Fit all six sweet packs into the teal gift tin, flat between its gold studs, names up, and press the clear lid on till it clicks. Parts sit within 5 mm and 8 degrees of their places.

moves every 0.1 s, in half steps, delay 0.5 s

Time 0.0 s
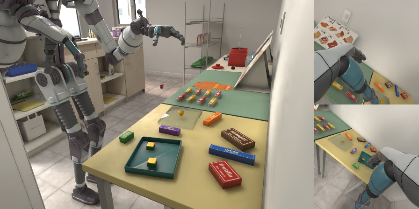C523 R425535411499600500595501469119t521486652i530630654m506630655e325557448 L515525514518545413402507483119t521513652i530370654m506370654e420560639

hold
B502502500
B506507500
B513513500
B519519500
B525525500
B529530499
B532533499
B534534500
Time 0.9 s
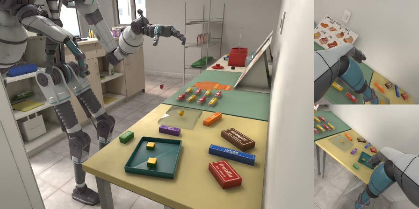C523 R427535413500600500595500469119t521486652i530630654m506630655e328557450 L517524515519545413402507483119t521513652i530370654m506370654e423560641

B535534500
B534534500
B532532499
B529529499
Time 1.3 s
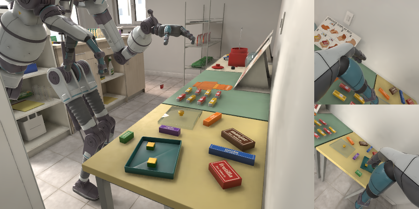C523 R443535421500600500595500469119t521486652i530630654m506630655e343557458 L533525523518545413402507483119t521514652i530370654m506370654e438560649

B524525500
B519520500
B513513500
B506506500
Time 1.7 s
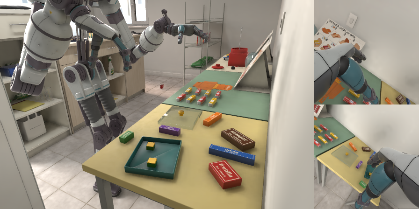C523 R464535431499600500595501469119t521486652i530630654m506630655e361557467 L554525534518545413402507483119t521513652i530370654m506370654e457560658

hold
hold
hold
hold
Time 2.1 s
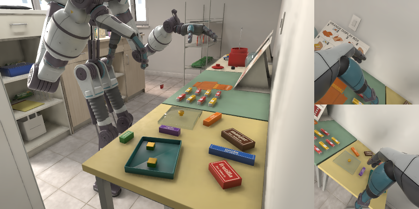C523 R474535437499600500595501469119t521486652i530630654m506630655e372557473 L564525539518545413402506483119t521513652i530370654m506370654e468560664

hold
hold
hold
hold
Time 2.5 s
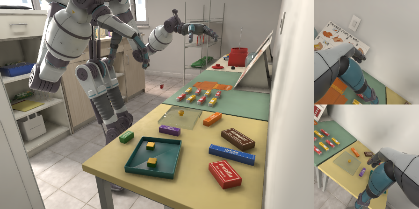C523 R472535436500600500595500469119t521486652i530630654m506630655e372557473 L562524538518545413402507483119t521514652i530370654m506370654e468560664

hold
Ri498500500m500490500
Ri496500500m500463493
Ri493500499m501436468
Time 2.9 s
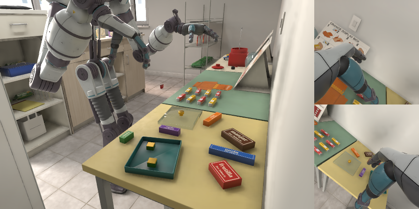C523 R473535436499600500595501469119t521486652i530630654m506630655e373557473 L563525539518545413402507483119t521513652i530370654m506370654e468560664

Ri494500499m502441450
Rm503467450
hold
hold
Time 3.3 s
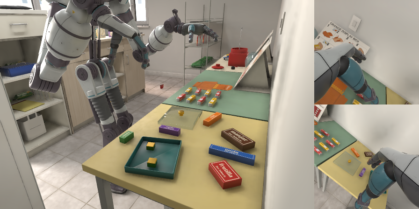C523 R473535436499600500595501469115t521486652i528629654m506614653e373557473 L563525539518545413402507483119t521513652i530370654m506370654e468560664

hold
hold
R507508497497492500500t500502501i499490502
R515518490495484497500t500505501i499487502
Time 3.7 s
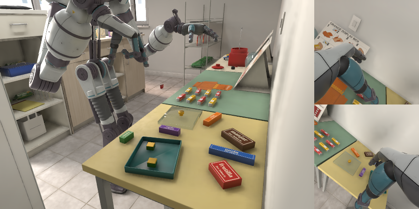C523 R473535436500600500595500469085t521486652i522629653m508555596e373557473 L563525539518545413402507483119t521514652i530370654m506370654e468560664

R524526486492476496500t500509501i500486501
R529532482488470494500t500511501i500489500
R532534479488466494500t500511501i500490500
R531536481488466494500i500490500
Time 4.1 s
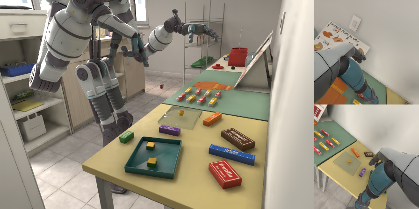C523 R474536436500600499596500471083t521487652i522627653m508554594e372557473 L563525539518545413402507483119t521514652i530370654m506370654e468560664

R531536481489466493500t500504498i500490500
R532536479488466492500t500506499i500490500e497494490
R532536479487464493500t500509499i501489500e501494489
R532536479488464494500t499510500i500494500
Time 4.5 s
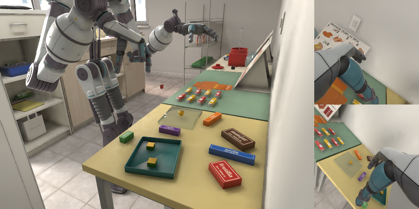C523 R480542432503600492600496492061t522500655i521609654m508554594e370555471 L563525539518545413402507483119t521514652i530370654m506370654e468560664

R532534479489466493500t500511500i500495500
R532538479489466493500t500511500i500496500
R531536478487466493500t500511500
R531534478488466494500t500502500i500497500m500500499
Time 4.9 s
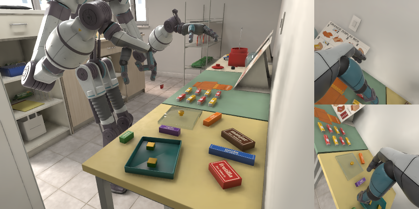C523 R488551427512598484597492522045t522509653i522594654m508554594e369554468 L563524539518545413402507483119t521514652i530370654m506370654e468560664

R531536481488466494500t501512499i502485498m501500497
R532536479488466494500t500501500i500499500m500501500
R532536479488466494500t500502500
R531534478488466494500e528492478
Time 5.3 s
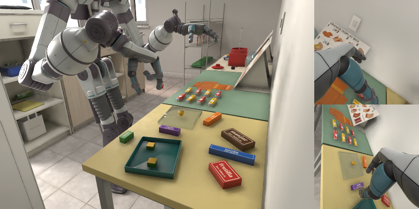C523 R494558422519596480589491544031t521521653i522591655m508554593e370550462 L563525539518545413402507483119t521514652i530370654m506370654e468560664

R529538479489466493500
R528540480489466493500t500501500
R523536484488470494500
R517534489489474496500
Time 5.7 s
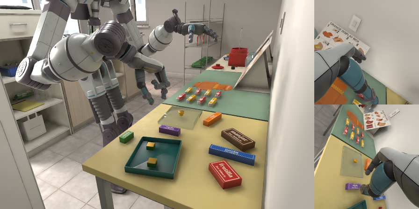C523 R501566418528593477575494566024t521526653i523587654m508555593e374547456 L563525539518545413402507483119t521514652i530370654m506370654e468560664

R508532494493478498500
R502522496496484498500
R500512500496492498500
hold
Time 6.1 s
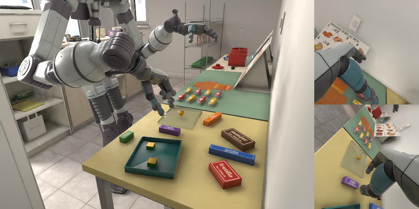C523 R508575413539589478554497584025t522526653i522589655m508555593e380545452 L563524539518545413402507483119t521514652i530370654m506370654e468560664

hold
hold
R497518500501500502500t500501500i500499500
R496536501t500500501i499500500
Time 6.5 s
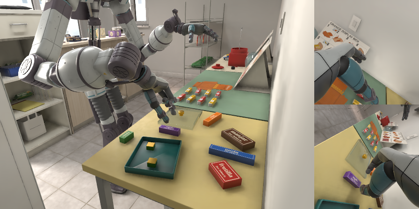C523 R509579413543588479545500589025t522527653i522589655m508555593e382544450 L563525539518545413402507483119t521514652i530370654m506370654e468560664

R494544502t501509499i501492499m500499498
R497542502t500501500i500499500m500499500
R498536501t500502500i500499500
R500528500t500512498i501489498m500500498
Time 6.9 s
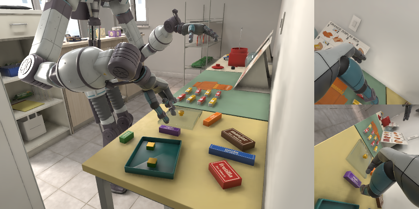C523 R509580413542588479545500589025t522527653i522589655m508555593e382545450 L563524539518545413402507483119t521514652i530370654m506370654e468560664

R500516500t499500500i500500501m500501500
hold
Rt499493501i499506501
Rt500497501m500500501
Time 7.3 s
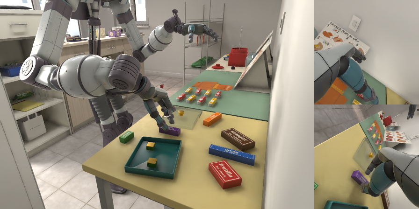C523 R508590413542588479545500589019t522531653i523586654m508554593e381547453 L563525539518545413402507483119t521514652i530370654m506370654e468560664

Rt500501500i500496499
Rt501505500i501494500
Rt501506500
Rt500505500i500496500
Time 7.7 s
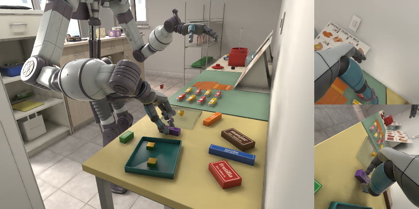C523 R508591413542588479545500589019t521531653i523586655m508555592e381547453 L563525539518545413402507483119t521514652i530370654m506370654e468560664

Rt500504500i500495500
Rt500504500i501495500
Rt500502499i500498499
Rt501507498i501493498m500500497
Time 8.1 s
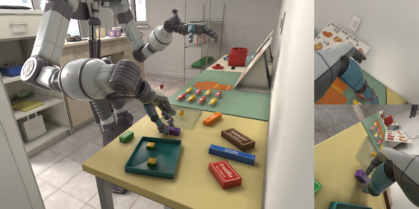C523 R508591413542588479545500589013t522534653i523581655m508555593e381547453 L563525539518545413402507483119t521514652i530370654m506370654e468560664

Rt501512496i502488496m500499496
Rt501513496i502487496m500500496
R500496500t501513497i502487496m500500496
R500478500500502500500t501513497m500500496
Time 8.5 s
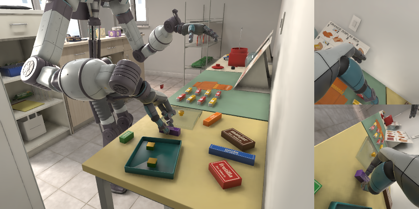C523 R508591413542588479545500589010t522536654i524578655m508555593e381547453 L563525539518545413402507483119t521514652i530370654m506370654e468560664

R499458498500506500500m500500496
R496456495500516500500m500500496e491500505
R497464493501528502500
R496476485500534500500m500500496
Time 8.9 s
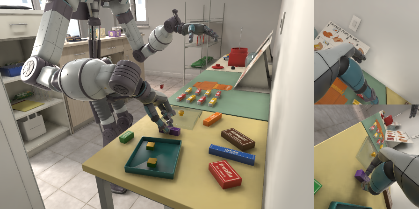C523 R508590413542588479545500589008t522538653i524577655m508555587e381547453 L563525539518545413402507483119t521514652i530370654m506370654e468560664

R494484477500536500500
R492490471500536500500m500501497
R491494469499536498500
R491498469499536498500
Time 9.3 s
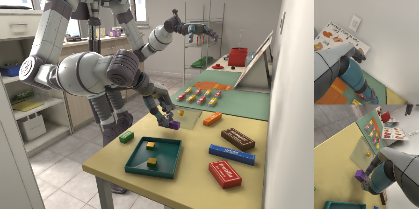C523 R507582412539589475555500583008t521538653i524577655m508555583e379547454 L563524539518545413402507483119t521514652i530370654m506370654e468559664

R492500471499536498500e500520528
R491500469497536500500e507522531
R492500468498536501500
R493496469500536500500
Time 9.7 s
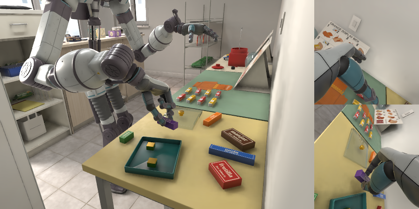C523 R505580406530589465575500566008t521538653i524577655m508555579e377549458 L563525539518545413402507483119t521514652i530370654m506370654e468559664

R492498468499536498500
R492502468497536500500
R492500468497536500500
R492500468498536501500e533522532
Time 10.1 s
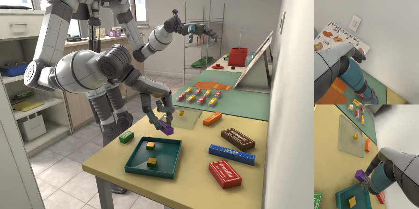C523 R503580398519589458592500540008t521538653i524577655m508556579e378553464 L563524539518545413402507483119t521514652i530370654m506370654e468560664

R492500468498536501500
R495502468498536501500
R492504468498536501500
R493506472498532501500
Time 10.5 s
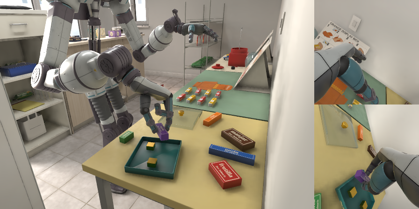C523 R500580390507588454599499514008t521538653i524577655m508556579e381557469 L563525539518545413402507483119t521514652i530370654m506370654e468560664

R495510478498528501500
R498516484497520500500
R500520490497512500500t503513496m500500499
R499516496498506501500
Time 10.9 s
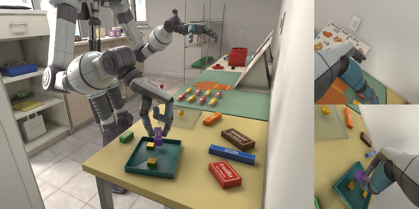C523 R498580384496589454600500491008t521538653i524577655m508556579e389561475 L563525539518545413402507483119t521514652i530370654m506370654e468560664

R500506500
hold
hold
hold
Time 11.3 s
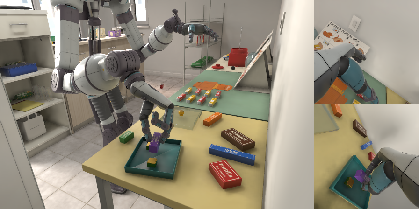C523 R497583380489588454597499476008t522538653i524577655m509556579e394563479 L563525539518545413402507483119t521514652i530370654m506370654e468560664

R501502502
R503506500
R504506502497500500500
R504506505
R502508503
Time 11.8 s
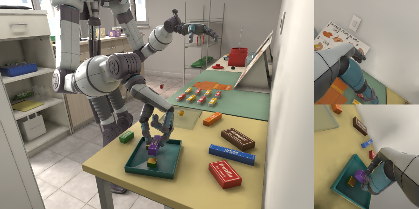C523 R497584380488588454597500475008t522538653i524577655m509556578e395563479 L563525539518545413402507483119t521514652i530370654m506370654e468560664

R501510502
R500510500
R499510498
R499510498
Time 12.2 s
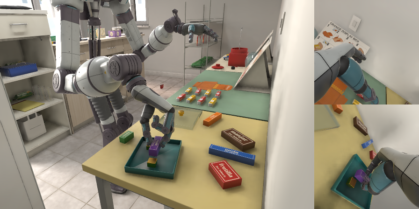C523 R498585381488588453597499475008t522538653i524577655m509556578e395563480 L563525539518545413402507483119t521514652i530370654m506370654e468560664

R499510498
R500510500
R500510500
R500508500
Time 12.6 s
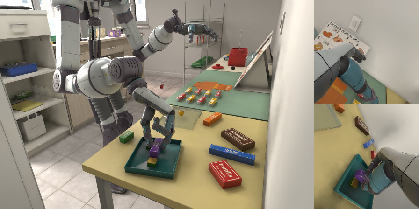C523 R498587381488588453597499475008t522538653i524577655m509556578e395564481 L563525539518545413402507483119t521514652i530370654m506370654e468560664

R499504498
hold
hold
R500502500t501510498i501490497
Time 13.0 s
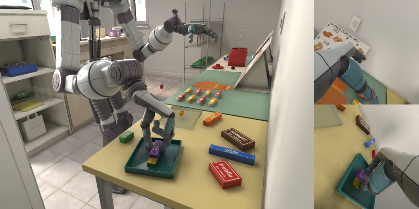C523 R498590381488588453597499475008t522538653i524577655m509556578e394564481 L563525539518545413402507483119t521514652i530370654m506370654e468560664

Rt500504499i500496499
Rt500499500i500501500
R499500498
R499498498
R500492500t500499500i500501500e504502502
R502474499500500497500t501497500i500502500e507500499
R503456498503502495500t500493500i499507500m500499504
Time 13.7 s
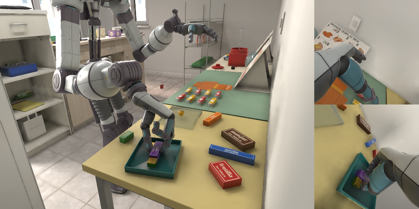C523 R497590381488588453597499475010t522536653i523579655m509556578e394564481 L563525539518545413402507483119t521514652i530370654m506370654e468560664

R509450493511512491500t500490500i499510500m500498508
R517458486517520486500t499489500i498512500m500498509
R528468478519524482500t499489501i498511500m500500508
R537480473521526481500t499488501i499511500m500501506
R540490470521526481500t500488500i500511500m500501504
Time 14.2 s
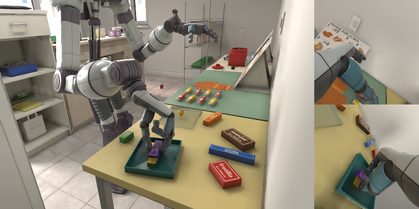C523 R498586380490588453597498475014t522534653i523581655m509555578e395564481 L563525539518545413402507483119t521514652i530370654m506370654e468560664

R540496470521524481500t500489500i500511500
R540498470518524481500t500489500i500511500m500500501
R542498472518526481500t500489500i500510500m500500501
R540498473518526481500i500507500e571486505
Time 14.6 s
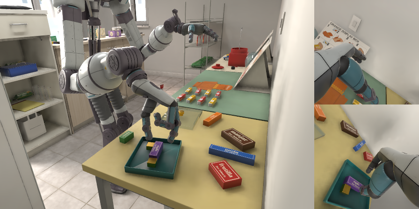C523 R502578377494594466591491460033t521521653i521595655m509554589e408563480 L563525539518545413402507483119t521514652i530370654m506370654e468560664

R539498472518524481500
R540500470519524479500
R539502469519526479500
R539500472519526482500
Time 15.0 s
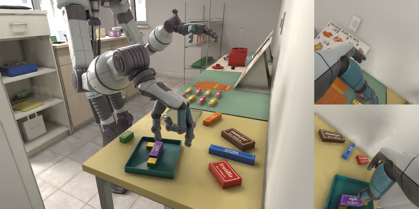C523 R511578372503598481580486442056t521506654i521610655m508554592e422560479 L563525539518545413402507483119t521514652i530370654m506370654e468560664

R539500472519526482500
R539500472518526481500
R539502472518524481500e534480488
R538508474518524481500e519482479
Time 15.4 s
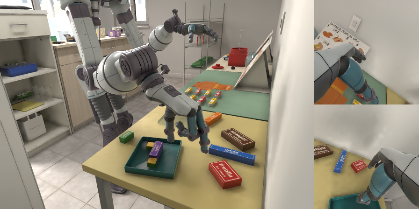C523 R521578366516599495566485426064t521500653i521615655m508554593e436556478 L563525539518545413402507483119t521514652i530370654m506370654e468560664

R536514474518526481500e522482485
R531516478516524482500e531480493
R526520482514520486500e530484499
R520520487511516488500e523488500
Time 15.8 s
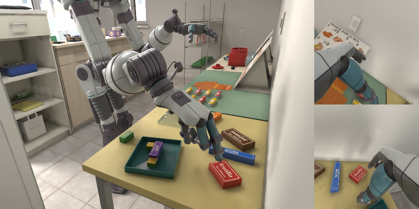C523 R530578360530595505548489413064t521500653i521615655m508554593e446551476 L563525539518545413402507483119t521514652i530370654m506370654e468560664

R511518491508512491500
R506506495503508495500
hold
hold
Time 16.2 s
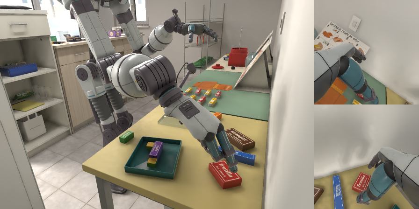C523 R537581355544589511531497405064t521500653i521615655m508554593e452547473 L563524539518545413402507483119t521514652i530370654m506370654e468560664

hold
R501518502t500501500
R504534502500498500500t500504500i500497500
R501538502t500503500m500500499
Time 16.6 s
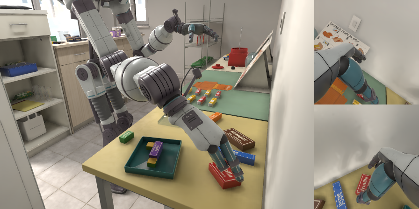C523 R540584353550586513524500403064t521500653i521615655m508554593e454546473 L563525539518545413402507483119t521514652i530370654m506370654e468560664

R500528500t501500500i500501500m500501500
R500516500t500501500i500499500m500500501
Rt500505500i500496500m500500499
Rt500501500i500501500m500499500
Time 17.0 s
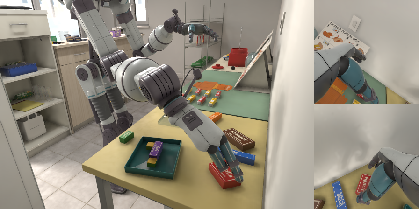C523 R540587354549586513525500403062t521502653i521614655m508554593e454546473 L563525539518545413402507483119t521514652i530370654m506370654e468560664

R500500500i500501500
Rt500501500i500499500m500500501
Rt500504500
Ri500497500
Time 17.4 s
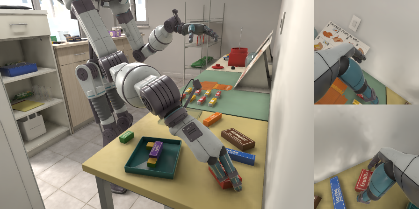C523 R540591354550586513525500403060t521503653i521613655m508555593e453546473 L563525539518545413402507483119t521514652i530370654m506370654e468560664

Rt500504500i500497500
Rt500504500i500497500
Ri500497500
Rt500504500i500497500
Ri500497500
Rt500499500i500501500
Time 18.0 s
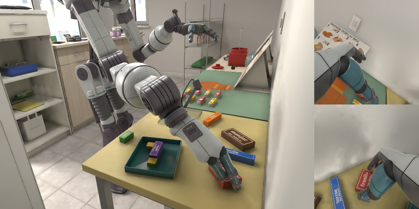C523 R541591354550586513525500403051t521510653i521608655m508554593e453546473 L563525539518545413402507483119t521514652i530370654m506370654e468560664

Rt500504500i500496500m500500499
Rt500510500i501491500m500499496
Rt501514499i502486500
R500496500m500500496
R500478500t501514499i501486499m500500496
R497456502500502500500m500500496
R479440509500508500500m500500496
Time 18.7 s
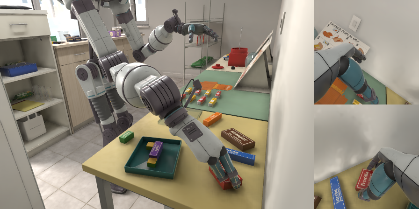C523 R541591354550586513525500403047t521512653i521606655m508554592e453546473 L563525539518545413402507483119t521514652i530370654m506370654e468560664

R457440519500514500500m500500496
R430460528500520500500e470540549
R413486536500522500500m500500496e427556543
R405502538501522502500e388562530
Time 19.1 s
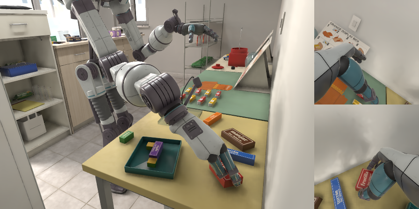C523 R540586354550586512524500403045t522513653i521605655m509554586e454546474 L563524539518545413402507483119t521514652i530370654m506370654e468560664

R403504539503522500500e373556520
R403500539502522499500m500502499e367546516
R404502541502522499500e363534512
R406502539502522499500e377526516
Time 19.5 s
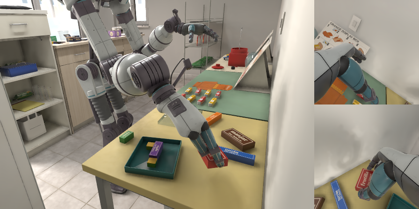C523 R527577359551586505511499401045t522513653i521605655m509554582e446554483 L563525539518545413402507483119t521514652i530370654m506370654e468560664

R408504538502522499500e387518519
R417508533501520502500e403512519
R430508528501516502500e413506513
R452518520503510500500e439504513
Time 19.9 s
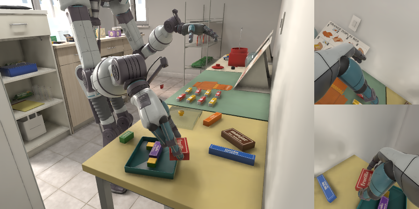C523 R507577367551586496493499400046t522513653i521605655m509555579e419565488 L563525539518545413402507483119t521514652i530370654m506370654e468560664

R472528512503506500500e470504517
R488520504e490502513
Re497502505
hold
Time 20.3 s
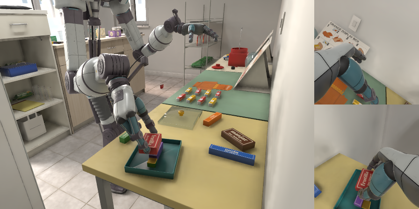C523 R489578374550586488478499402046t522513653i521605655m509556579e398568493 L563524539518545413402507483119t521514652i530370654m506370654e468560664

hold
R500498500
hold
hold
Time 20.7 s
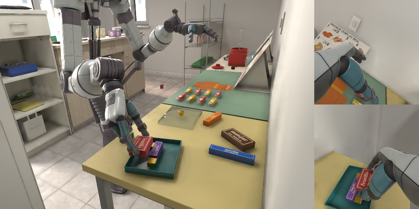C523 R485582376550586488476500403046t522513653i521605655m509556579e394568495 L563525539518545413402507483119t521514652i530370654m506370654e468560664

hold
R500502500
R499504498
R499508498498500501500
R499508498
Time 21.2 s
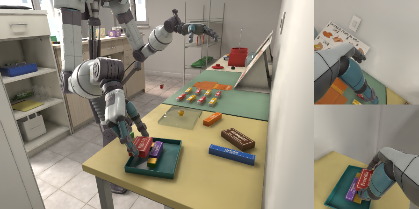C523 R485582376550586488476500403046t522513653i521605655m509556579e394568495 L563525539518545413402507483119t521514652i530370654m506370654e468560664

R498508501
R498508501501500502500
R500508500
R504506499
R504506499
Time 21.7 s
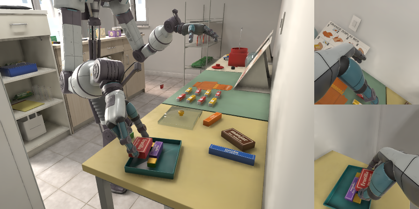C523 R485584376549586487476500403046t522513653i521605655m509556579e394568495 L563525539518545413402507483119t521514652i530370654m506370654e468560664

R502508499
R500510500e488498497
R500510503e478496492
R498508501e480496491
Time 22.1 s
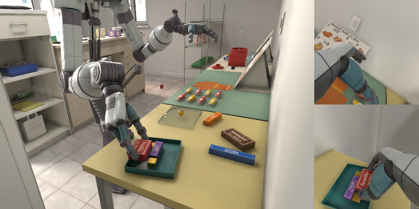C523 R485585376549586488476500403046t522513653i521605655m509556579e394568496 L563525539518545413402507483119t521514652i530370654m506370654e468560664

hold
hold
hold
R501502502t500511499i501489500
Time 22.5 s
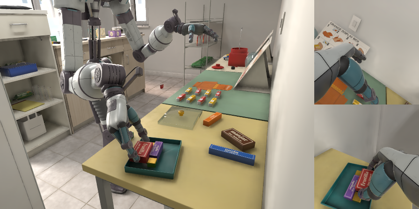C523 R485587376549586488476500403046t522513653i521605655m509556579e392568495 L563525539518545413402507483119t521514652i530370654m506370654e468560664

R500504500t500504500i500496500
R500502500t500499500i500501500
hold
R503498500t500499500
R503492500t500499500i500501500
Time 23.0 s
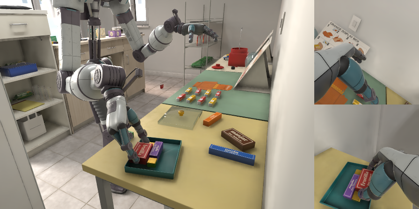C523 R485588376549586488476500403047t522513653i521605655m509556579e391568494 L563525539518545413402507483119t521514652i530370654m506370654e468560664

R504472502497496500500t500497500i500503500
R512454503500494500500t500492500i500506500m500499504
R543452509500488500500t500490500i500508500m500499508
R575462517500480500500t499489500i500510500m500498509
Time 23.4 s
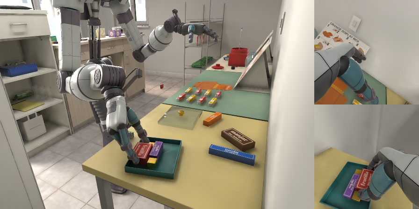C523 R485588376549586488476500403049t522512653i521607655m509556579e391568494 L563525539518545413402507483119t521514652i530370654m506370654e468560664

R596482521500478500500t499489500i500510500m500500507
R603494523500478500500t500489499i501510499m500500505e539490466
R604498524500476500500t501491499i501508499m500501504
R603498523500476497500i500504499m500500502
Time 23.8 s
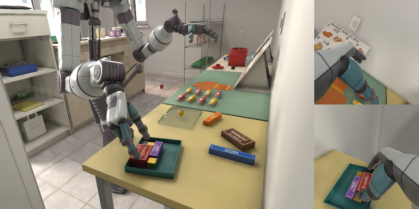C523 R487581377549586489479500402056t522506653i521612655m509555582e393567491 L563524539518545413402507483119t521514652i530370654m506370654e468560664

R603498523500476497500m500500501
R603498523500478497500t500499500
R606500523500478497500
R606500523500476500500
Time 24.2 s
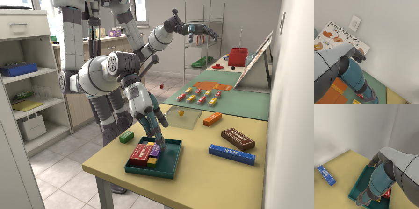C523 R508578382550587497495499400077t521492653i521625654m509554591e401565483 L563525539518545413402507483119t521514652i530370654m506370654e468560664

R604500524500476500500
R603500523500478497500
R591508522500480497500
R578516517499482498500
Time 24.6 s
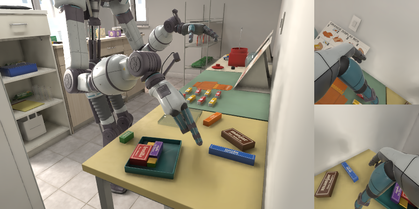C523 R533578387550586507514500401083t522487652i521628653m509554593e413562478 L563525539518545413402507483119t521514652i530370654m506370654e468560664

R557526511499486498500e530482483
R539526507500490497500
R518516503
hold
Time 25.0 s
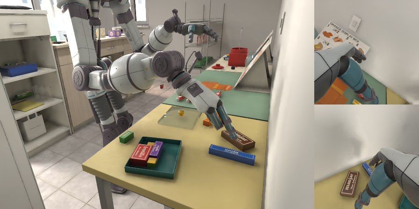C523 R553578392549586515529500404083t522487652i521628653m509554593e427556472 L563525539518545413402507483119t521514652i530370654m506370654e468560664

hold
hold
R498520501t500503501i500498501
R498536501501498502500
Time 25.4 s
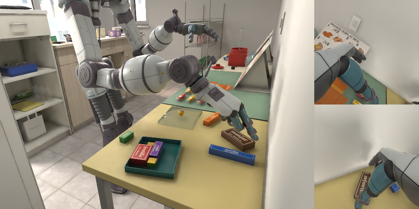C523 R564583394547586519538500408083t522487652i521628653m509554593e432553470 L563525539518545413402507483119t521514652i530370654m506370654e468560664

R498540501t499507502i500494502m500500498
R499526498t499502500i500499500m500500501
R498516501m500500501
R500506500t500498499
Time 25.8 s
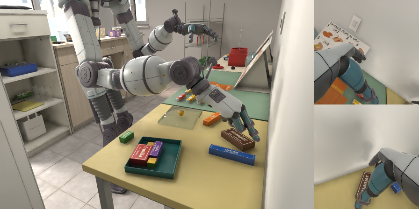C523 R564583394548586519538499408083t522488652i521628653m509554593e432554470 L563524539518545413402507483119t521514652i530370654m506370654e468560664

Ri500501500
hold
Rt500503501i500495501
Rt500507500i500493500
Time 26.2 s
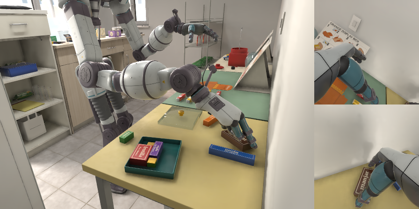C523 R564591395547586520539500408076t521493653i521624654m509554593e431554470 L563525539518545413402507483119t521514652i530370654m506370654e468560664

Rt500506500i500495500
Ri500496500
Ri500499500
Rt500505501i500494501m500500499
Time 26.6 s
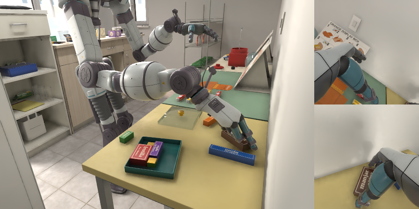C523 R564591395547586520539500408078t521491653i521625654m509554593e432554470 L563525539518545413402507483119t521514652i530370654m506370654e468560664

Rt500511502i500489502m500499496
Rt501516502i501485502
R500496500m500500496
R500478500t501514501m500500496
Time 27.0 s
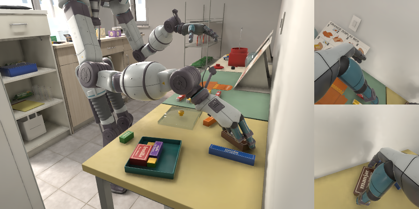C523 R564591395547586520539500408068t521497653i521618655m509554593e431554470 L563525539518545413402507483119t521514652i530370654m506370654e468560664

R496454498500502500500m500500496
R475438492500510500500m500500496
R449442484500520500500m500500496
R423464477500526500500
R409486470500528500500m500500496
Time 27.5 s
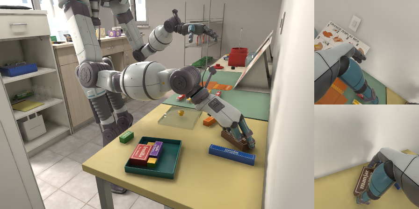C523 R564590395547586520539500408066t521499654i522617655m509554587e431554470 L563525539518545413402507483119t521514652i530370654m506370654e468560664

R401500466500530500500
R401502466500530500500
R401502466500530500500m500502499
R401502466500530503500e459516525
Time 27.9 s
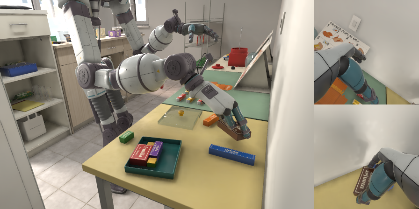C523 R554578391549586514527500404066t521499654i522617655m509554582e427557473 L563525539518545413402507483119t521514652i530370654m506370654e468560664

R401502466500530503500e462514523
R404502466500530500500e466514525
R412506470500528500500
R426508475500524503500
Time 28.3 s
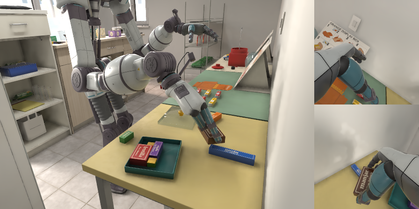C523 R533578384552585503505500400066t521499654i522617655m509554579e416562480 L563525539518545413402507483119t521514652i530370654m506370654e468560664

R449516482500516503500
R468526489500510503500
R486522496
R496510498500502500500
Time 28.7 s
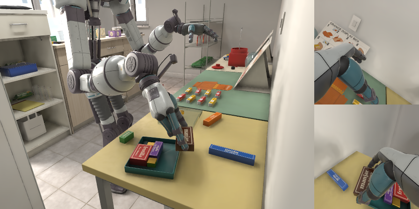C523 R511579376551585491482500402067t521499654i522617655m509556579e409565485 L563525539518545413402507483119t521514652i530370654m506370654e468560664

hold
hold
hold
hold
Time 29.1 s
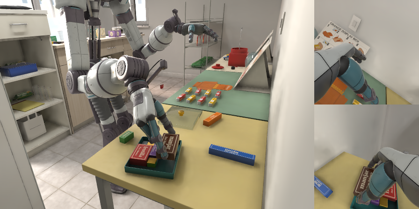C523 R505583374550586487476500403067t521499654i522617655m509556579e407566488 L563525539518545413402507483119t521514652i530370654m506370654e468560664

R501504502498500501500
R501508502500500503500
R501510502
R500510500
R500512500
R500510500
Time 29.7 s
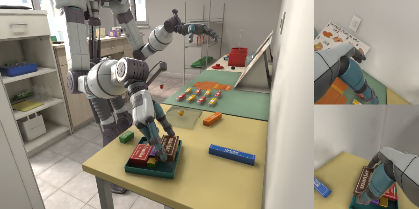C523 R505583374550586487475500403067t521499654i522617655m509556579e407566488 L563525539518545413402507483119t521514652i530370654m506370654e468560664

R500508500
R500510500
R500512500
R500512500
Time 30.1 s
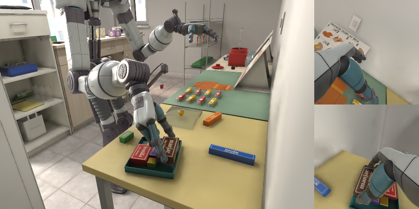C523 R505586374549586487475500403067t521499654i522617655m509556579e407566489 L563525539518545413402507483119t521514652i530370654m506370654e468560664

R500510500
R498510501
hold
R500502500
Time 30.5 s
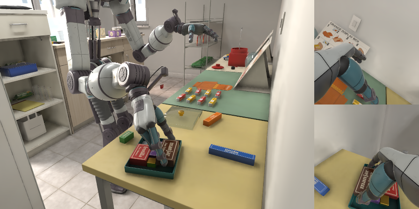C523 R505588374549586487475500403067t521499654i522617655m509556579e407566489 L563525539518545413402507483119t521514652i530370654m506370654e468560664

hold
hold
R500502500t500511501i500490501
Rt500503500i500497500
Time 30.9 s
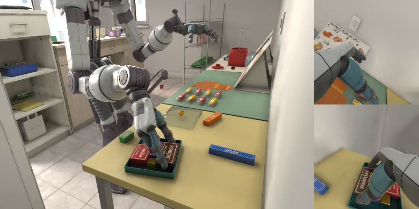C523 R505590374549586487475500403067t522499654i522617655m509556579e407567490 L563525539518545413402507483119t521514652i530370654m506370654e468560664

Rt500499500i500501500
R500500500
R500496500t500499500
R500490500i500501500
R501472502t500497500i500503500e499498493
R505456506500502500500t500493500i500507499m500499504e507496492
R521448527500510500500t500492499i500507499m500500507e525498506
R541450552500516500500m500500507e528498503
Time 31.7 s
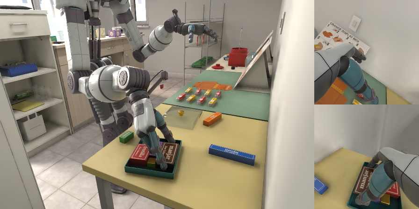C523 R505590374549586487475500403070t522497653i522619655m509556579e407567490 L563525539518545413402507483119t521514652i530370654m506370654e468560664

R557472572501520502500m500500507e522498498
R564492580501520502500i500502500m500499506e524498498
R566500583501520502500m500499505e529496498
R567502584501520502500e534492491
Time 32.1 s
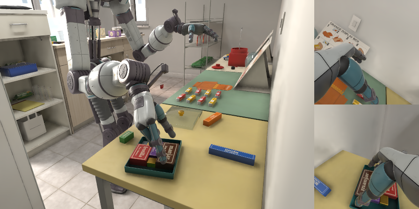C523 R507581376549586486472500404080t522490653i521626654m509555583e409566489 L563524539518545413402507483119t521514652i530370654m506370654e468560664

R567502584501520502500i500501500e544492498
R569500583503518500500e552492502
R569502586504518502500e557488498
R567502584502520503500e559484491
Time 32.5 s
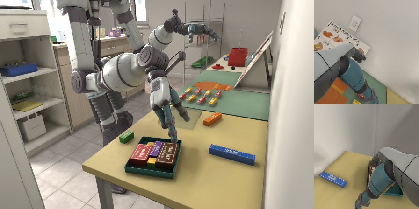C523 R519578392546586479458500409082t521488652i522627653m509554591e414566490 L563525539518545413402507483119t521514652i530370654m506370654e468560664

R568500582501520502500e570484508
R564504580501518502500e577488533
R559510573501516502500e572488545
R550520563501516502500e562488543
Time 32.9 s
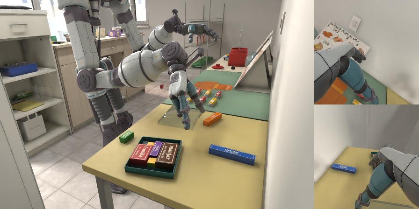C523 R534578410542587473445500416083t521488652i522628653m509554592e424564489 L563525539518545413402507483119t521514652i530370654m506370654e468560664

R537524547501512502500
R525528531501508502500
R511516514
R504504505502502499500
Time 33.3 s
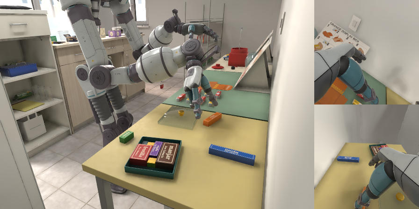C523 R547579426537587467434500425083t521488652i522628653m509554592e439561495 L563525539518545413402507483119t521514652i530370654m506370654e468560664

hold
hold
R500518500t500503501i500498501
R499536498t500504501i500499500
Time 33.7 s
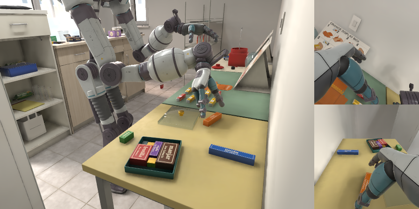C523 R553584434534587465429499429083t521488652i522628653m509554592e446560500 L563525539518545413402507483119t521514652i530370654m506370654e468560664

R499538498t500509502i500495502m500500499
R500526500t500501500i500499500m500500501
R501516502m500500501
hold
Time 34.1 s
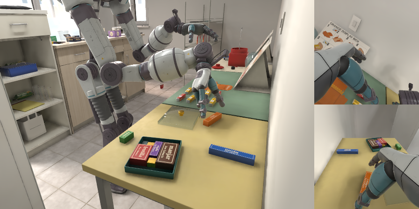C523 R553585434534587466429500430082t522489653i522627654m509554592e446560501 L563524539518545413402507483119t521514652i530370654m506370654e468560664

hold
hold
R497500500t500502500i500495501
R497498500t500505500i500492501
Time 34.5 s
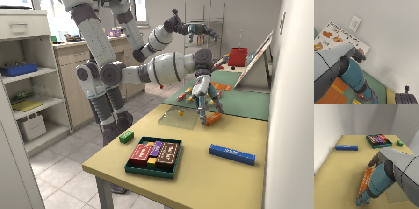C523 R553591433534587466429500430076t522493653i522624654m509554593e445560502 L563525539518545413402507483119t521514652i530370654m506370654e468560664

Rt500505500
Rt500505500i500495500
Rt499500500i500499500
Rt500505501i500496501m500500499
Rt500511502i500490502m500500496
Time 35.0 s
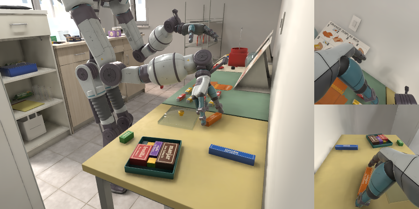C523 R553591434534587466429500430070t522495653i522618655m509554593e445561502 L563525539518545413402507483119t521514652i530370654m506370654e468560664

Rt501516502i501486502
Rm500500496
Rm500500496
Ri500486501m500500496
Rm500500496
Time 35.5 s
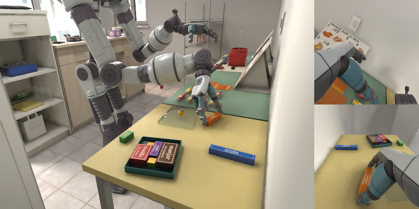C523 R553591434534587466429500430067t521498654i522616655m509554590e445561502 L563525539518545413402507483119t521514652i530370654m506370654e468560664

Rm500500496
R500496500
R500478500t500514501m500500496
R499456498e505496491
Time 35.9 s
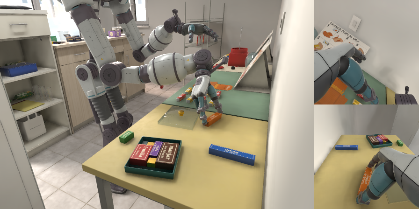C523 R553591434534587466429500430066t522498654i522616655m509554586e445561502 L563525539518545413402507483119t521514652i530370654m506370654e468560664

R487442490500512500500e514490489
R473444478500524500500m500501498
R460464466500532500500
R448490454501536502500
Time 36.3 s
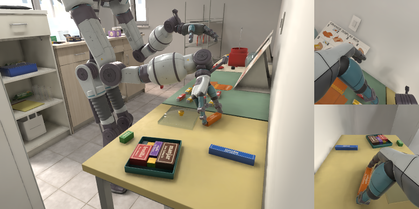C523 R553588434534587466429500430066t522498654i521616655m509554581e445561501 L563525539518545413402507483119t521514652i530370654m506370654e468560664

R443500448501536502500
R443498448500536500500
R442500449498536501500e508492481
R442500449500538503500
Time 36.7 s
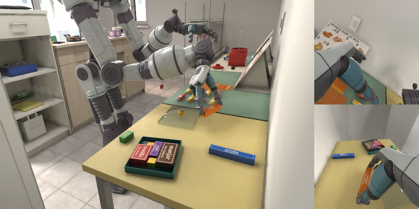C523 R547578429529587461419501441067t522498654i521616655m509555578e448559500 L563524539518545413402507483119t521514652i530370654m506370654e468559664

R442500447501538502500e520490497
R443500448500536500500e530490515
R443502451498536501500e535486518
R443500451498536501500e538482513
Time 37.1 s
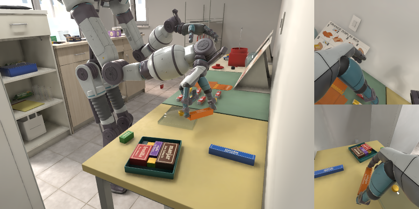C523 R534578418518587455407501464067t522498654i521616655m509555578e449557498 L563525539518545413402507483119t521514652i530370654m506370654e468560664

R443500448498536501500e539478504
R444502450501534502500e537476496
R451504455501532502500e532476489
R457508462498528501500e526480487
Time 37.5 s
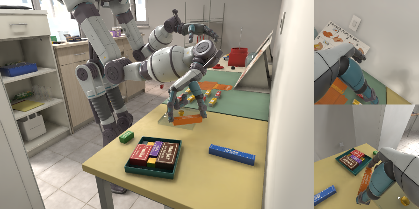C523 R521578407505587452400501490067t522498654i521616655m509555578e455555499 L563525539518545413402507483119t521514652i530370654m506370654e468560664

R469518474498520501500e516488488
R482522484498512501500
R494516492
R499508498
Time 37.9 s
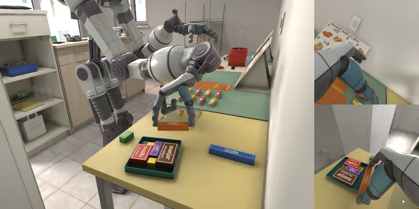C523 R508578397493588452401501515067t522498654i521616655m509555578e462550498 L563524539518545413402507483119t521514652i530370654m506370654e468560664

R500502500500500500500
hold
hold
hold
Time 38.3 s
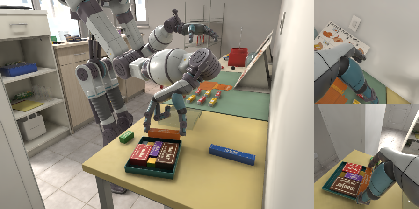C523 R504583393488587453403500526067t522498654i521616655m509555578e464549496 L563525539518545413402507483119t521514652i530370654m506370654e468560664

R500502500
R498506501501498502500
R498510501
R500510500
R502508499
R500506497
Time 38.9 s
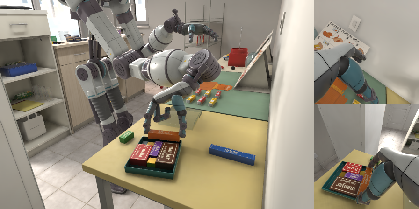C523 R503583392488587453403500525067t522498654i521616655m509555578e464549496 L563525539518545413402507483119t521514652i530370654m506370654e468560664

R499506498
R500508500
R501510502
R501508502
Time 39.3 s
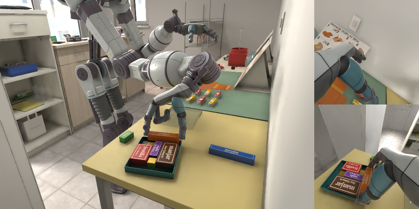C523 R503585393487587453403499525067t522498654i521616655m509555578e464549496 L563525539518545413402507483119t521514652i530370654m506370654e468560664

R502508499
R502508499
hold
hold
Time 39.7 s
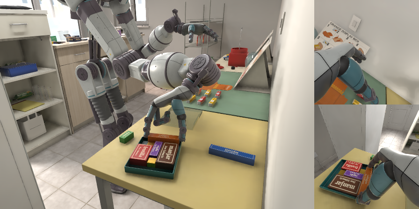C523 R503587392488587453403499525067t522498654i521616655m509555578e464549496 L563525539518545413402507483119t521514652i530370654m506370654e468560664

hold
R500502500t500507501i501493501
Rt499500500i500499500
R500500500t500499500i500501500
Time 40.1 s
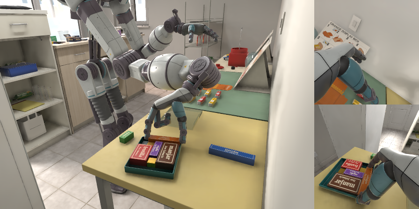C523 R504588392488587453403500525067t522498654i521616655m509555578e464549496 L563525539518545413402507483119t521514652i530370654m506370654e468560664

hold
R500496500t501500500i500501500
R500490500t500499500
R500478500t500495500i500505500m500500501
R503466500i500506500m500499507
R516458495m500498509
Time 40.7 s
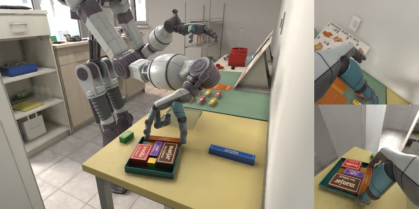C523 R504588392488587453403500525070t521496653i521618655m509555578e464549496 L563525539518545413402507483119t521514652i530370654m506370654e468560664

R530456489t500499500i500501500m500498509
R542472485i500502499m500500507
R544490485m500501505
R528500490
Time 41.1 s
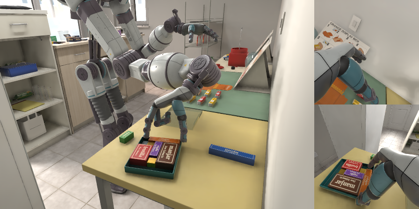C523 R504585392488587453403499525076t521492653i521622655m509555579e465549496 L563525539518545413402507483119t521514652i530370654m506370654e468560664

R509498495i500501500m500501502
Ri500501500
hold
R501500502t500501500i500496501
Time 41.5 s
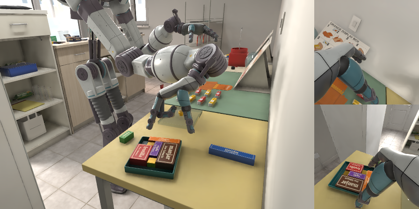C523 R512578389487587453403499525078t521491653i521624654m509554591e471542491 L563525539518545413402507483119t521514652i530370654m506370654e468560664

R510502497500492500500t500505500i500493501
R518500493499484498500t500508500i500490500
R525500490499474498500t500510500i500490500
R532500489499468498500t500510500i500490500
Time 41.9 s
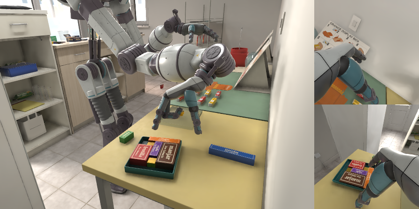C523 R513578389487587453403499525079t521491653i521625654m509555593e472541491 L563525539518545413402507483119t521514652i530370654m506370654e468560664

R536500487499466498500t500510500i500490500
R537500486497464500500t500510500i500490500
R537500486497464500500t500510500i500490500
R537500486499464498500t500510500i500490500
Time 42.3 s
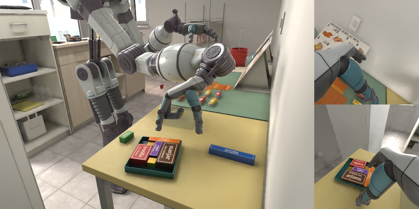C523 R516578388492587452401500517067t521498653i521615655m509555593e471542491 L563525539518545413402507483119t521514652i530370654m506370654e468560664

R536498484499462498500t500509500i501490500
R537500486498462497500t500509500i500495500
R537500486498464497500t500503500
R537498486498464497500t500502499i500494499m500500499
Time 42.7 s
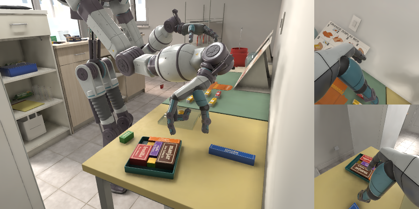C523 R524578385504587451400500491048t521510653i521602655m509555593e468545492 L563525539518545413402507483119t521514652i530370654m506370654e468560664

R537498486499462498500t500499500i500497500m500499500e464514477
R536500484499462498500t500503500e456514461
R536500481498464497500i500498500e453510453
R536504484498464497500t500509499i501492499m500500497e454508452
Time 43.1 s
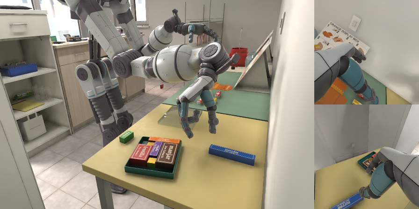C523 R533578382518587454406500465031t521522654i522592655m509555593e464548491 L563525539518545413402507483119t521514652i530370654m506370654e468560664

R536504484499462498500t500502500i500501500m500501500e462504462
R534510485500464497500i500503500e470504472
R528514488500468497500t500498500
R519520492499470498500
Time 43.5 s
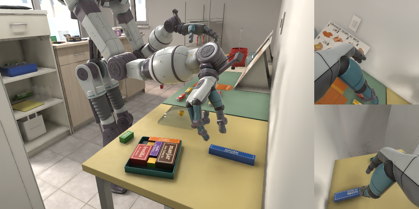C523 R541578378530586459419500442028t521523653i522590655m509554593e456550484 L563525539518545413402507483119t521514652i530370654m506370654e468560664

R511520494498476497500
R502518496500482497500
hold
R500502500
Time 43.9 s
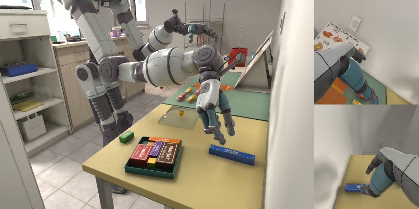C523 R549579375540586467436500423025t521527653i522589655m509555592e450550477 L563525539518545413402507483119t521514652i530370654m506370654e468560664

hold
hold
hold
hold
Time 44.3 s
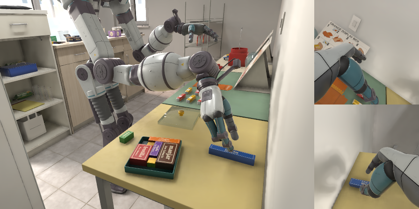C523 R551583374544586474449500414025t521526653i522589655m509555593e446551476 L563525539518545413402507483119t521514652i530370654m506370654e468560664

R500520500500498500500t500503500i500497500
R503536500t500502500i500498500
R501540502t500507499i500494499m500500498
R500528500t500502500i500498500m500499500
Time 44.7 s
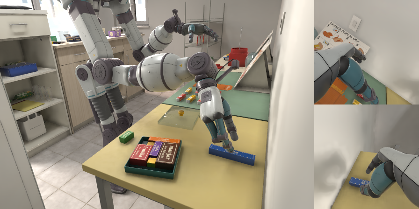C523 R552583375545585474449500414025t521526653i522589655m509555593e446552476 L563525539518545413402507483119t521514652i530370654m506370654e468560664

R500518500t500502500i500497500
R500506500t501506499i501493499m500500498
Rt500499500i500501500m500501501
Rt500498501
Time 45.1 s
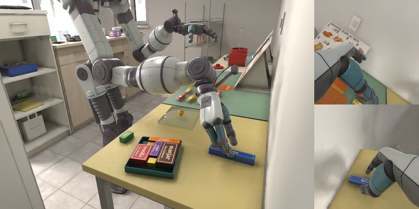C523 R552589375545586475450500413021t521529653i523586654m509555592e445552477 L563525539518545413402507483119t521514652i530370654m506370654e468560664

Rt499498501i499502501m500500502
Rt500503501i500497501
Rt500505500
Rt500505500i501494500
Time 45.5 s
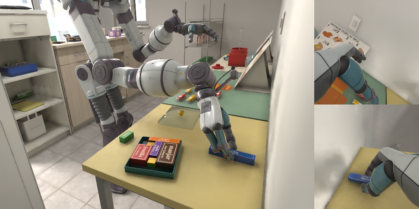C523 R552591375545585474450500413014t522534652i523581654m509554591e445552477 L563524539518545413402507483119t521514652i530370654m506370654e468560664

Rt500505500i501493500
Rt500504500i501493500
Rt500501499i500497499
Rt500507498i501492497m500500498
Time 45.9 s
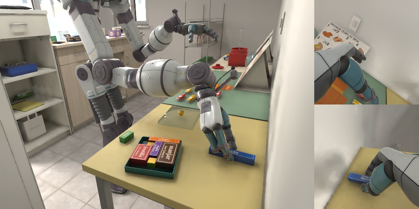C523 R552591375545585474450500413013t522535653i523582655m509554593e445552477 L563525539518545413402507483119t521514652i530370654m506370654e468560664

Rt501513496i502488496m500499496
Rt501515496i502487496
R500496500i502487496m500500496
R500476500m500500496
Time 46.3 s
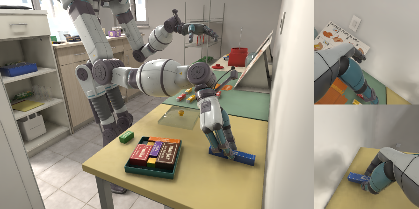C523 R552591375545585474450500413010t522536654i523578656m509554593e445552477 L563525539518545413402507483119t521514652i530370654m506370654e468560664

R496454498500498500500m500500496
R475440494500494500500m500500496
R450442489500492500500e451512483
R423464480500490500500t502514496m500500496e425520480
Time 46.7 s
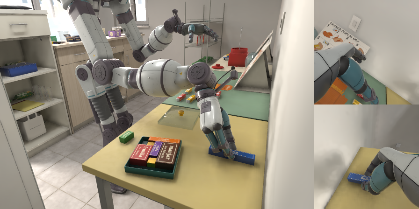C523 R552591375545585474450500413008t521537653i524577655m509554589e445552477 L563525539518545413402507483119t521514652i530370654m506370654e468560664

R405486474500488500500e408524481
R398502474500488500500m500501497e399524486
R399498473500488497500e399518486
R399498473502488499500e399510486
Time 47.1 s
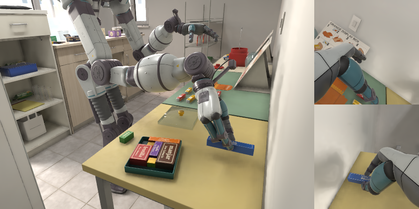C523 R547580374546585476453500412008t521537653i524577655m509554584e440553475 L563525539518545413402507483119t521513652i530370654m506370654e468560664

R398502474500488500500m500501498e399506486
R399500473500488500500
R400502475500488500500
R410502477500488500500
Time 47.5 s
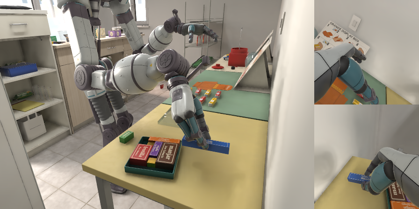C523 R523578368549585480462500408008t521538653i524577655m509555580e420558472 L563524539518545413402507483119t521514652i530370654m506370654e468560664

R424506482500490500500
R448516486500494500500e445494495
R470528491500496500500
R486522496
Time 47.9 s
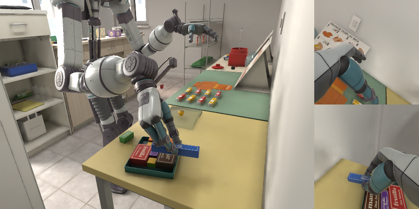C523 R504578364550585484469500405008t521538653i524577655m509556578e398559470 L563525539518545413402507483119t521514652i530370654m506370654e468560664

hold
R501500502
Rt503513497
R500500500
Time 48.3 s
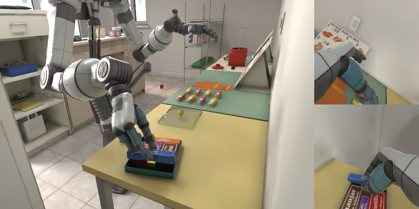C523 R492582361551585487475500403008t521538653i524577655m509556578e386558469 L563525539518545413402507483119t521514652i530370654m506370654e468560664

hold
hold
R503504500501504502500
R503508500503508500500
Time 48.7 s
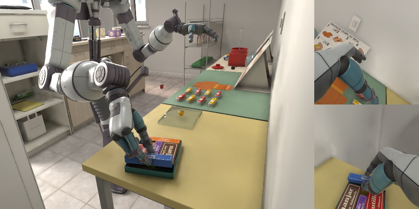C523 R491583361551585487475500403008t521537653i524577655m509556578e385558470 L563525539518545413402507483119t521514652i530370654m506370654e468560664

R501510502
R498510501
R498512501
R500512500
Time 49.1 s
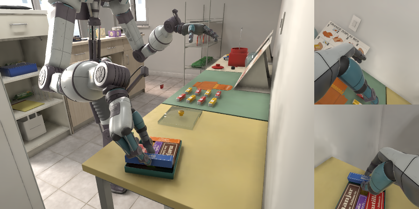C523 R492583360550585486473500404009t522537653i524577655m509556578e386558470 L563525539518545413402507483119t521514652i530370654m506370654e468560664

R500510500
R500508500
R500510500
R500510500
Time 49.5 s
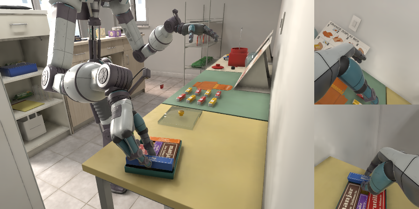C523 R492585361550585486471501404009t522537653i524577655m509556578e388559471 L563525539518545413402507483119t521514652i530370654m506370654e468560664

hold
hold
hold
hold
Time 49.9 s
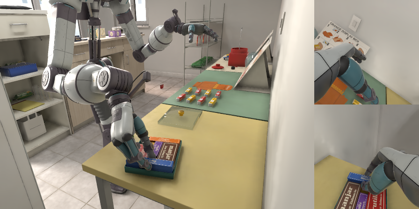C523 R492588361550585486472501404009t522537653i524577655m509556578e388559472 L563525539518545413402507483119t521514652i530370654m506370654e468560664

R500504500t501507498i501493498
R500506500t500501500i500499500
Rt500499500i500501500
R500504500
R503500500t500498500i500500499
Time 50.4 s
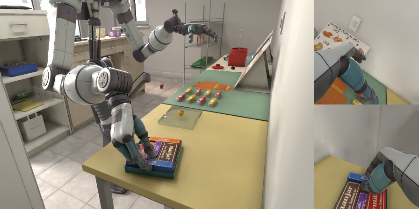C523 R492588361550585486472501404009t522537653i524577655m509556578e388559472 L563525539518545413402507483119t521514652i530370654m506370654e468560664

R501494502
R499474506498502501500t499494500i499504500m500500501
R493454513500506503500t499490500i499510500m500499506e496498498
R480452542501510504500t499489500i498512500m500499507
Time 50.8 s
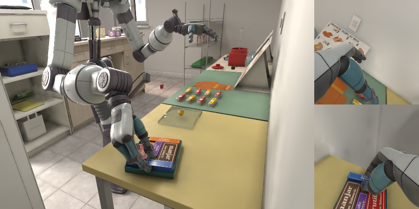C523 R491588361550585486472501404010t523537653i523579655m509556578e388559472 L563525539518545413402507483119t521514652i530370654m506370654e468560664

R463464573501514504500t500489500i499511500m500500507
R456484592501516504500t500490500i499510500m500500507
R452494597504516505500t500489500i500510500m500500507e471524572
R452500600504516505500t500493500i500508500e469520573
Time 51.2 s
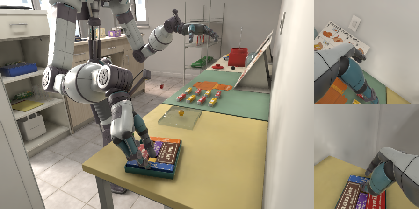C523 R491581363549586484469501405022t522529653i522586655m509555582e388559472 L563524539518545413402507483119t521514652i530370654m506370654e468560664

R452504597502516506500e470518575
R456514589502516506500e476516573
R463520576504514505500e479512563
R472526555502510503500e471500531
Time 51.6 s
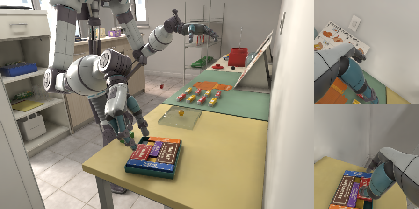C523 R481577382545587480458501409041t521515653i521600655m509555591e382564485 L563524539518545413402507483119t521514652i530370654m506370654e468560664

R482528538502508503500e463492502
R489520519m500499501e475492492
hold
R500502500501500502500
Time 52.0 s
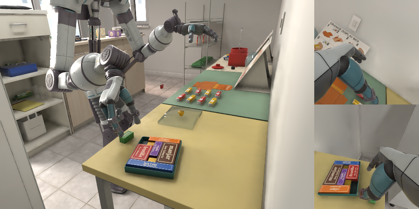C523 R472580400540589476448500414045t522513653i521603655m509555592e376567500 L563525539518545413402507483119t521514652i530370654m506370654e468560664

hold
R500504500t500502500i500498500
R499518498i500499500
R496532498500498500500t500507500i500494500m500500498
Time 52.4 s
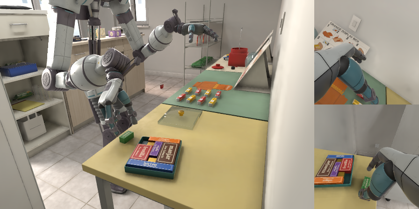C523 R470583403538589476446500416045t522513653i521603655m509554593e371566501 L563524539518545413402507483119t521514652i530370654m506370654e468560664

R497536500t500502500i500497500m499500500
R500530500t500505500i500495500m500500499
Rt500499500i500501500m500500501
R500504500
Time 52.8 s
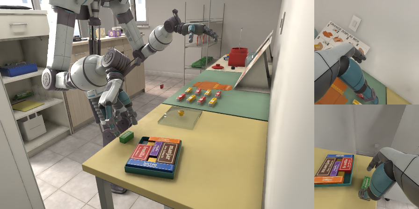C523 R470585403538589476446500416043t522514653i521601655m509554593e371566501 L563525539518545413402507483119t521514652i530370654m506370654e468560664

hold
hold
Rt500502500i500498500
Rt500505500i500495500
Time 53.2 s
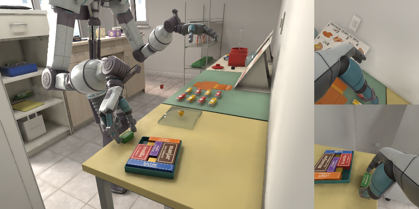C523 R470591403538589476447500415036t522519653i521597655m509554592e370566503 L563525539518545413402507483119t521514652i530370654m506370654e468560664

hold
Rt499504500i500495500
Rt500504500i501495500
Ri501495500
Rt500499500i500499500
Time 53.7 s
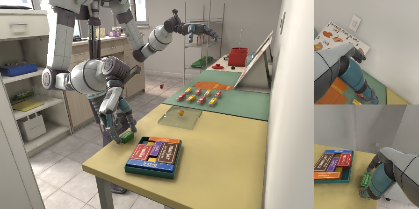C523 R470591403538589476447500415036t522519653i521597655m509554593e370566503 L563525539518545413402507483119t521514652i530370654m506370654e468560664

Rt500504499i500495499m500500499
Rt501510498i501490498m500500496
Rt501514498i502487498
R500498500m500500496
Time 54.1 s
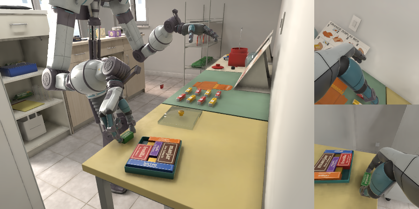C523 R470591403538589476447500415029t521523653i522591655m509554593e370566503 L563525539518545413402507483119t521514652i530370654m506370654e468560664

R500482500t501514498i502486498m500500496e498498488
R502462499500498500500m500500496e499496480
R511446491500490500500m500500496e499492467
R523440481500480500500e500486449
R542458469500474500500m500500496e504484438
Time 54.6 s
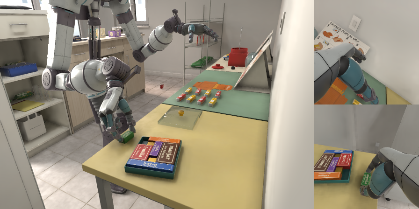C523 R470591403538589476447500415027t522524653i522590654m509554589e370566503 L563525539518545413402507483119t521514652i530370654m506370654e468560664

R554484459500472500500e510484433
R554500459500474500500m500500497e513484439
R547508465502478499500m500501498
R533516477500484497500
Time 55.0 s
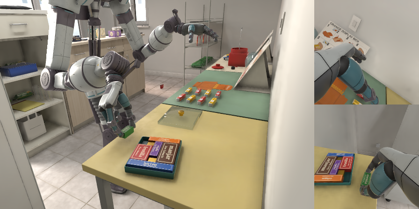C523 R473580402540589479453500412027t522524653i522590655m509554584e370565496 L563524539518545413402507483119t521514652i530370654m506370654e468560664

R518522488499490498500
R507518497499494498500
R502508499
hold
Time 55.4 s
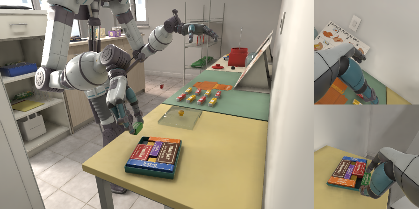C523 R483579394542590486468500405027t522524653i522590655m509554580e372562483 L563525539518545413402507483119t521514652i530370654m506370654e468560664

hold
hold
R500502500
R500506503500502503500
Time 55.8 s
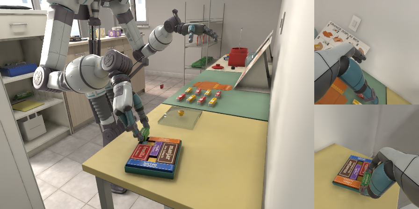C523 R486583392543589489475500403028t522524653i522590655m509555579e372561482 L563525539518545413402507483119t521514652i530370654m506370654e468560664

R500510503
R501512502
R500512500
R500508500
R499506498
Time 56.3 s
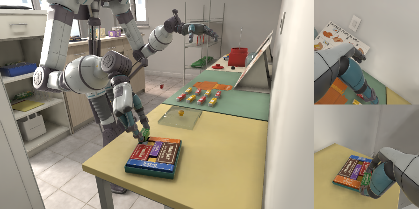C523 R486583392543589489475500403028t522524653i522590655m509555579e373561483 L563525539518545413402507483119t521514652i530370654m506370654e468560664

R500508497
R500510500
hold
hold
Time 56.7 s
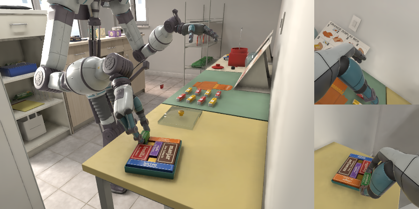C523 R486586392543590488474500403028t522524653i522590655m509555579e373562483 L563525539518545413402507483119t521514652i530370654m506370654e468560664

hold
Rt502512499i501488498m500501499
R502508499t500506499i500495499
Rt499500500i500501500m500499500
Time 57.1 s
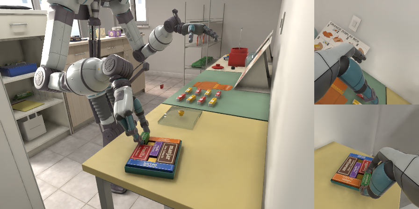C523 R486586392543590488474499403028t522524653i523590655m509555579e373562484 L563524539518545413402507483119t521514652i530370654m506370654e468560664

R500506500t500500499m500499501
R500502500503500500500t500500499
R503496500t501500500i500502500
R507476505t500499500i499503500e504496489
R512456516500502500500t500495501i499507500m500500502e511498491
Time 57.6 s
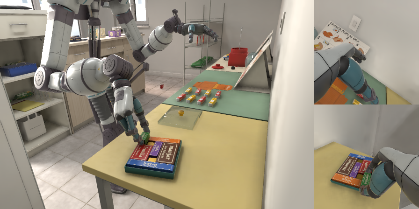C523 R486586392543590488474499403029t522523653i523590655m509556579e373562484 L563525539518545413402507483119t521514652i530370654m506370654e468560664

R529458543500506500500t500494500i499508500m500499507e529508508
R547474572502508499500t500496500i499505500m500499509e547520527
R561486589502508499500m500500508e555524540
R565492591500508500500m500500506e559524545
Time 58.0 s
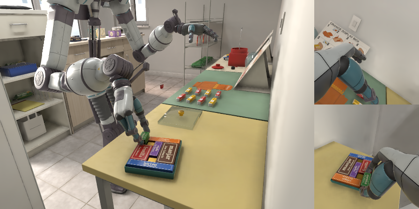C523 R487584392542590488474500403032t521521653i523592655m509555580e373562483 L563525539518545413402507483119t521514652i530370654m506370654e468560664

R567494590499508498500e563520547
R564502593500506500500m500500502e561520548
R566496593502506499500e561514541
R564498590502508499500e549504510
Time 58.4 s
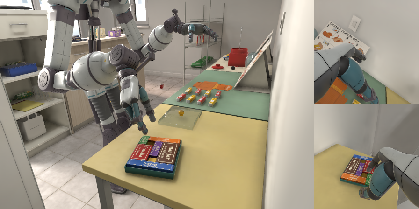C523 R494578403543589487470500405040t521516653i521599655m509554588e382565488 L563525539518545413402507483119t521514652i530370654m506370654e468560664

R559502581499508498500e541500503
R549518571500506500500e533500499
R538524554e521498491
R524524537502502499500e512498493
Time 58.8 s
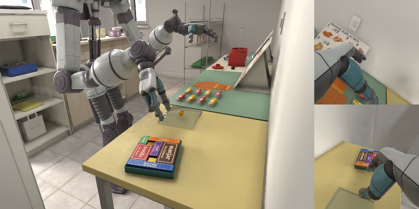C523 R510577425542589484464500407040t521516653i521599655m509554592e395569497 L563525539518545413402507483119t521514652i530370654m506370654e468560664

R512518518
hold
hold
hold
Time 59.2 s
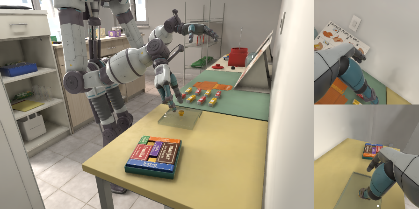C523 R520579439543588481460500408040t521516653i521599655m509554592e402569497 L563525539518545413402507483119t521514652i530370654m506370654e468560664

R499520498501498502500t500502500i500498500
R498538497503496500500t500505500i500495500
R496542498t500509500i501492500
R497532500t500511500i501490500
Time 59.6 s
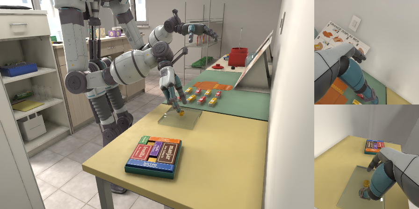C523 R523581443543588481459500409040t521516653i521599655m509554592e402569497 L563524539518545413402507483119t521514652i530370654m506370654e468560664

R500518500t500509500i501495500
Rt500502500i500495500
R501506502t500501500
Rt500498500i500499500
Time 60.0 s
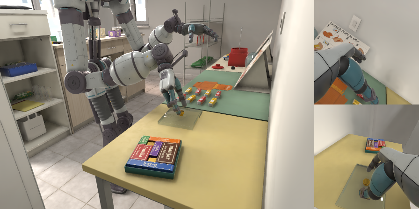C523 R522587442543589483461501408035t521519653i521596655m509554592e400569498 L563525539518545413402507483119t521514652i530370654m506370654e468560664

Rt500505500i500493499m500500499
R502506503t501513498i502486497m500500496
R504508505t502520496i503478495
Rt501519495i503482495m500500496
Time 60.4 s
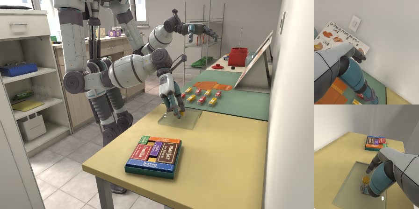C523 R522589442543589482461501408024t521528653i522590655m509554592e400569498 L563525539518545413402507483119t521514652i530370654m506370654e468560664

Rt500514496i502487496m500500496
Ri502486497m500500496
Rt500513496m500500496
Rt500515496i502485496m500500496
Rt500516496i502484495m500500496
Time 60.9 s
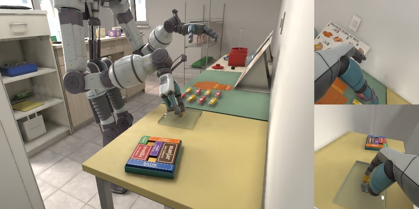C523 R522590443543589483461501408007t523539651i524577653m509554588e400569499 L563525539518545413402507483119t521514652i530370654m506370654e468560664

hold
Rm500501498
hold
hold
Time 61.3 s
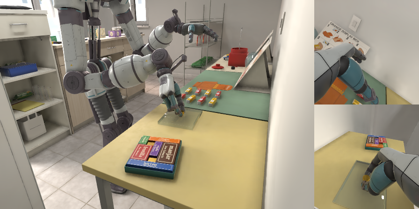C523 R522590443543589483461501408006t523539652i524576653m509554583e400569499 L563524539518545413402507483119t521514652i530370654m506370654e468560664

hold
R502502499
R502482499e503498488
R500460497
R494442479500496500500
R483442460t501510497i501490497m500501499
R471464431498494501500t502512497i502488497e478486451
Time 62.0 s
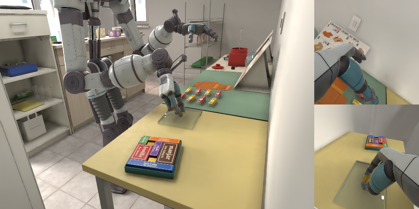C523 R522590443543589483461501408007t523539652i524576653m509555579e400569499 L563525539518545413402507483119t521514652i530370654m506370654e468560664

R466488412498494501500t502514496i502486496e464482445
R461500403500494500500t502516495i503484494e456480445
R463498402500494500500e459480448
R461502403498494501500t502518495i503482494e458480451
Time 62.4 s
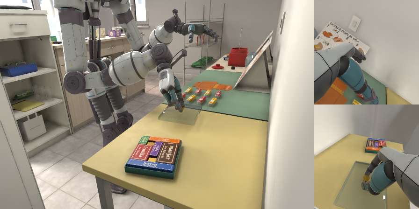C523 R521581440543589483462501407007t522539652i524576653m509555579e400568494 L563524539518545413402507483119t521514652i530370654m506370654e469560664

R462500405497494500500e460478453
R462498405499494498500e461476454
R461500403500494500500e464474455
R461500406498494501500e465472456
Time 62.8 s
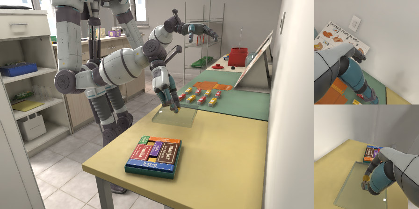C523 R513578419544589485467501406007t522539652i524576653m509556578e392564482 L563524539518545413402507483119t521514652i530370654m506370654e468560664

R462500408497494500500e469472458
R465502415e473476463
R471508428500496500500
R481516451
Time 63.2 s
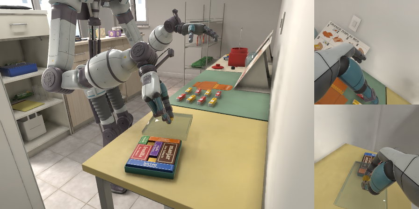C523 R506578401544589487471500404007t522539652i524576654m509556578e384559472 L563524539518545413402507483119t521514652i530370654m506370654e468560664

R488522472497498500500
R494520489
R498508497
hold
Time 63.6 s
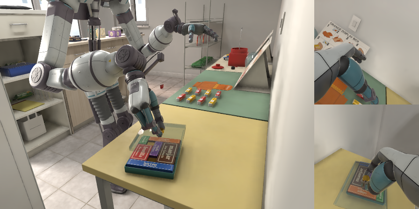C523 R498578382544589488474500403007t522539652i524576654m509556578e378553464 L563525539518545413402507483119t521514652i530370654m506370654e468560664

R500502500
hold
Rt503518495
hold
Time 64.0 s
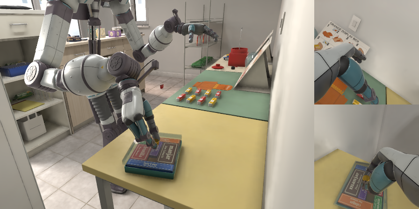C523 R496582376544589488476499403007t522539652i524576654m509556578e377553463 L563525539518545413402507483119t521514652i530370654m506370654e468560664

R500504503499504498500
R499508506498506494500
R501512504
R500510503499502498500
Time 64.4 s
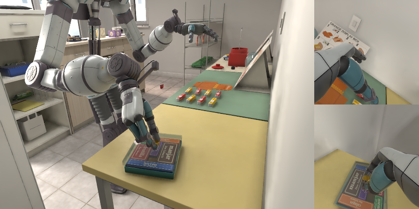C523 R496582376544589488476499403007t522539652i524576654m509556578e377553464 L563525539518545413402507483119t521514652i530370654m506370654e468560664

R500510500
R500510500
R500508500
hold
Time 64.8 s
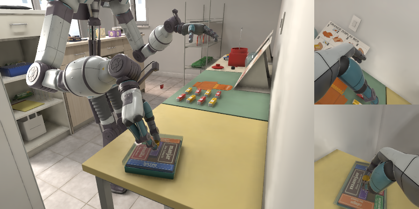C523 R496583377546588486473499404007t522539653i524576654m509556578e378555466 L563525539518545413402507483119t521514652i530370654m506370654e468560664

R500500500
hold
hold
hold
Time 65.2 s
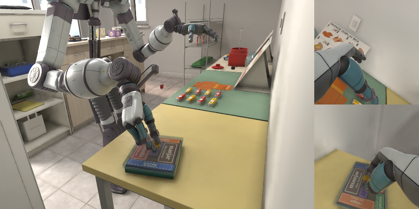C523 R496585377546587485473498404007t523539652i524577654m509556578e378555467 L563524539518545413402507483119t521514652i530370654m506370654e468560664

hold
hold
hold
R500504500
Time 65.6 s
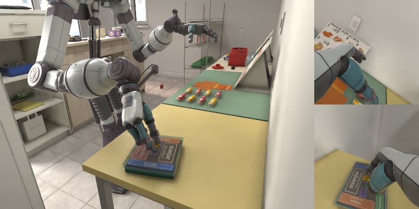C523 R496585377546587486473499404007t523539652i524577654m509556578e378555467 L563525539518545413402507483119t521514652i530370654m506370654e468560664

R500508500
R500510500
R502514499
R502516499
R502520499
hold
Rt500517494i503482494
hold
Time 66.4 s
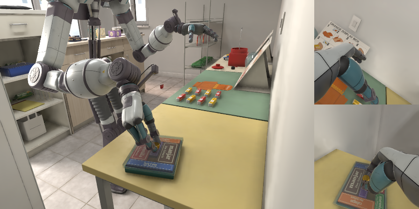C523 R496585377547587485473498404007t523539652i524577654m509556578e378555467 L563524539518545413402507483119t521514652i530370654m506370654e468560664

hold
R502510499
R502504499
R503500500
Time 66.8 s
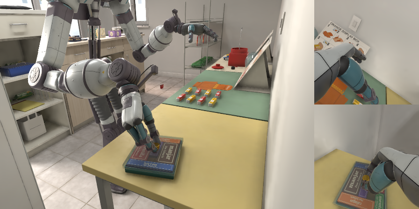C523 R495586377547587486473499404007t524540652i524577654m509556578e378555467 L563525539518545413402507483119t521514652i530370654m506370654e468560664

R503496500
hold
hold
hold
hold
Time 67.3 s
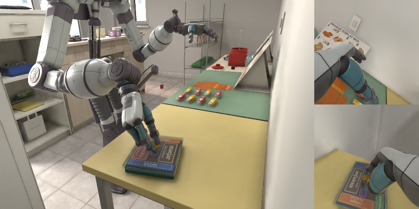C523 R496586377546587486473499404006t523540652i524577654m509556578e378556467 L563525539518545413402507483119t521514652i530370654m506370654e468560664

hold
Rt501510497i501489497
R498500501t500502500i500498500
Rt500499500i500501500
R497498500
Rt500500499i500500499
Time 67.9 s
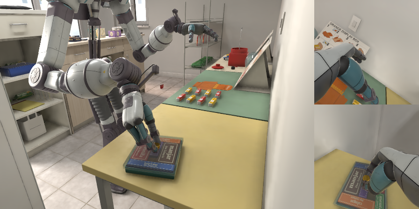C523 R496585377546587485473498404008t522539652i524578654m509556578e378556467 L563524539518545413402507483119t521514652i530370654m506370654e469560664

R500494500t500499500i500500499
R498476501t501496500i500504500
R497456502t500491501i499510501m500499506e496490485
R492436512t499488501i498512501m500499507e489488483
R484424525t499487501i498512501m500500507e483490488
R471430544t500490500i499509500m500500507
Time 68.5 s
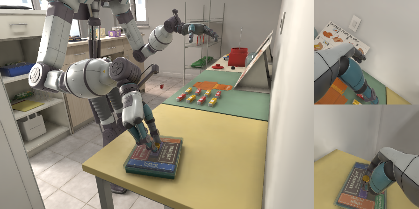C523 R496585377546587485473498404010t522537652i524579654m509556578e378555467 L563525539518545413402507483119t521514652i530370654m506370654e468560664

R461438557m500499506
R456450566t500497500m500499505
R455460569e455500523
R459468561
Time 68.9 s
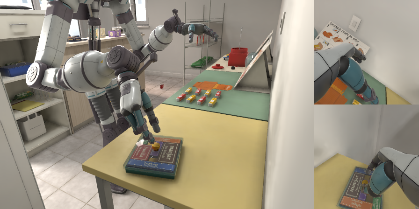C523 R493570380547587485473498404031t521523653i522594655m509555586e376553465 L563525539518545413402507483119t521514652i530370654m506370654e468560664

R466472550
R476480537
R483486527
R491494515
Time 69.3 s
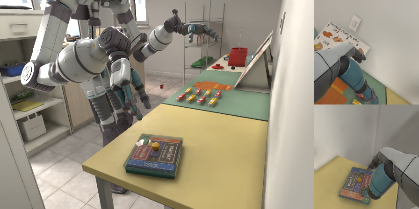C523 R485560393547587485472498404036t521519653i522597655m509554592e367554469 L563525539518545413402507483119t521514652i530370654m506370654e468560664

hold
hold
hold
hold
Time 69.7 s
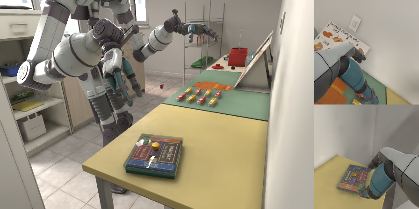C523 R479554402547587485473498404037t521519653i522597655m509554592e362554473 L563525539518545413402507483119t521514652i530370654m506370654e468560664

hold
hold
hold
hold
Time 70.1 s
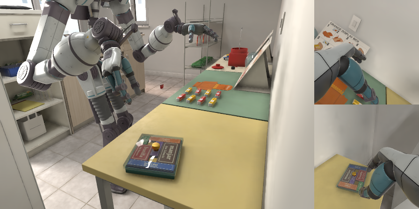C523 R479555402546587485473498404037t521519653i522597655m509554592e362554473 L563525539518545413402507483119t521514652i530370654m506370654e468560664

hold
hold
hold
hold
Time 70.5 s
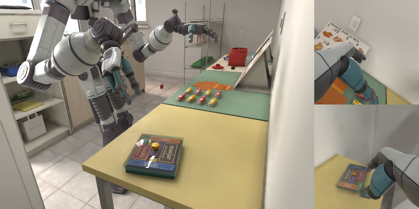C523 R479555402546587485473498404037t521519653i522597655m509554592e362554473 L563525539518545413402507483119t521514652i530370654m506370654e468560664

done
